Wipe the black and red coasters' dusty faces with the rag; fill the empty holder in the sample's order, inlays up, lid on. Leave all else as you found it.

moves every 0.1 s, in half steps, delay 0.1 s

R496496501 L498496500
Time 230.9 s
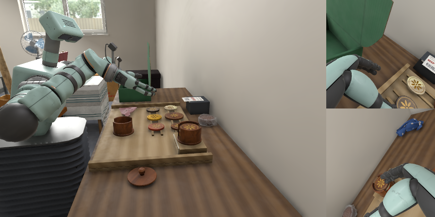C519 R484540433569528567554542427081t513490603i518589604m503590605e412546360 L460564544570556456464474410081t513510603i518411604m503411605e400544611

R496490501e498486500 L496492501
R494478499500500498500e490466497 L496478501500500498500e492474499
R492464499e481442497 L494464499e486452498
R492452499e479426497 L492452499e483442494
R494444499e480418499 L494444501e481440495
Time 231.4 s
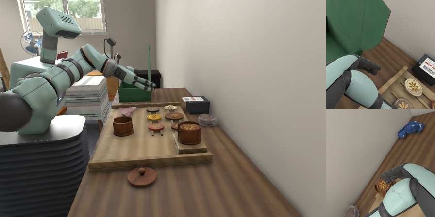C519 R483534433569528567554542427081t513490603i518589604m503590605e409540360 L460559544571555456464474410081t513510603i518411604m503411605e398538610

R496452501500500500500e482422501 L498452500500500500500e483448494
R498460500e480424501 L500460500e485454494
R498460500e480424501 L498462500e485458494
R498460500e482422503 L498460500e485458494
R498460500e480414503 L498460500e485454494
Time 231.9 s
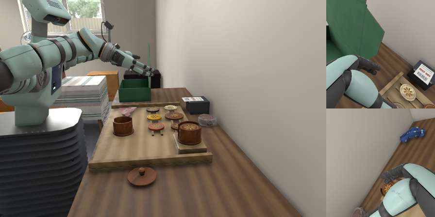C519 R483522433569527567554542427081t513490603i518589604m503590605e404519359 L460546544571555456464474410081t513510603i518411604m503411605e394522609

R496456501e477404508 L496458501e485452494
R496458501e477402510 L498460502e487454496
R498460500e474394516 L498462502e489456494
R500460498e466370527 L500460502e489456494
R500462498e462352542 L500462500e489454494
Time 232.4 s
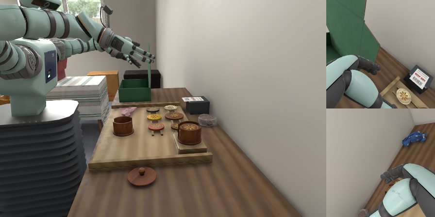C519 R483511433569527567554542427081t513490603i518589604m503590605e398493362 L460535544571555456464474410081t513510603i518411604m503411605e390509608

R498464498e467358552 L498466500e491456493
R496476501500500502500e481386549 L498476502500500502500e491462495
R498490502e493424544 L498490502e495478497
Re496462529
hold
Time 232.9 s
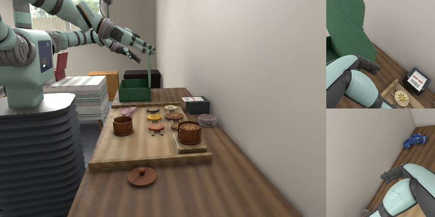C519 R484505433569528567554542427081t513490603i518589604m503590605e391460373 L460530544570556456464474410081t513510603i518411604m503411605e387498606

hold
hold
hold
B500495499
B499485496
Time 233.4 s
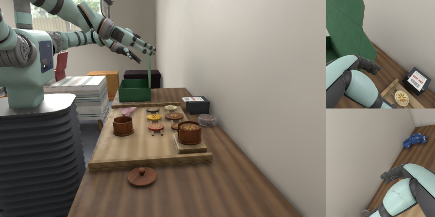C519 R484505433569528567554542427081t513490603i518589604m503590605e390459374 L460530544570556456464474410081t513510603i518411604m503411605e387498606

B498472493
B497460489
B497450487
L500494486 B496444485
R497496494500500500500 B496440484
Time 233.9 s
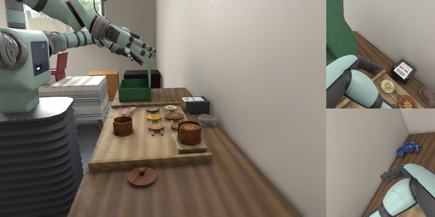C519 R485505407571528564551542425081t513490603i518589604m503590605e390460355 L466530519568556453461474412081t513510603i518411604m503411605e395498587

B496440484
B496443485
B496448486
B497456488
B498467491
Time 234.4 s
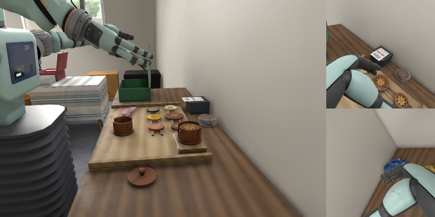C519 R485505367575528560547542422081t513490603i518589604m503590605e387459322 L472530480566556450456474414081t513510603i518411604m503411605e405498553

B499480495
B500492498
hold
hold
hold
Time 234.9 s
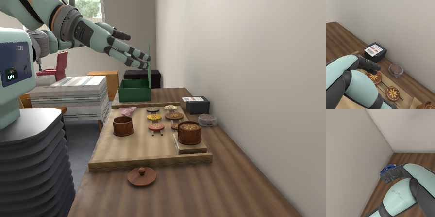C519 R485505360576528559546542421081t513490603i518589604m503590605e386458312 L474530473565556449455474415081t513510603i518411604m503411605e407498543

hold
hold
hold
hold
hold
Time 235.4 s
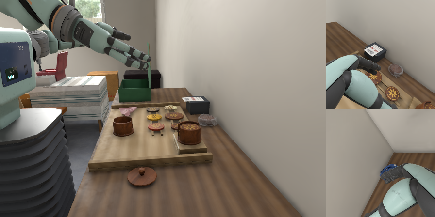C519 R485505358576528559546542422081t513490603i518589604m503590605e386459312 L474530472565556449455474415081t513510603i518411604m503411605e408498542

E503500
E521503
E551506
E583510
E603513
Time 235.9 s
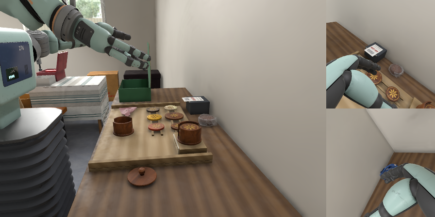C519 R485505359576528559546542422081t513490603i518589604m503590605e386459312 L474530472565556449455474415081t513510603i518411604m503411605e408498542

E603513
E584510
E552506
hold
hold
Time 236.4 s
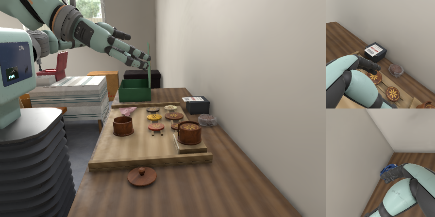C519 R485505359576528559546542422081t513490603i518589604m503590605e386459312 L474530472565556449455474415081t513510603i518411604m503411605e408498542

hold
hold
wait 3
L497498501496498501500
L499502502485492501500
L501508504472482501500e499524504
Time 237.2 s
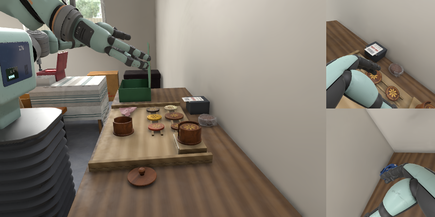C519 R485505359576528559546542422081t513490603i518589604m503590605e386459312 L474530472566555448456471415081t513510603i518411604m503411605e408498542

L500512506458474500500e495536507
L501516511444466502500e490542509
L500524517433456504500e488550511
L500530523421446507500e484558509
L500534532413438508500e475564512
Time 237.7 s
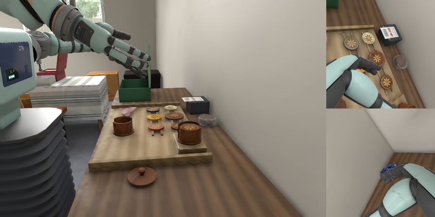C519 R485505359576528559546542422081t513490603i518589604m503590605e386459312 L475535475582530451484430431081t513510603i518411604m503411605e406508544

L496540543408428510500e466568514
L491550552402420513500e459570513
L484556558398412513500e451572513
L477562562397406515500e444570510
L469566565399402518500e435566509
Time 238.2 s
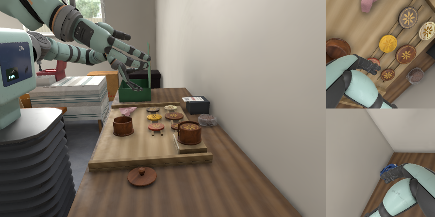C519 R485505359576528559546542422081t513490603i518589604m503590605e386459312 L474548491599517504516403520081t513510603i518411604m503411605e395527548

L462566567401400519500e432558508
L456566565405398518500e428552507
L453564564412400516500e425546504
L452558560419404514500
L451550555426408513500
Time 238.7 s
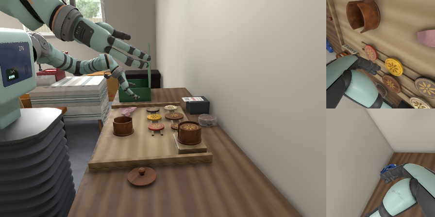C519 R485505359576528559546542422081t513490603i518589604m503590605e386459312 L461568510561561551469459586081t513510603i518411604m503411605e375542551

L453542549435416509500
L457534544444426508500e437516497
L461526539451436506500e446508498
L468518531463448504500e456506498
L477512524474460502500e469504498
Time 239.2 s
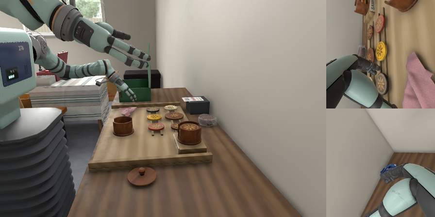C519 R485505359576528559546542422081t513490603i518589604m503590605e386459312 L449580523520591536417497555081t513510603i518411604m503411605e357547550

L486506516483474500500
L491502507493488502500
hold
hold
hold
hold
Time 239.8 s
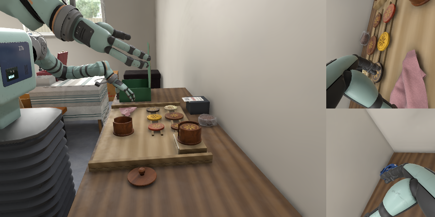C519 R485505359576528559546542422081t513490603i518589604m503590605e386459312 L446582526513595529409501541081t513510603i518411604m503411605e352548550

hold
L499494497
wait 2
L498496499
hold
L498498499t500498501i500502501m500502500
L499512502t500493501i500507501m500508500
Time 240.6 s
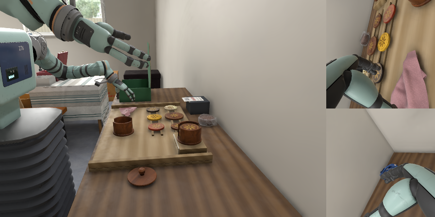C519 R485505359576528559546542422081t513490603i518589604m503590605e386459312 L446581525513595529409500541081t513510603i518411604m503411605e352548550

L501528503t500489501i500511501m500512500
L503536503t500488500i500512500m500512500
L503538503t500488500i500511500m500512500
L502538505t500489500i500510500m500511500
L503536503t500495500i500503500m500503500
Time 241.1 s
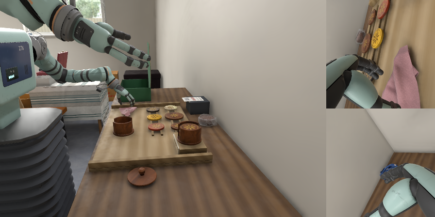C519 R485505359576528559546542422081t513490603i518589604m503590605e386459312 L447591526513595529409500541057t513495604i518426605m503426605e351552548

L503534503i500501500m500501500
L503530503t500499500i500501500m500501500
L499518502t500493500i500505500m500504500
L498504499t499500500i500500499m500501500
L498498499t500494500i500504500m500502500
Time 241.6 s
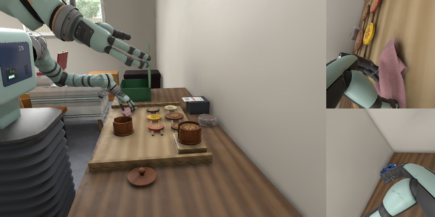C519 R485505359576528559546542422081t513490603i518589604m503590605e386459312 L448599527513595529409501541045t513489605i518431605m504431605e351556545

Lt500499500i500502500m500502500
Lt500496500i500505500m500505500
Lt500496500i500505500m500505500
Li500505500m500505500
Lt500496500i500505500m500505500
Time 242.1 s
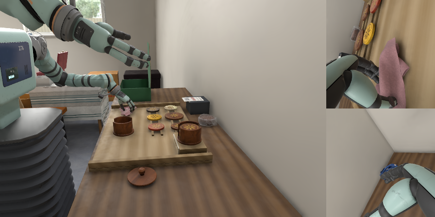C519 R485505359576528559546542422081t513490603i518589604m503590605e386459312 L448599527513595529409501541036t513485605i518436605m504436605e351556545

Lt500496500i500505500m500505500
Lt500496500i500505500m500505500
Lt500496500i500505500m500505500
Lt500496500i500505500m500505500
Lt500495500i500505500m500505500
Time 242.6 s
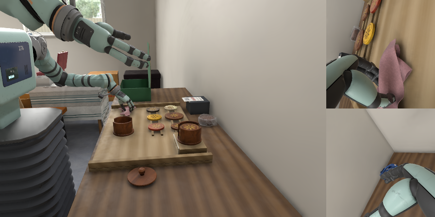C519 R485505359576528559546542422081t513490603i518589604m503590605e386459312 L448599527513595529409500541024t513480605i518443605m504443605e351556545

Lt500495500i500505500m500505500
Lt500495500i500505500m500505500
Lt500495500i500505500m500505500
Lt499495500i500505500m500505500
Lt499495500i500505500m500505500
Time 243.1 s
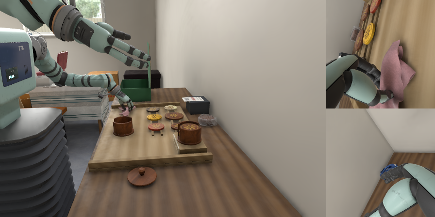C519 R485505359576528559546542422081t513490603i518589604m503590605e386459312 L448599527513595529409501541010t513473605i517450605m504450605e351556545

Lt500495500i500506500m500506500
Lt500494500i500506500m500506500
Lt500494500i500506500m500506500
Lt500494499i500507498m500506499
Lt500492499m500506499
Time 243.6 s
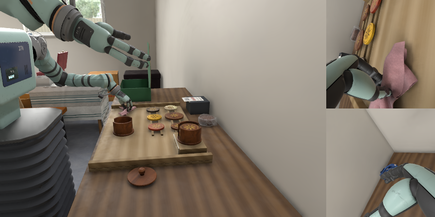C519 R485505359576528559546542422081t513490603i518589604m503590605e386459312 L448599527514595529409501541000t513469606i518456606m503457606e351556545

Lt501491497m500504498
Lt501485495i499510497m500505497
Lt502479492i498513495m501507496
hold
hold
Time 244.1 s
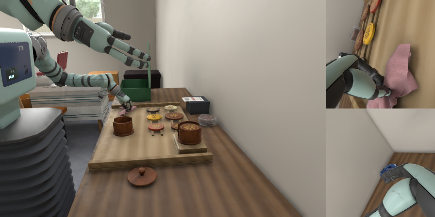C519 R485505359576528559546542422081t513490603i518589604m503590605e386459312 L448599527513595529409500541000t512468606i517457606m503459606e351556545

Li501513495
hold
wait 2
L498472499497498497500
L498442499494498494500
L502418501494498492500
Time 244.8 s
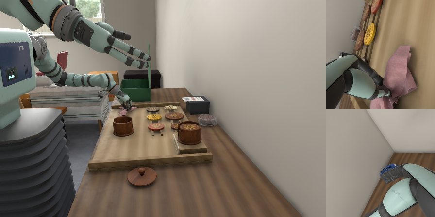C519 R485505359576528559546542422081t513490603i518589604m503590605e386459312 L448596527514595528408502540000t511468606i515457605m504459606e351555545

L510406501493498491500e507468522
L533412503491496490500
L559428501493496491500
L580456500493498491500
L593482500491498489500
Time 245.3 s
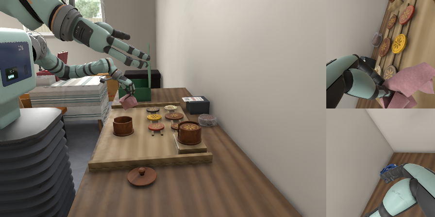C519 R485505359576528559546542422081t513490603i518589604m503590605e386459312 L455575527521595522408512537000t511468606i515458605m504459606e357547550

L593502500491496489500
L585516500493496489500
L566534499495498490500e547536461
L545552499494498492500
L524560498494498492500
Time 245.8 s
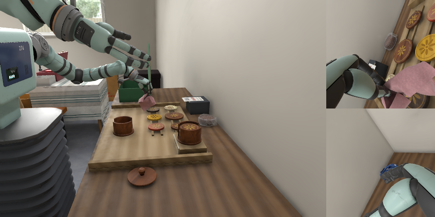C519 R485505359576528559546542422081t513490603i518589604m503590605e386459312 L480577527529594515409523534000t511468606i515458605m504459606e375553543

L509560499496498492500
L502556501496498494500
L497546501496498494500
L496526499
hold
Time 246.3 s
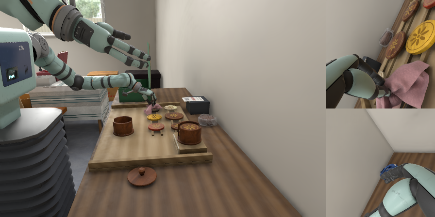C519 R485505359576528559546542422081t513490603i518589604m503590605e386459312 L484592527534593511409529531000t511468606i515458605m504459606e375561537

hold
hold
hold
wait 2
L502498505
L510502514
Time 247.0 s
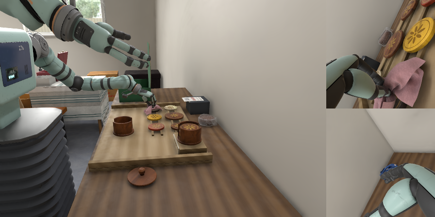C519 R485505359576528559546542422081t513490603i518589604m503590605e386459312 L483594527534593511410530530000t511468606i515458605m504459606e375561537

L514504509
L516504491
L511506474
L497506465
L483504469
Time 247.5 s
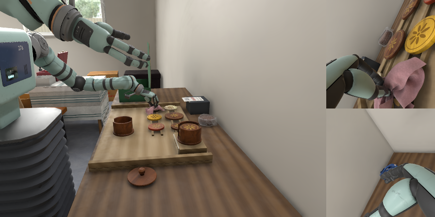C519 R485505359576528559546542422081t513490603i518589604m503590605e386459312 L487594525535593511410530530000t511468606i515458605m504459606e379561535

L472504482
L468504502
L470504519
L478506533
L490506541
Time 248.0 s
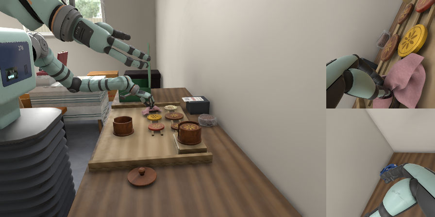C519 R485505359576528559546542422081t513490603i518589604m503590605e386459312 L481594525535593511410530531000t511468606i515457605m504459606e373563536

L503506541
L516506533
L525506519
L529506502
L525506483
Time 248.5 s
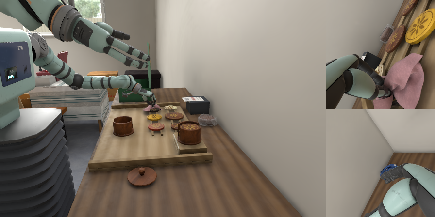C519 R485505359576528559546542422081t513490603i518589604m503590605e386459312 L484594532535593511410530530000t511468606i515458605m504459606e375559539

L517504468
L507504460
L492504461
L479504468
L472504482
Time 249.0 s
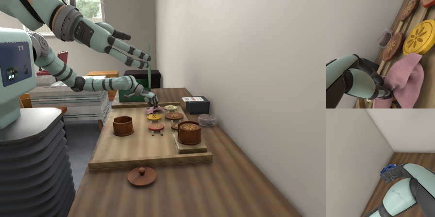C519 R485505359576528559546542422081t513490603i518589604m503590605e386459312 L486594524535593512410530531000t511468606i515458605m504459606e378562535

L468504502
L470504519
L478504533
L490506541
L503506541
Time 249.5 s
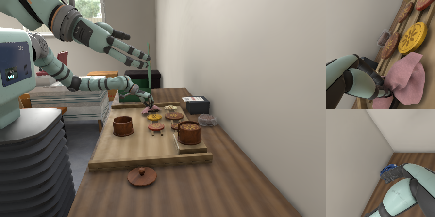C519 R485505359576528559546542422081t513490603i518589604m503590605e386459312 L480594527535593511410530531000t511468606i515457605m504459606e372562537

L516504533
L525504519
L529506502
L525506483
L517504468
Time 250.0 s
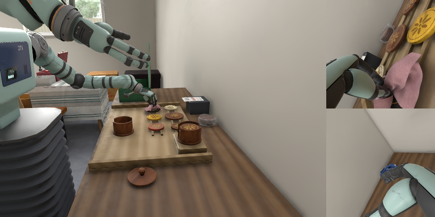C519 R485505359576528559546542422081t513490603i518589604m503590605e386459312 L485594531535593511410530530000t511468606i515458605m504459606e376558539

L507504460
L493504459
L479504468
L472504484
L468504502
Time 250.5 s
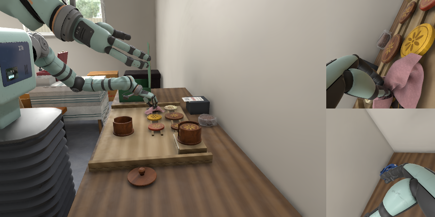C519 R485505359576528559546542422081t513490603i518589604m503590605e386459312 L485594522535593512410530531000t511468606i515457605m504459606e377562535

L470504519
L478504533
L490504541
L503506539
L516506533
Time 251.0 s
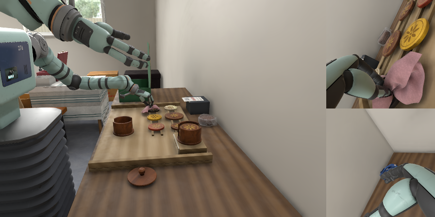C519 R485505359576528559546542422081t513490603i518589604m503590605e386459312 L480594529535593511410530531000t511468606i515458605m504459606e372560539

L523504519
L529504502
L522506484
L509506469
L500504470
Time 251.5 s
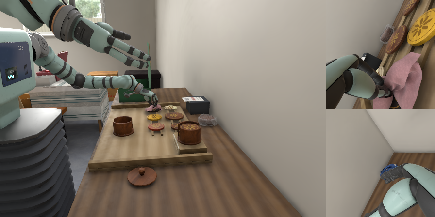C519 R485505359576528559546542422081t513490603i518589604m503590605e386459312 L486594530535593511410530530000t511468606i515457605m504459606e377558539

L497504484
hold
hold
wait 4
L498476499
L498452493498502499500
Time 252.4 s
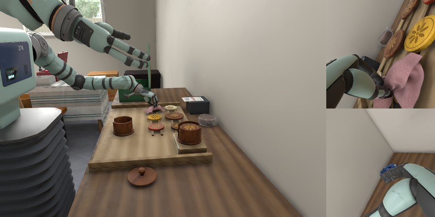C519 R485505359576528559546542422081t513490603i518589604m503590605e386459312 L486594527535593511410530531000t511468606i515458605m504459606e378559537

L500430477496504499500t503482494i502511496
L500422458496506499500t502487496i502508498m500504498
L502440433496506501500t502488496i502507498
L505464413496506501500
L505482405496506499500t500487496i500507497
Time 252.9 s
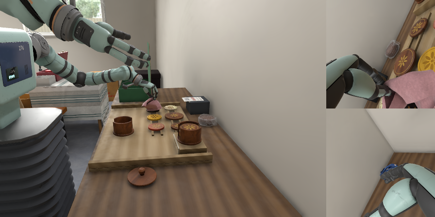C519 R485505359576528559546542422081t513490603i518589604m503590605e386459312 L486579517535593507411531533000t513468606i517458605m504460606e380556539

L504494402496506499500t500487496
L504498402496506499500t500488496
L504498402494506498500t500487496i498508497
L504498402494506500500
L505502405496506501500t500488496
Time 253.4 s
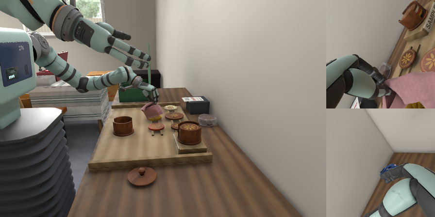C519 R485505359576528559546542422081t513490603i518589604m503590605e386459312 L488577490536593502413533536000t513467606i519457606m504460606e388562529

L503518417496504499500
L503534431496504499500
L502548452496506499500
L498556474
L497552490498502499500
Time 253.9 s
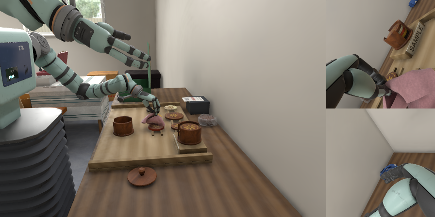C519 R485505359576528559546542422081t513490603i518589604m503590605e386459312 L490584469536593497415534539000t513467606i518457606m504460606e393568516

L499544497498502499500
L498524499
hold
hold
hold
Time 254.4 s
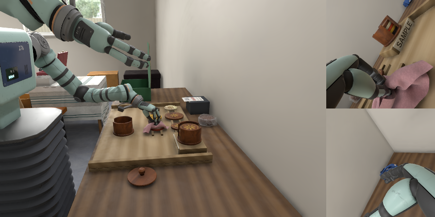C519 R485505359576528559546542422081t513490603i518589604m503590605e386459312 L490594467537593496415535540000t513467606i518457606m504460606e391570514

L499500502
hold
Lt501486496i499509497m500504498
Lt501484494i499510496
Lt501483494i499511496m500505497
L502500507t502480493i499512495m501506497
L507500515t502480492i499513495
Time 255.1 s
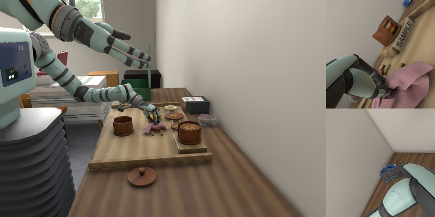C519 R485505359576528559546542422081t513490603i518589604m503590605e386459312 L490594467537593496415535540000t513467606i518458606m503460606e391570514

L513502511
L517502493
L512502477
L498502468
L484504471
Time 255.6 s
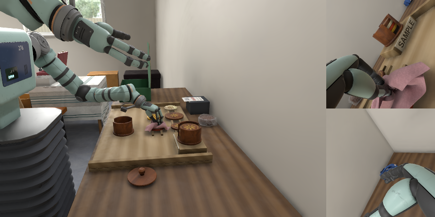C519 R485505359576528559546542422081t513490603i518589604m503590605e386459312 L493594466537593496415535540000t512468606i514458605m504460606e394569513

L472504482
L468502500
L471504517
L478504533
L489504543
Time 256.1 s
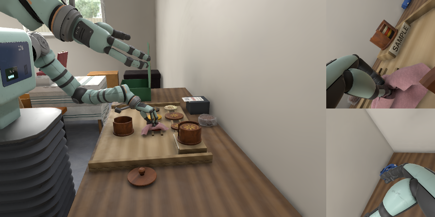C519 R485505359576528559546542422081t513490603i518589604m503590605e386459312 L487594465537593496416535540000t513467606i514458605m504460606e389572512

L503504541
L515504535
L524504521
L528504503
L525504488
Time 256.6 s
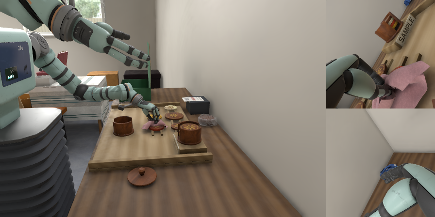C519 R485505359576528559546542422081t513490603i518589604m503590605e386459312 L490594472537593495416535540000t513468606i514458605m504460606e389569518

L521504471
L509502463
L494502462
L481502468
L472502482
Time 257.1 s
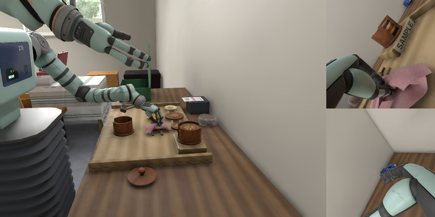C519 R485505359576528559546542422081t513490603i518589604m503590605e386459312 L493594464537593496415535540000t513468606i514458605m504460606e394570512

L468504500
L471504517
L478504533
L490504541
L503504541
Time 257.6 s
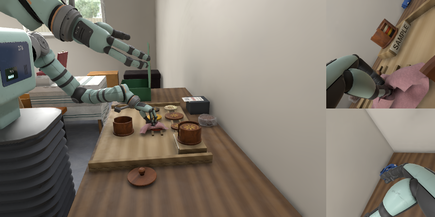C519 R485505359576528559546542422081t513490603i518589604m503590605e386459312 L486594467537593495416535540000t513467606i514458605m504460606e388572514

L515504535
L524504523
L528504503
L526504486
L519504470
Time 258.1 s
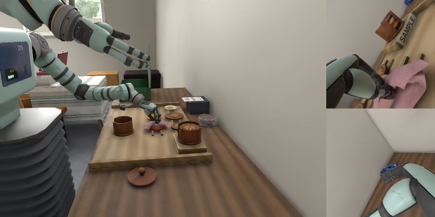C519 R485505359576528559546542422081t513490603i518589604m503590605e386459312 L491594471537593496415535540000t513468606i514458605m504460606e391569517

L509504463
L494504462
L481504468
L472504482
L468504500
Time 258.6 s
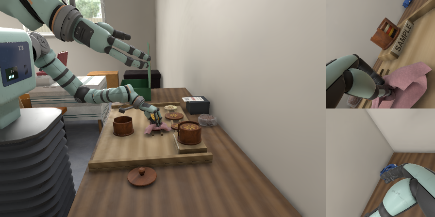C519 R485505359576528559546542422081t513490603i518589604m503590605e386459312 L491594463537593496416535540000t513468606i514458605m504460606e393571511

L471504517
L478504533
L490504541
L503504541
L515504535
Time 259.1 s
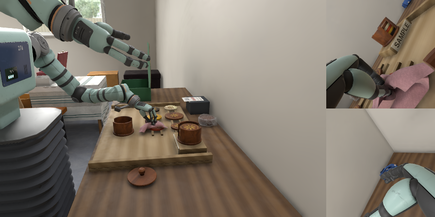C519 R485505359576528559546542422081t513490603i518589604m503590605e386459312 L486594469537593495416536540000t513468606i514458605m504460606e387571515

L524504523
L528504503
L524504487
L510504472
L502504471
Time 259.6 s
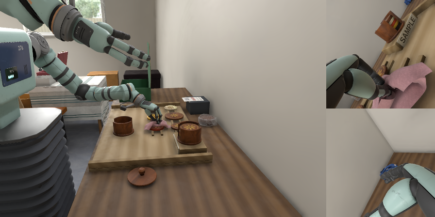C519 R485505359576528559546542422081t513490603i518589604m503590605e386459312 L492594470537593496415535540000t513468606i514458605m504460606e392569516

L497504484
hold
hold
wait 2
L497474501
L497448503501498503500
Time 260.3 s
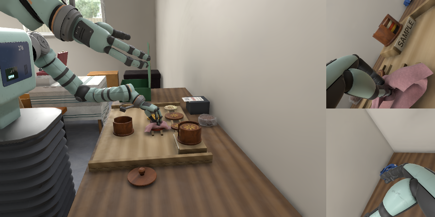C519 R485505359576528559546542422081t513490603i518589604m503590605e386459312 L492594467537593496416535540000t513468606i514458605m504460606e393570513

L488426515501496503500t501482494i502511496m499505497
L474418531504494501500t501486496i503508497m499503498
L459432551504494501500t501487496
L447454568503496503500t500486495m501503498
L441476579503496503500t500484494i498509496m501503498
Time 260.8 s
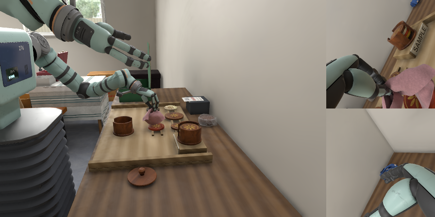C519 R485505359576528559546542422081t513490603i518589604m503590605e386459312 L487577474535594499413533538000t514468606i518458605m503461605e392566520

L440490583503494503500t500481494i498510496m501504498
L440496583503494503500t501480493i498511495m500505498
L440498583504494501500t501479493i499512495
L438498580504494501500t501479492
L438498582503494503500m501505497
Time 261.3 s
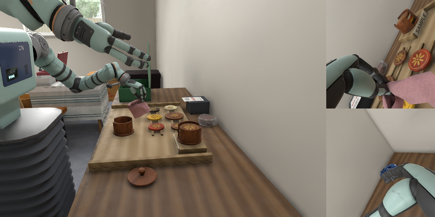C519 R485505359576528559546542422081t513490603i518589604m503590605e386459312 L471574496533594504411530534000t514467606i519458606m503462605e374562536

L440498583503496503500e422468541
L440498581503496503500e421466534
L441500579503494503500e423464528
L445508574504494501500t501481493i502513495
L458532555504494501500t501480493
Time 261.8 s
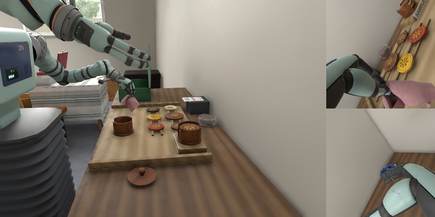C519 R485505359576528559546542422081t513490603i518589604m503590605e386459312 L454574519531595508409527531000t514467606i514457605m504461605e352553546

L473554535503494503500t500481493
L488562517503496503500t500483494i502512496m500504498
L497562503504496501500t500488496i503509497m499503499
L499556497
L497546497502498501500
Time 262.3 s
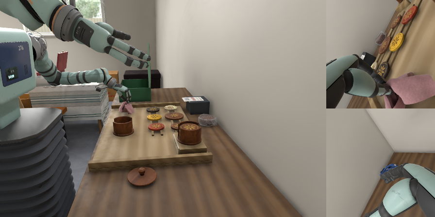C519 R485505359576528559546542422081t513490603i518589604m503590605e386459312 L448588528529595512407525527000t515467606i517457606m504462605e343556543

L496526499
hold
Lm501501499
hold
hold
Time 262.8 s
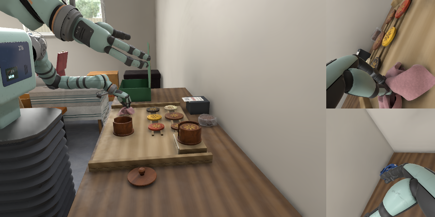C519 R485505359576528559546542422081t513490603i518589604m503590605e386459312 L448595527528595513407524527000t515467606i519458605m503463605e342559541

hold
hold
L499496502
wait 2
L498498499
hold
Lt498489497i498506498m500500499
Lt498498498i499498500m500492500
Lt498507499i500488501m500487501
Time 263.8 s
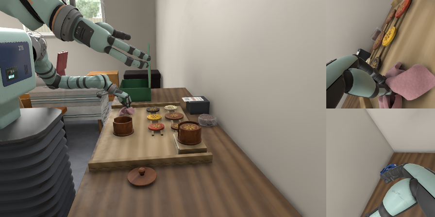C519 R485505359576528559546542422081t513490603i518589604m503590605e386459312 L448595528528595513407524527000t515467606i519458606m504462605e342559541

Lt498511498i500486500m500485500
Lt499511499i499485500m500486500
Li499492499m500492500
Lt500503500
hold
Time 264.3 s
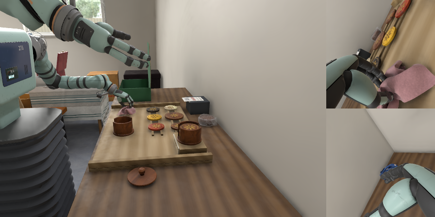C519 R485505359576528559546542422081t513490603i518589604m503590605e386459312 L448595528528595513407524527021t512478604i518443606m504444605e342559541

Li500501500
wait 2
L498476499499496504500t500505500i500495500m500494500
L500456500495490507500t500510500i500489500m500489500e513496506
L506444500495488509500t500516500i500484500m500484500
L517444500493488508500t500518500i500482500m500482500
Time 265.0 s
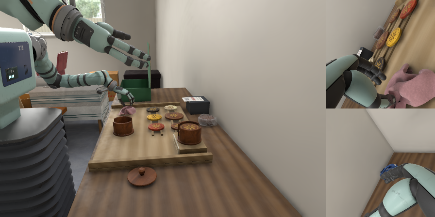C519 R485505359576528559546542422081t513490603i518589604m503590605e386459312 L448589528524596512405521522035t513484605i518437606m504437606e343558542

L542462500492484510500t500519500i500481500m500482500
L570484501491482514500t500519498i500485499m500482499
L585502500489482513500t500513498i500489498
L589514499489480513500i500495498
L589518499491480514500m500497500
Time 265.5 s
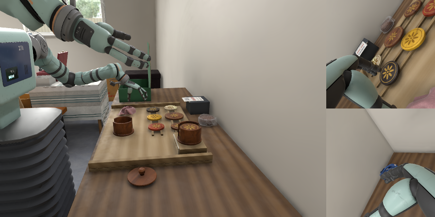C519 R485505359576528559545542422081t513490603i518589604m503590605e386459312 L465584528511599506401511505081t513509603i518415606m503412605e363557543

L585516498492480512500e600506461
L570512499493484508500
L549510498495490507500
L523506500499494504500
L504500499
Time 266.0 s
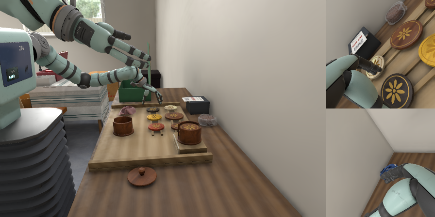C519 R485505359576528559546542422081t513490603i518589604m503590605e386459312 L484589527500600500401500490081t512511603i518415605m503410605e387557535

hold
hold
hold
hold
hold
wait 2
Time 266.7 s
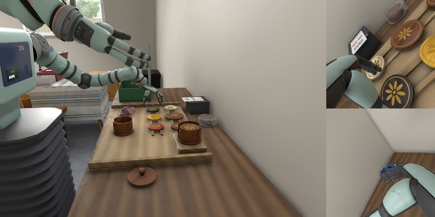C519 R485505359576528559546542422081t513490603i518589604m503590605e386459312 L484589527500600500401500489081t512511603i518414605m503410605e388557534

hold
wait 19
L499514502
L499532502
L500538500
L500534500
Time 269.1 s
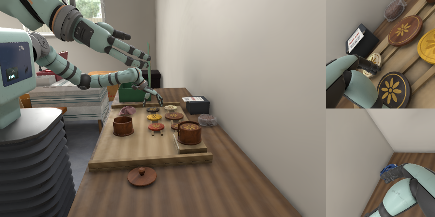C519 R485505359576528559546542422081t513490603i518589604m503590605e386459312 L484594528500600500401500489081t512511603i518413605m503410605e388558534

L497518501
hold
hold
Lt500492501i500502500m500503500
Lt500490501i500508500m500509500
Lt500491501i500510500m500512500
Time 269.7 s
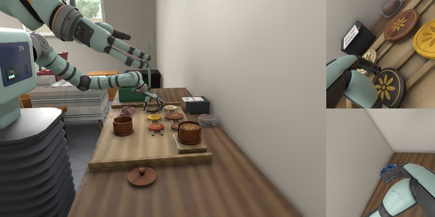C519 R485505359576528559546542422081t513490603i518589604m503590605e386459312 L484598528500600500401500489081t512510603i518413605m503410605e387560533

Lt500493500m500511500
Lt500491501i500498500m500499500
Lt500484501i500502502m500498500
Lt500479501i499508503m500501501
Lt501483501i499512503m500505501
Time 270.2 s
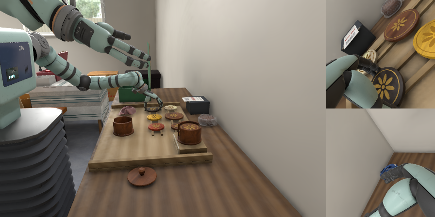C519 R485505359576528559546542422081t513490603i518589604m503590605e386459312 L484598528500600500401500489072t513500604i518416605m503416605e387560533

Lt501483500i499516502m500510500
hold
L498498499t501482500
L498494499t501480499i500512501m500507500
L499468497
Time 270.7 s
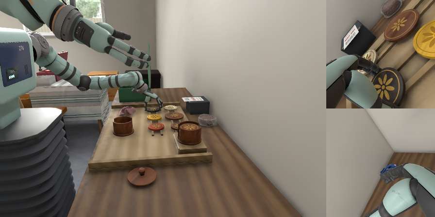C519 R485505359576528559546542422081t513490603i518589604m503590605e386459312 L484598528500600500401500489070t512500605i518418606m503418605e387560532

L496442492
L484426473
L473424450
L463448428
L459476412
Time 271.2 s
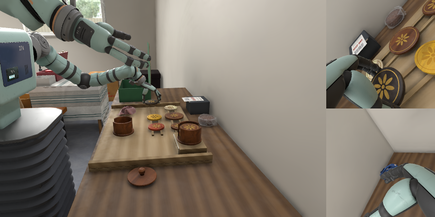C519 R485505359576528559546542422081t513490603i518589604m503590605e386459312 L481583522501600500401501489069t513500604i518418606m503418605e387557535

L455492402
L454498401
L454500401
L454500401
L454500401
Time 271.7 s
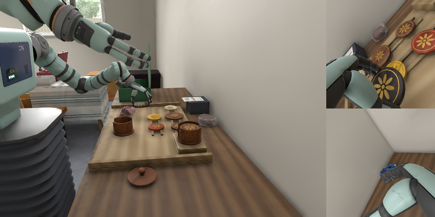C519 R485505359576528559546542422081t513490603i518589604m503590605e386459312 L469581496501600500401501489069t513500604i518418606m503418605e386564529

L453500403
L453500403t501481500i499513502m501507500
L455500408
L463498424
L473498444
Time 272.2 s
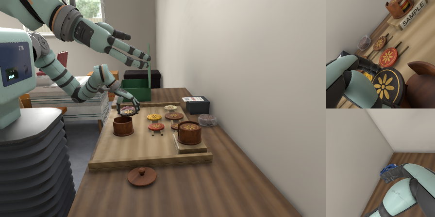C519 R485505359576528559546542422081t513490603i518589604m503590605e386459312 L457581469501600500401501489069t513500604i518418606m503418605e387573513

L484498471
hold
hold
L499498502498502499500
hold
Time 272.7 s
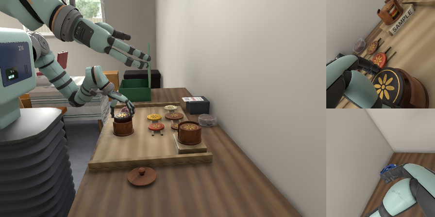C519 R485505359576528559546542422081t513490603i518589604m503590605e386459312 L453582461500600500401500489070t513500604i518418606m504418605e387575507

L497496501500500500500
hold
hold
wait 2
L499498502
L497500503
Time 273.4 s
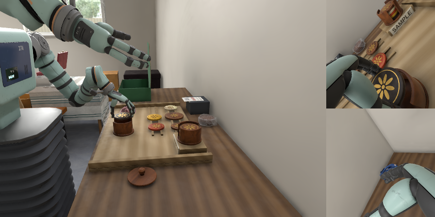C519 R485505359576528559546542422081t513490603i518589604m503590605e386459312 L453582461500600500401500490070t513500604i518418606m504418605e387575507

L497498503
hold
hold
hold
L498510499
L498522499
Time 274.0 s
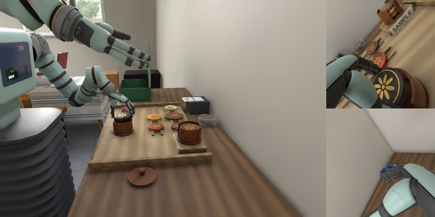C519 R485505359576528559546542422081t513490603i518589604m503590605e386459312 L453582462500600500401500490070t513500604i518418606m504418605e387575508

L497526501
L497526501
L497532501
L497540501
L497540501
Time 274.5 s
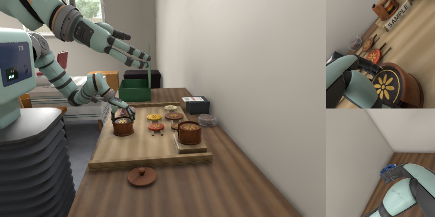C519 R485505359576528559546542422081t513490603i518589604m503590605e386459312 L453590461500600500401500490070t513500604i518418606m504418605e384575511

L497534501t501485500i499510501m500505500
L497520501t500495500i500503500m500502500
L497504501t500501500i500499500m500499500
Lt500502500i500499500m500499500
Lt500502500i500499500m500498500
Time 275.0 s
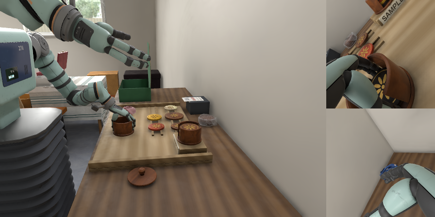C519 R485505359576528559546542422081t513490603i518589604m503590605e386459312 L453597461501600500401501490071t513501604i518417605m503417605e382575513

Lt500502500i500498500m500497500
Lt500506500i500497499m500493500
Lt500507499i500497499m500492500
Li500498499m500493500
Lt500502500m500499500
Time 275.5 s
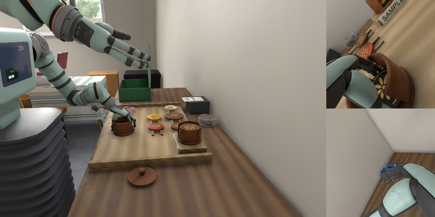C519 R485505359576528559546542422081t513490603i518589604m503590605e386459312 L453598461501600500401501490081t512508604i518415605m503411605e382575513

Lm500503500
Li500495498
Li500496498
hold
Li500497499
L499494502t500501500i500496499m500499500
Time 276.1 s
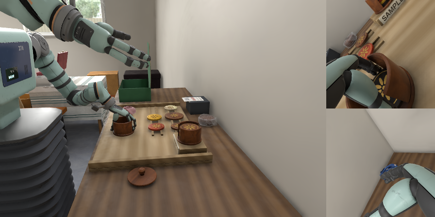C519 R485505359576528559546542422081t513490603i518589604m503590605e386459312 L453598461500600500401500490081t512510603i518415605m503412605e382575513

L499472502
L497446501e517498489
L497430501m500499500e524498481
L502426505500504500500e526496479
L522444527500514500500e529480514
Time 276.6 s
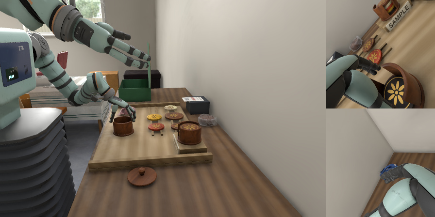C519 R485505359576528559546542422081t513490603i518589604m503590605e386459312 L454586462501600500400501490081t512510603i518411604m503411605e385575510

L546468552500524500500
L561494570500528500500
L567512576500530500500
L566520578500530500500
L566520578501528498500
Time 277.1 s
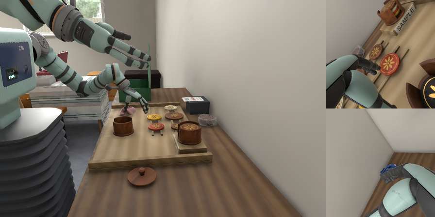C519 R485505359576528559546542422081t513490603i518589604m503590605e386459312 L468582478499600500401499515081t512511603i518411604m503410605e391566522

L567520576499528497500
L566520573499528497500
L555516561501524498500
L539512545501518498500
L519506525
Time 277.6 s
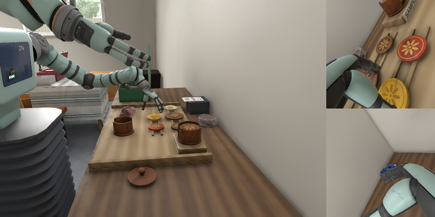C519 R485505359576528559546542422081t513490603i518589604m503590605e386459312 L486588496500600500408500539081t512511603i518411604m503410605e396557529

hold
hold
hold
hold
hold
L498498499
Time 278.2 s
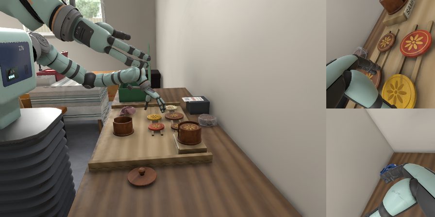C519 R485505359576528559546542422081t513490603i518589604m503590605e386459312 L487589498501600500409501541081t512511603i518411604m503410605e397556530

L499498497
hold
hold
hold
L497516501
L497534501
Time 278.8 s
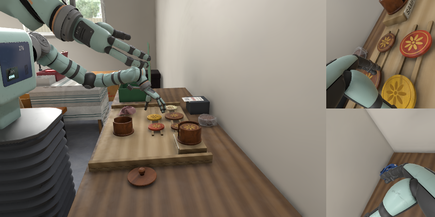C519 R485505359576528559546542422081t513490603i518589604m503590605e386459312 L487589498501600500409501541081t512511603i518411604m503410605e397556529

L497538501
L496534501
L496518501500500500500
L497504501
hold
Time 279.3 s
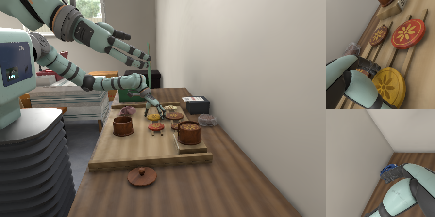C519 R485505359576528559546542422081t513490603i518589604m503590605e386459312 L487598498500600500409500541081t512511603i518411604m503410605e396559527

Lt500497501i500505501m500503500
Lt500492501i500511501m500509500
Lt500489501i500507501m500512500
Lt500493500i500505500m500506500
L498496499t500501500i500499500m500505500
Lt500494501i500505500m500502500
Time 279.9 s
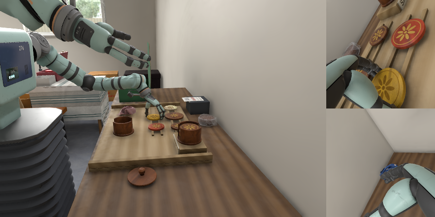C519 R485505359576528559546542422081t513490603i518589604m503590605e386459312 L487598498500600500409500541072t513504604i518419605m503419605e396559527

Lt500486502i500509501m500504500
Lt501478501i500513501m500505500
hold
Lt501480501i499513501m500507500
hold
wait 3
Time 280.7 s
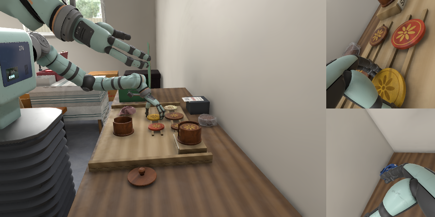C519 R485505359576528559546542422081t513490603i518589604m503590605e386459312 L487598498500600500409500541069t513502605i518420605m503419605e396559527

L497496501
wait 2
L498466499500494500500
L493438495500488500500e504490506
L477426480500482500500
L460426457500476500500
L442450440500474500500t499481501m501507500
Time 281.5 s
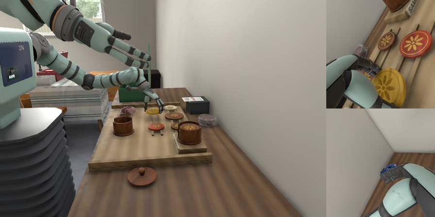C519 R485505359576528559546542422081t513490603i518589604m503590605e386459312 L485587496500600500405500533069t513502605i518420605m503420605e395557529

L430476427499474502500
L426492421499472502500
L426500420499472502500
L426502420499474502500e489548441
L427502422500476500500
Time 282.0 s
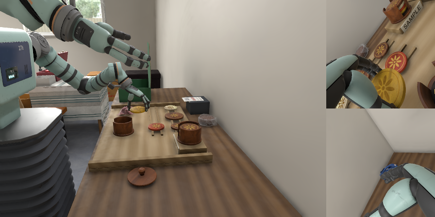C519 R485505359576528559546542422081t513490603i518589604m503590605e386459312 L467581477500600500400500507070t512502605i518420605m503420605e391564524

L440502435500478500500
L455500453499484502500
L475498474499492502500t502480501
L492498493
hold
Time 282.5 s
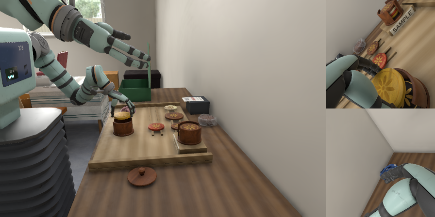C519 R485505359576528559546542422081t513490603i518589604m503590605e386459312 L453581462500600500401500489070t511502605i518420605m503419605e388574509

hold
hold
hold
L498508499
L498520499
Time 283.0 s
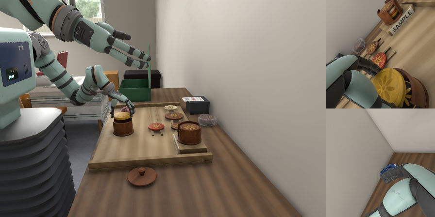C519 R485505359576528559546542422081t513490603i518589604m503590605e386459312 L453582461500600500401500490070t512502605i518420605m503420605e388574509

L497522501
L497522501
L499528502
L499534502e494496517
L497534501e494496517
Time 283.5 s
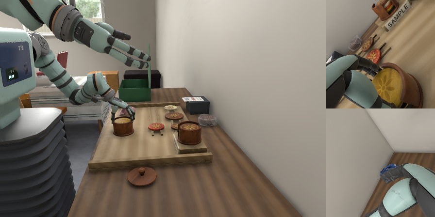C519 R485505359576528559546542422081t513490603i518589604m503590605e386459312 L454590461500600500401500490069t512502605i518420605m503420605e386574511

L497530501t501485501i499510501m500505500e494498511
L497518501t500495500i500503500m500502500
Lt500501500i500499500m500499500
Lt500501500i500499500
Lt500502500i500498500m500498500
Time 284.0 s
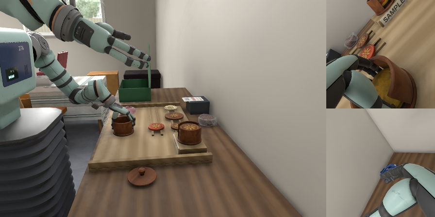C519 R485505359576528559546542422081t513490603i518589604m503590605e386459312 L453595461500600500401500490072t512504604i518419605m503419605e384573514

Lt500502500i500498500m500497500
Lt500505499i500495500m500494500
Lt500504500i500495500
hold
hold
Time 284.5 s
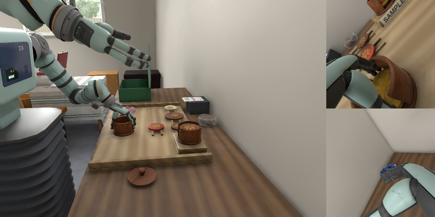C519 R485505359576528559546542422081t513490603i518589604m503590605e386459312 L453595461500600500401500490081t512509604i518413605m503413605e384573514

hold
hold
L497472501t500502500i500497499m500498500
L499446502
L500432500
L508430501502500501500
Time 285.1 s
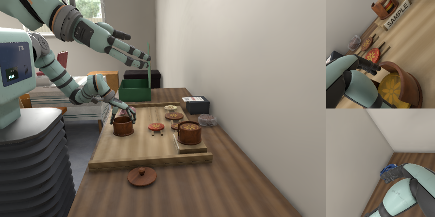C519 R485505359576528559546542422081t513490603i518589604m503590605e386459312 L454588461500600499401500490081t512510603i518411604m503411605e386574512

L540454507e544482488
L571486514e554466510
L589508518
L593520519
L592526521
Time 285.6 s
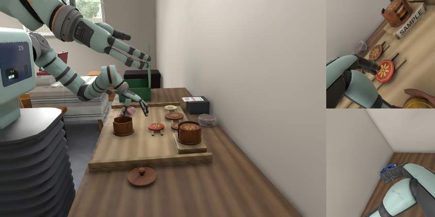C519 R485505359576528559545542422081t513490603i518589604m503590605e386459312 L470582464499600500401499490081t513511603i518411604m503410605e397568510

L586526519
L571520514
L553512512
L527506507
hold
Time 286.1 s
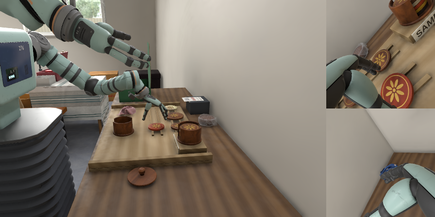C519 R485505359576528559546542422081t513490603i518589604m503590605e386459312 L490588468499600500401499490081t513511603i518411604m503410605e408560509

hold
hold
hold
L499516502
L499534502
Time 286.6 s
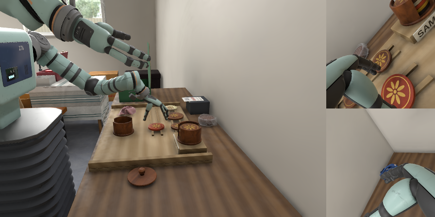C519 R485505359576528559546542422081t513490603i518589604m503590605e386459312 L490589468500600500401500490081t513511603i518411604m503410605e408560509

L499538502
L499534502
L497520501
hold
hold
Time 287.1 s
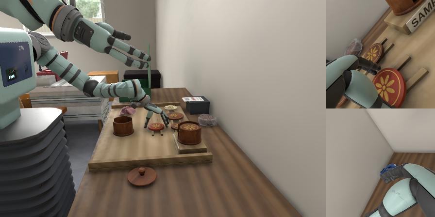C519 R485505359576528559546542422081t513490603i518589604m503590605e386459312 L490598468500600500401500490081t513511603i518411604m503410605e406562508

Lt500493501i500503501m500503500
Lt500491501i500508501m500509500
Lt500491501i500511501m500512500
Lt500494500i500505500m500506500
Lt500499500i500499500m500501500
Lt500491501i500502501m500501500
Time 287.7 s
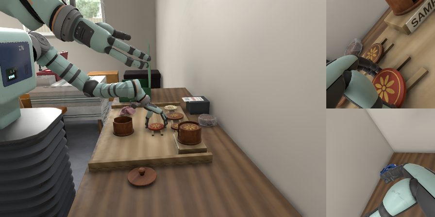C519 R485505359576528559546542422081t513490603i518589604m503590605e386459312 L490598468500600500401500490072t513503604i518419605m503419605e406562508

Lt500485501i499509501m500505500
Lt500479501i499513501m500507500
Lm500508500
Lt501480500i500512501m501508500
hold
hold
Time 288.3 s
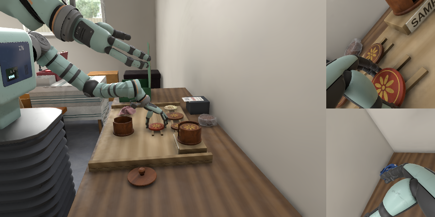C519 R485505359576528559546542422081t513490603i518589604m503590605e386459312 L490598468500600500401500490069t512501605i518419605m503419605e406562508

L497468501
L492438499e509486510
L470424496
L444424491
L418450486
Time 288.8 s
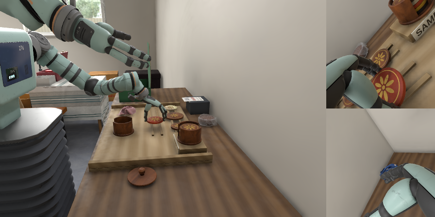C519 R485505359576528559546542422081t513490603i518589604m503590605e386459312 L488587468500600500401500490069t513501604i519419605m504418605e407561510

L400480483500500500500
L394496482
L396502483e443538499
L412502485
L436502489
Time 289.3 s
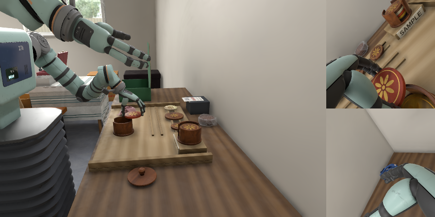C519 R485505359576528559546542422081t513490603i518589604m503590605e386459312 L462581463501600500401501490069t513501604i519419605m504418605e394570511

L464502494
hold
L497498501
hold
L497498501
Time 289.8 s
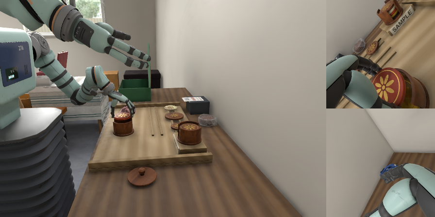C519 R485505359576528559546542422081t513490603i518589604m503590605e386459312 L454582462500600500401500490069t513501604i519419605m504418605e389573510

L496510501
L496522501
L497528501
L497530501
L497534501
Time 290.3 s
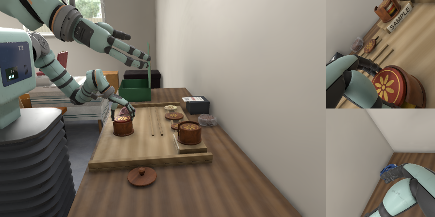C519 R485505359576528559546542422081t513490603i518589604m503590605e386459312 L453586461500600500401500490069t513501604i519419605m504418605e387573511

L497534501t501485501i499509501m500506500
L497520501t500495500i500503500m500502500
Lt500501500i500499500m500499500
L497498501t500501500i500499500m500498500
Lt500501500i500498500m500498500
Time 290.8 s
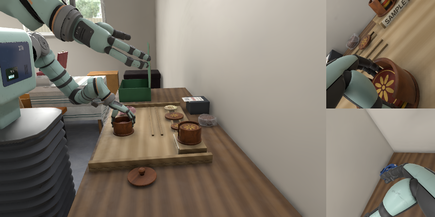C519 R485505359576528559546542422081t513490603i518589604m503590605e386459312 L453593461500600500401500490071t513502604i519418605m503418605e385574513

Lt500502500i500498500m500497500
Lt500506499i500495499m500495500
Lt500506499m500496500
Li499497500
Lt500502500
hold
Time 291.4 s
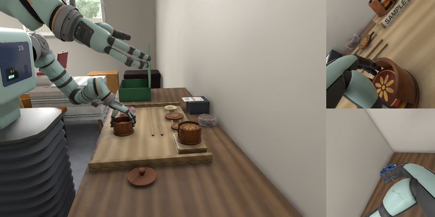C519 R485505359576528559546542422081t513490603i518589604m503590605e386459312 L453593461500600500401500490081t512508603i519412604m503412605e385574513

hold
hold
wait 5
L497472501t500501499i500499499m500498500e511496498
L499444502
L509430511t500501500
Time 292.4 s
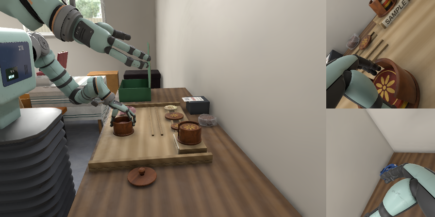C519 R485505359576528559546542422081t513490603i518589604m503590605e386459312 L453591461500600500401500490081t512509604i518412605m503412605e385573513

L519432525t500501500i500499500
L537460551
L554490576
L560506584
L561510587
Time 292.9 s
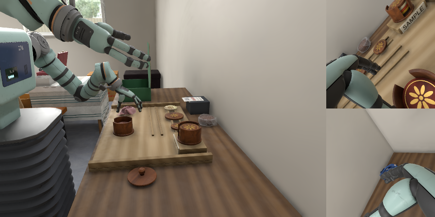C519 R485505359576528559546542422081t513490603i518589604m503590605e386459312 L462579472500600500401500490081t512510603i518411604m503410605e391569516

L562510585
L562510583
L562510583
L562510585
L564510585
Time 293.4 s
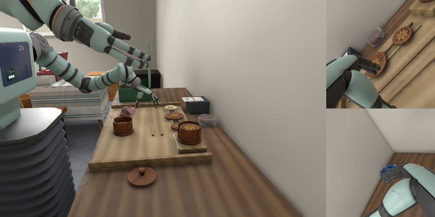C519 R485505359576528559546542422081t513490603i518589604m503590605e386459312 L480582495499600500401499490081t512510603i518411604m503410605e394561526

L564510585
L562512585
L560512582
L560510582
L559510580
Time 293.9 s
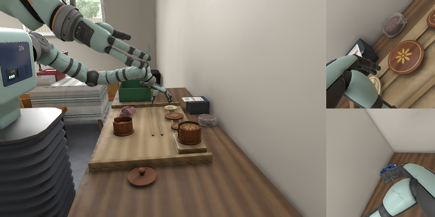C519 R485505359576528559546542422081t513490603i518589604m503590605e386459312 L498586519499600500401499490081t512510603i518411604m503410605e402552528

L549508566
L534506548
L517502525
hold
hold
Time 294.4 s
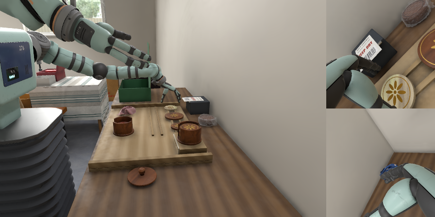C519 R485505359576528559546542422081t513490603i518589604m503590605e386459311 L510588534500600499401500490081t512510603i518411604m503410605e413542524

hold
L497498501
hold
hold
hold
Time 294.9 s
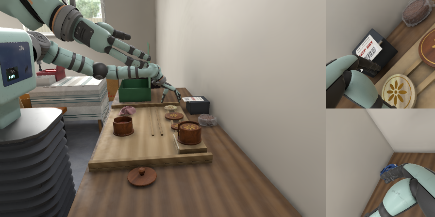C519 R485505359576528559546542422081t513490603i518589604m503590605e386459311 L510588534500600500401500490081t512510603i518411604m503410605e414542524

hold
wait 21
L498516499
L498534499
L496538499
L496534499
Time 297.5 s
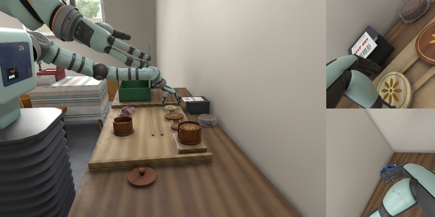C519 R485505359576528559546542422081t513490603i518589604m503590605e386459311 L510594534500600500401500490081t512510603i518411604m503410605e414543523

L498520499
hold
hold
L496496501t500493501i500506501m500503500
Lt500490501i500508501m500509500
Li500507501m500512500
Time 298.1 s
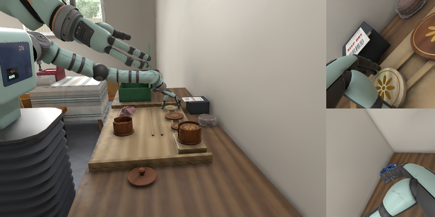C519 R485505359576528559546542422081t513490603i518589604m503590605e386459311 L510598534500600500401500490081t512509603i518412605m503411605e415543521

Lt500493500i500505500m500506500
Lt500498500i500501500m500501500
Lt500491501i500505501m500501500
Lt500485501i500510501m500505500
Lt500479501i500514502m500507501
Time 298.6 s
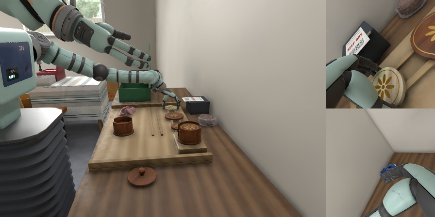C519 R485505359576528559546542422081t513490603i518589604m503590605e386459311 L510598534500600500401500490072t513502604i518418605m503418605e415544521

Lm500508500
Lt501480500i499514501m500508500
hold
hold
L496470499
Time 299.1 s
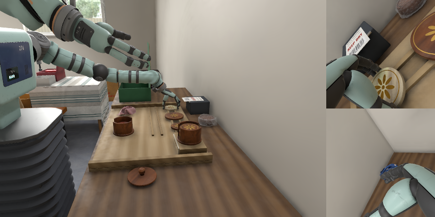C519 R485505359576528559546542422081t513490603i518589604m503590605e386459311 L510598534500600500401500490069t512501605i518419605m503419605e415544521

L494442494
L480426478
L465424460
L451446441
L441472425
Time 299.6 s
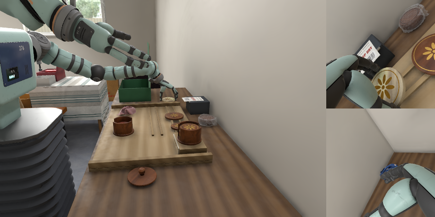C519 R485505359576528559546542422081t513490603i518589604m503590605e386459311 L505582528501600501401501490069t512501604i518419605m503419605e409545527

L437490419e460530512
L435498418
L435500418
L436500416
L436500416
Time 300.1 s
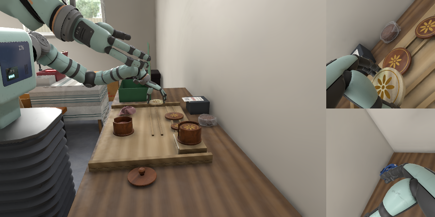C519 R485505359576528559546542422081t513490603i518589604m503590605e386459311 L488581506501600501401501489069t512501604i518419605m503419605e398554530

L437500419
L436502416
L435502418
L435500418
L436500416
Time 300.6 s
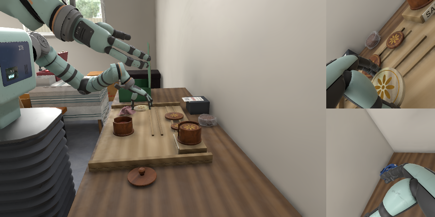C519 R485505359576528559546542422081t513490603i518589604m503590605e386459312 L470581484501600501401501489069t512501604i518419605m503419605e392563525

L436500416
L438500422
L450498436
L463498455
L481498476
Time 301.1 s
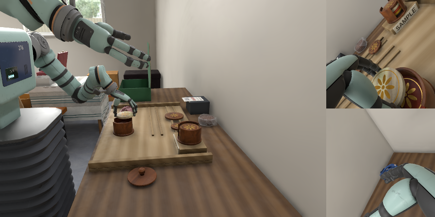C519 R485505359576528559546542422081t513490603i518589604m503590605e386459312 L455582463500600500401501489069t512501604i518419605m503419605e389572513

L494498494
L497498501
hold
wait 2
L498508499
L498520499
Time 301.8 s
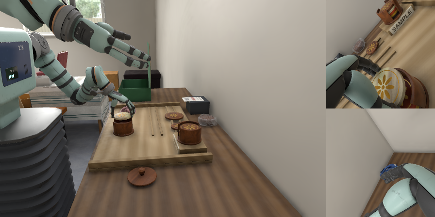C519 R485505359576528559546542422081t513490603i518589604m503590605e386459312 L454582462500600500401500490069t512501604i518419605m503419605e388573510

L497522501
L497522501
L497526501
L497528501t500485500i499510501m501506500e495498515
L497516501t500495500i500503500m500502500
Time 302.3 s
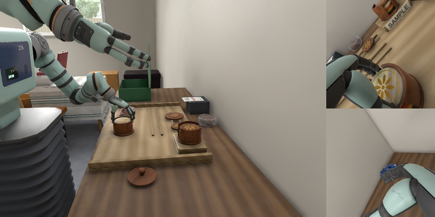C519 R485505359576528559546542422081t513490603i518589604m503590605e386459312 L453589461500600500401500490069t512501604i518419605m503419605e386573512

Lt500501500i500499500m500499500
Lt500501500i500499500m500498500
Lt500502500i500498500m500498500
Lt500502500i500498500m500497500
Lt500505500i500495500m500495500
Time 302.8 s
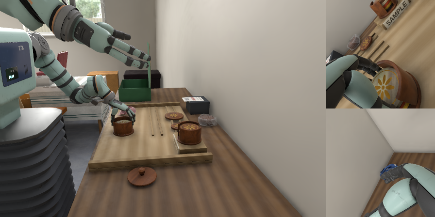C519 R485505359576528559546542422081t513490603i518589604m503590605e386459312 L453591461500600500401500490074t512503604i518417605m503417605e386573513

Lt500505500
hold
hold
hold
hold
L497474501t501502499i500499499m501498500
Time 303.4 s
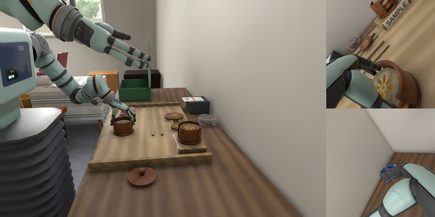C519 R485505359576528559546542422081t513490603i518589604m503590605e386459312 L453591461500600500401500490081t512509604i518412605m503412605e386573513

L502450501
L516440503
L536444506t500501500
L563470509e554470497
L585498510
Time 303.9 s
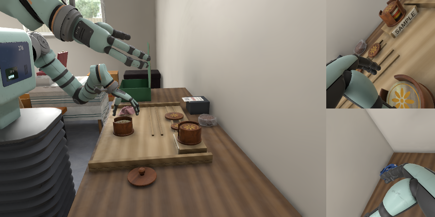C519 R485505359576528559546542422081t513490603i518589604m503590605e386459312 L460579462500600500401500490081t513511603i518411604m504410605e392572509

L595512512
L593514513
L593514513
L593514513
L595514514
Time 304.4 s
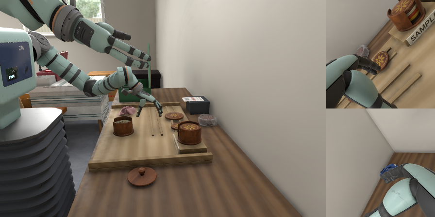C519 R485505359576528559546542422081t513490603i518589604m503590605e386459312 L486583465499600500401499490081t513511603i518411604m504410605e406562509

L595514514
L593514513
L589514512
L573510510
L552506508
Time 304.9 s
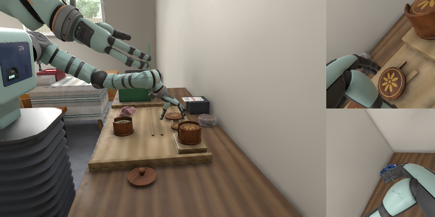C519 R485505359576528559545542422081t513490603i518589604m503590605e386459312 L511588468499600500401499490081t513511603i518411604m504410605e421549500

L527502507
hold
hold
hold
hold
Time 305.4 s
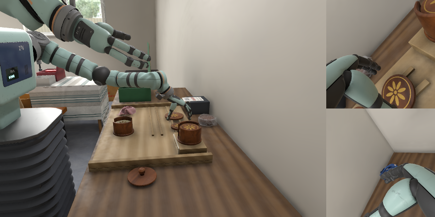C519 R485505359576528559546542422081t513490603i518589604m503590605e386459311 L517588468500600500401500490081t513511603i518411604m504410605e425543495

hold
L497516501
L497534501
L497538501
L497534501
L496518501
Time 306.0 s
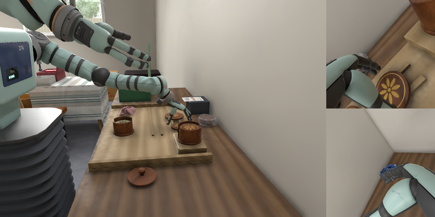C519 R485505359576528559546542422081t513490603i518589604m503590605e386459311 L517595468500600500401500490081t513511603i518411604m504410605e425545493

L497502501
hold
Lt500497501i500507502m500503500
Lt500492501i500510501m500509500
Lt500488501m500512500
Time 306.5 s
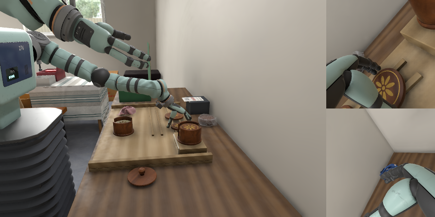C519 R485505359576528559546542422081t513490603i518589604m503590605e386459311 L517598468500600500401500490081t513510603i518412604m504411605e424545492

Lt500493500i500506500m500510500
Lt500501500i500501500
Lt500495501i499505501m500501500
Lt500486502i499509501m500502500
Lt500478502i499513501m500503500
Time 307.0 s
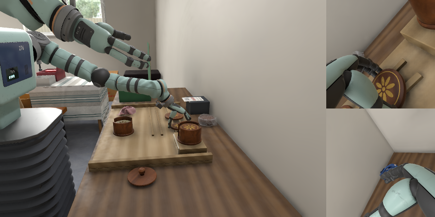C519 R485505359576528559546542422081t513490603i518589604m503590605e386459311 L517598468500600500401500490072t513506604i518421605m504421605e424545492

Lt500478501m500505500
Li500514501m500506500
Lt501481501
hold
Li499515500
L496494501
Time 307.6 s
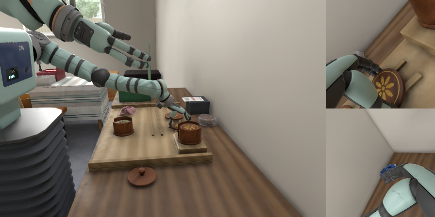C519 R485505359576528559546542422081t513490603i518589604m503590605e386459311 L517598468500600500401500490069t512502605i518421605m504420605e424545492

L496472501
L491448501
L475432500e494500536
L456426498
L432444495
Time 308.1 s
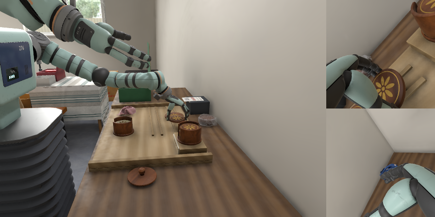C519 R485505359576528559546542422081t513490603i518589604m503590605e386459311 L513586468500600500401500490069t512502605i518421605m504420605e423545497

L414468492
L404488490
L401498491
L402500489
L402502489499500502500e449540518
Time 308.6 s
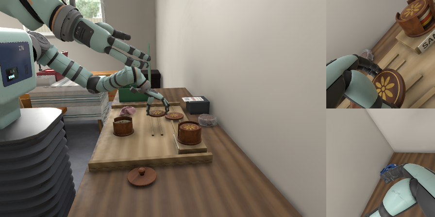C519 R485505359576528559546542422081t513490603i518589604m503590605e386459311 L490581465501600500401501490069t512502605i518421605m504420605e412557508

L402502489
L402502489
L404502490
L406502491
L422500492
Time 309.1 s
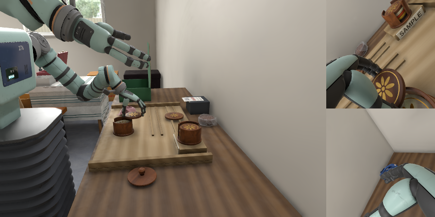C519 R485505359576528559546542422081t513490603i518589604m503590605e386459312 L463581463501600500401501490069t512502605i518421605m504420605e396568511

L445500494e471516498
L472500497
L489500501
hold
hold
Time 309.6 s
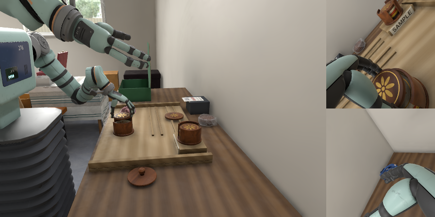C519 R485505359576528559546542422081t513490603i518589604m503590605e386459312 L453582461500600500401500490069t512502605i518421605m504420605e389573511

L500510500
L501524498
L499528497
L498528499t501485501i499510501m500505500
L497516501t500495500i500504500m500502500
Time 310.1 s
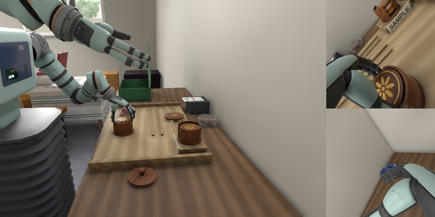C519 R485505359576528559546542422081t513490603i518589604m503590605e386459312 L454587461500600500401500490069t512502605i518421605m504420605e388573512

Lt500501500i500499500m500499500
Lt500501500i500499500m500498500
Lt500501500i500498500m500498500
Lt500501500i500498500m500497500
Lt500505499i500494500m500494500
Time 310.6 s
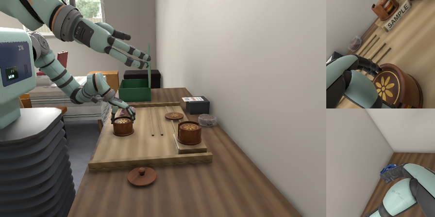C519 R485505359576528559546542422081t513490603i518589604m503590605e386459312 L454589461500600500401500490074t512505604i518419605m503418605e387573513

L499498502i500495500
Lt500503500i500495500
hold
hold
hold
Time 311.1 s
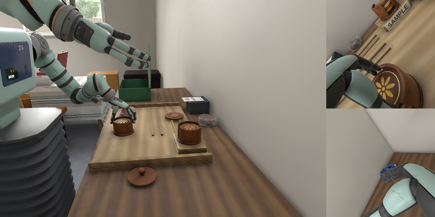C519 R485505359576528559546542422081t513490603i518589604m503590605e386459312 L454589461500600500401500490081t512509604i518413605m503412605e387573513

Li500499500
hold
hold
L497472501
L499450496t500495501i500503501m500503500
L508450471494500498500t500489501i500509501m500508500e531498464
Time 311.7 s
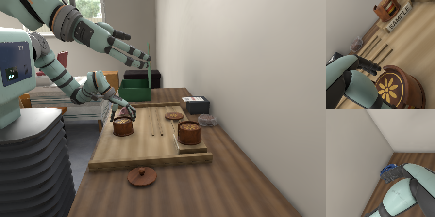C519 R485505359576528559546542422081t513490603i518589604m503590605e386459312 L454585461500600500401500490081t512509604i518413605m503412605e387573512

L519460445491500497500t500486500i500512500m500512500e542496453
L528480425488500498500t500489500i500510500m500512500e541494449
L530500413486500497500t500490500i500508499m500512500e538490450
L531508411487500495500i500510500m500511500e538486456
L531510411487500495500t500494500i500505500m500505500e548474470
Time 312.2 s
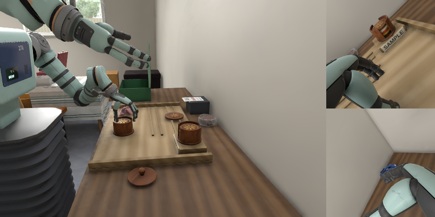C519 R485505359576528559545542422081t513490603i518589604m503590605e386459312 L461580442502600490401501489052t512493605i518427605m503428605e397572499

L531510411487500495500t500495500i500505500m500505500e557460477
L532510414487500495500t500498500i500501500m500501500e554458472
L532510414487500495500t501493499i500505499m500503499e540468457
L531510411485500495500t501500500i500501500m500501500e529476447
L531510411485500495500t501493499i500505499m500503499e525476441
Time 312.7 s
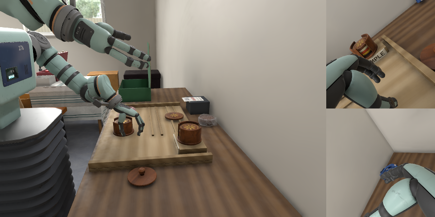C519 R485505359576528559545542422081t513490603i518589604m503590605e386459312 L470583417505598479401503489039t513486604i518434605m503434605e410563489

L533510412487500495500t500502500i500500501m500500501e523474438
L533510412487500495500e522468436
L529510415487500495500i500498500e528454442
L523506432489500496500e530448455
L518504453491500497500e522458467
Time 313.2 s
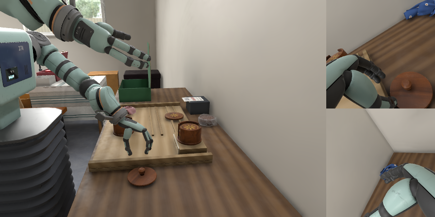C519 R485505359576528559545542422081t513490603i518589604m503590605e386459312 L479587392508595469401505488039t513486604i518435605m503434606e418554471

L510500478e512476483
L501498496
hold
hold
hold
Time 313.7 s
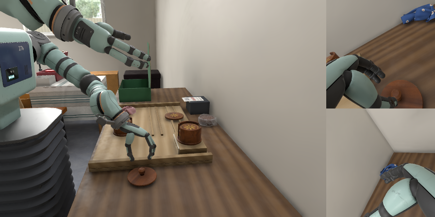C519 R485505359576528559546542422081t513490603i518589604m503590605e386459312 L481588387509593466401505488040t513487604i518434605m503434606e421548467

hold
L499516496e502492494
L499536491e505486487
L499540489498502499500e504484482
L499536491e502486482
L499520497e500492487
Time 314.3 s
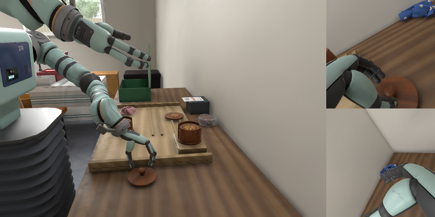C519 R485505359576528559546542422081t513490603i518589604m503590605e386459312 L482594385509593465401505489040t513487604i518434605m503434606e421546465

Le500496494
hold
Lt500497500i500502500m500504499
Lt500495500i500505500m500506499
hold
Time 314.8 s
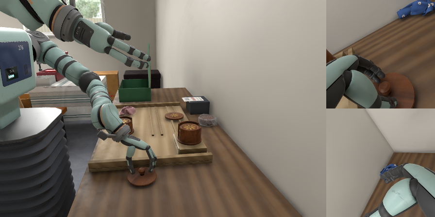C519 R485505359576528559546542422081t513490603i518589604m503590605e386459312 L482597384509593465401505489039t513487604i518435605m503435606e421545463

Lt500496500i500504500m500505500
Lt500496500i500504500m500504500
Li500504500m500504500
Lt500496500i500504500m500505500
Lt500496500i500504500m500504500
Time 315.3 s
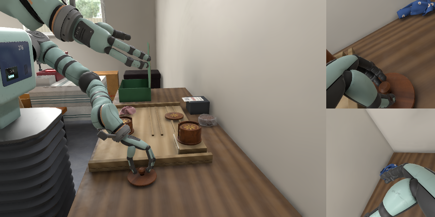C519 R485505359576528559546542422081t513490603i518589604m503590605e386459312 L482597384509593465401505489026t513480604i518441605m504443605e421545463

Lt499496500i500504500m500504500
Lt499496500i500504500m500505500
Lt500496500i500504500
Lt500501500i500504500m500499500
Lt500499500i500501500m500501500
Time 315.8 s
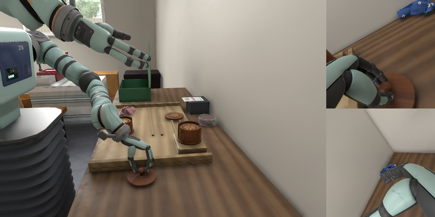C519 R485505359576528559546542422081t513490603i518589604m503590605e386459312 L482597384509593465401505489017t513477605i518447605m503448605e421545463

L497498501t500492498i500503499m500503499
Lt501485496i499506498m500505498
hold
Li499507498m500505498
hold
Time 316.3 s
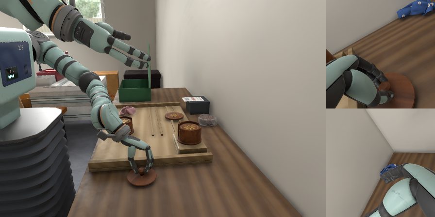C519 R485505359576528559546542422081t513490603i518589604m503590605e386459312 L482598384509593465401505489014t513475604i517448605m503448605e421545463

hold
L497470501501498498500e516480503
L497440501501496498500e530456510
L497418503500494500500e528454512
L494406511499492502500t501486496i500509497m501506498e520466515
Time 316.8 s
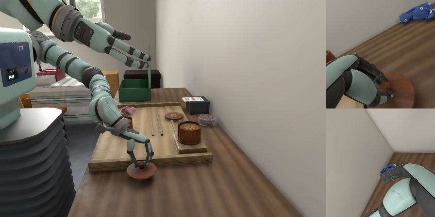C519 R485505359576528559546542422081t513490603i518589604m503590605e386459312 L482589384511593465401506487014t513475604i517448605m503449605e425540465

L484418535499492502500t501484495i500510497e516484539
L473444565500490500500t501483494i500511496m501507497e514500564
L469472584500490500500
L465492594500492500500
L464500598502492501500
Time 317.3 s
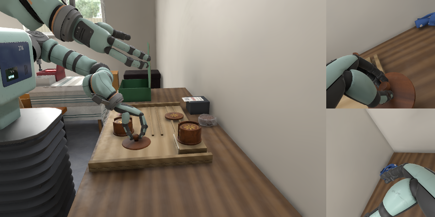C519 R485505359576528559546542422081t513490603i518589604m503590605e386459312 L476574399513593466403506478013t513475604i518449605m504449605e429538479

L462502597502490501500e483520585
L462502597500490500500e479514586
L462502597501490503500e473512586
L462502597501490503500e468510582
L464502598500490500500e462508584
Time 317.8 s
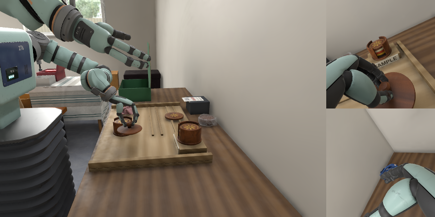C519 R485505359576528559546542422081t513490603i518589604m503590605e386459311 L467575426516593467405506470013t512475604i518449605m504449605e423543504

L464502598500490500500e459502583
L462502597501492503500e454496584
L462502597501492503500e449490582
L465502594502490501500e446486577
L471502577500492500500e451484561
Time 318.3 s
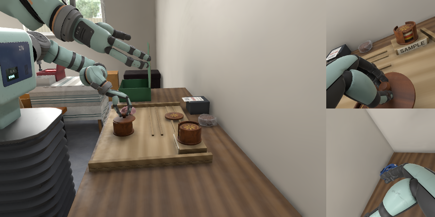C519 R485505359576528559546542422081t513490603i518589604m503590605e386459311 L457575452519593469408506462013t512475604i518449605m504449605e411543527

L479502556500494500500e463486545
L488500530
L495498509t502485496i499508497m500506498
Lt502488497i499506498m500505498
hold
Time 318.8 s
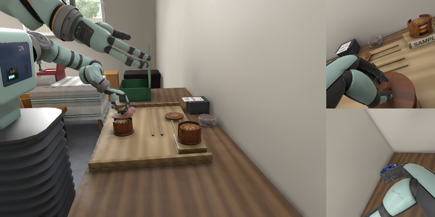C519 R485505359576528559546542422081t513490603i518589604m503590605e386459312 L454576462520593469409506459014t513475604i518448605m504449605e403540537

L497498501i499507498
L499506502501500504500
L499512502502500507500
L499514502502500505500
L499514502
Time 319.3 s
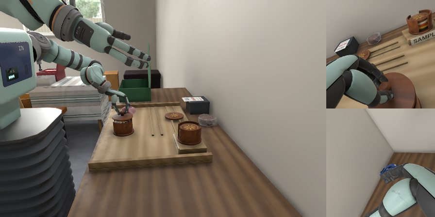C519 R485505359576528559546542422081t513490603i518589604m503590605e386459312 L454578462517594470409503459014t513475605i518448605m504449605e403540537

L498512499
L498510499
hold
L497502501t500487496
Lt500485495i500509497m500505498
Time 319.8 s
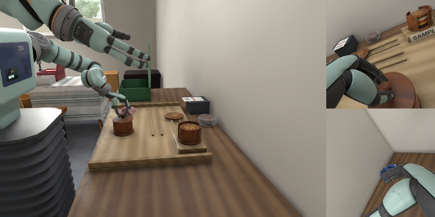C519 R485505359576528559546542422081t513490603i518589604m503590605e386459312 L454581462516594471409503459014t514475605i518448605m504449605e402542537

Lt500483494i499510496m500506498
hold
hold
L497498501i500511496
hold
L499498502
hold
L497498501
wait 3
Lt500488497i499507498m501504499
Lt500496499i500502499m500501499
L498500499t500501500i500499500m500499500
Lt500501500i500499500m500499500
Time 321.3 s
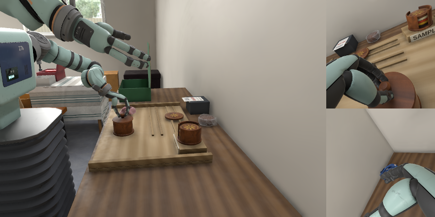C519 R485505359576528559546542422081t513490603i518589604m503590605e386459312 L454581462516594471409503459014t513475605i519448605m503449605e402542537

Lt500502500i500498500m500498500
Lt500502500i500498500m500497500
Lt500506500i500493500m500492500
L497498501t500508500i500491500m500489500
Li499493500m500492500
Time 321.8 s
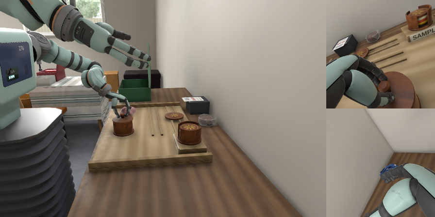C519 R485505359576528559546542422081t513490603i518589604m503590605e386459312 L454581462516594471409503459024t513480605i519443605m503443605e402542537

Lt500504500
hold
Li500499500
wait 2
L500490500t500502500i500498500m500498500
L497470501505500498500
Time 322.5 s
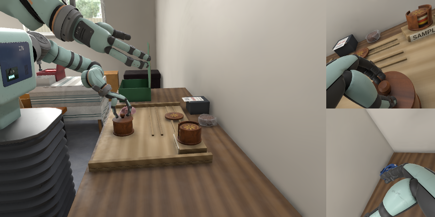C519 R485505359576528559546542422081t513490603i518589604m503590605e386459312 L454581462516594471409503459036t513485605i518437605m503437605e402542537

L497450508512500496500t500503500i500497500m500497500
L502442526515500493500t500508500i500492500m500492500
L504446550518498491500t500513500i500487500m500487500
L506458574520498490500t500517500i500484500m500483500
L509470590523500489500t500518499i500485500m500482500e462448550
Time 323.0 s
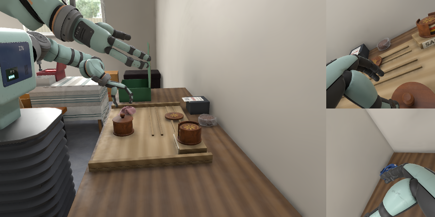C519 R485505359576528559546542422081t513490603i518589604m503590605e386459312 L455569471522596483410514459056t513495605i518426605m503426606e403536539

L511476597523500489500i500490500e453444551
L510478592523498489500t500507498i500493499e450452546
L506482574518498491500i500496499e459462532
L503486552513500494500
L502492526508500496500t500501500
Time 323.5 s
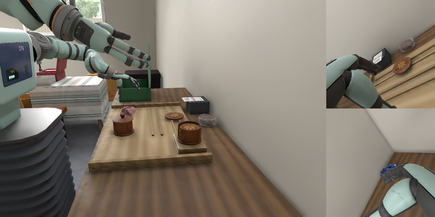C519 R485505359576528559546542422081t513490603i518589604m503590605e386459312 L458563494531595502412529463081t513510603i518412605m503411605e391522551

L499496508
hold
L498496499
hold
hold
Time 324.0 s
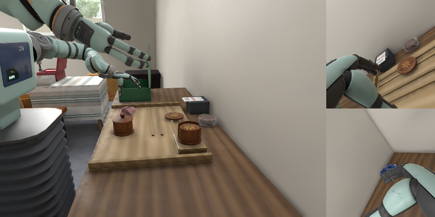C519 R485505359576528559546542422081t513490603i518589604m503590605e386459312 L458563497532595504412531464081t513511603i518411604m503411605e389520553

hold
L498498499
hold
hold
hold
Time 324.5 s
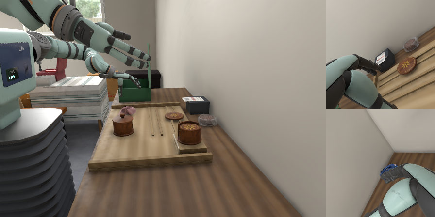C519 R485505359576528559546542422081t513490603i518589604m503590605e386459312 L458563497532595504412531464081t513511603i518411604m503411605e389520553

done
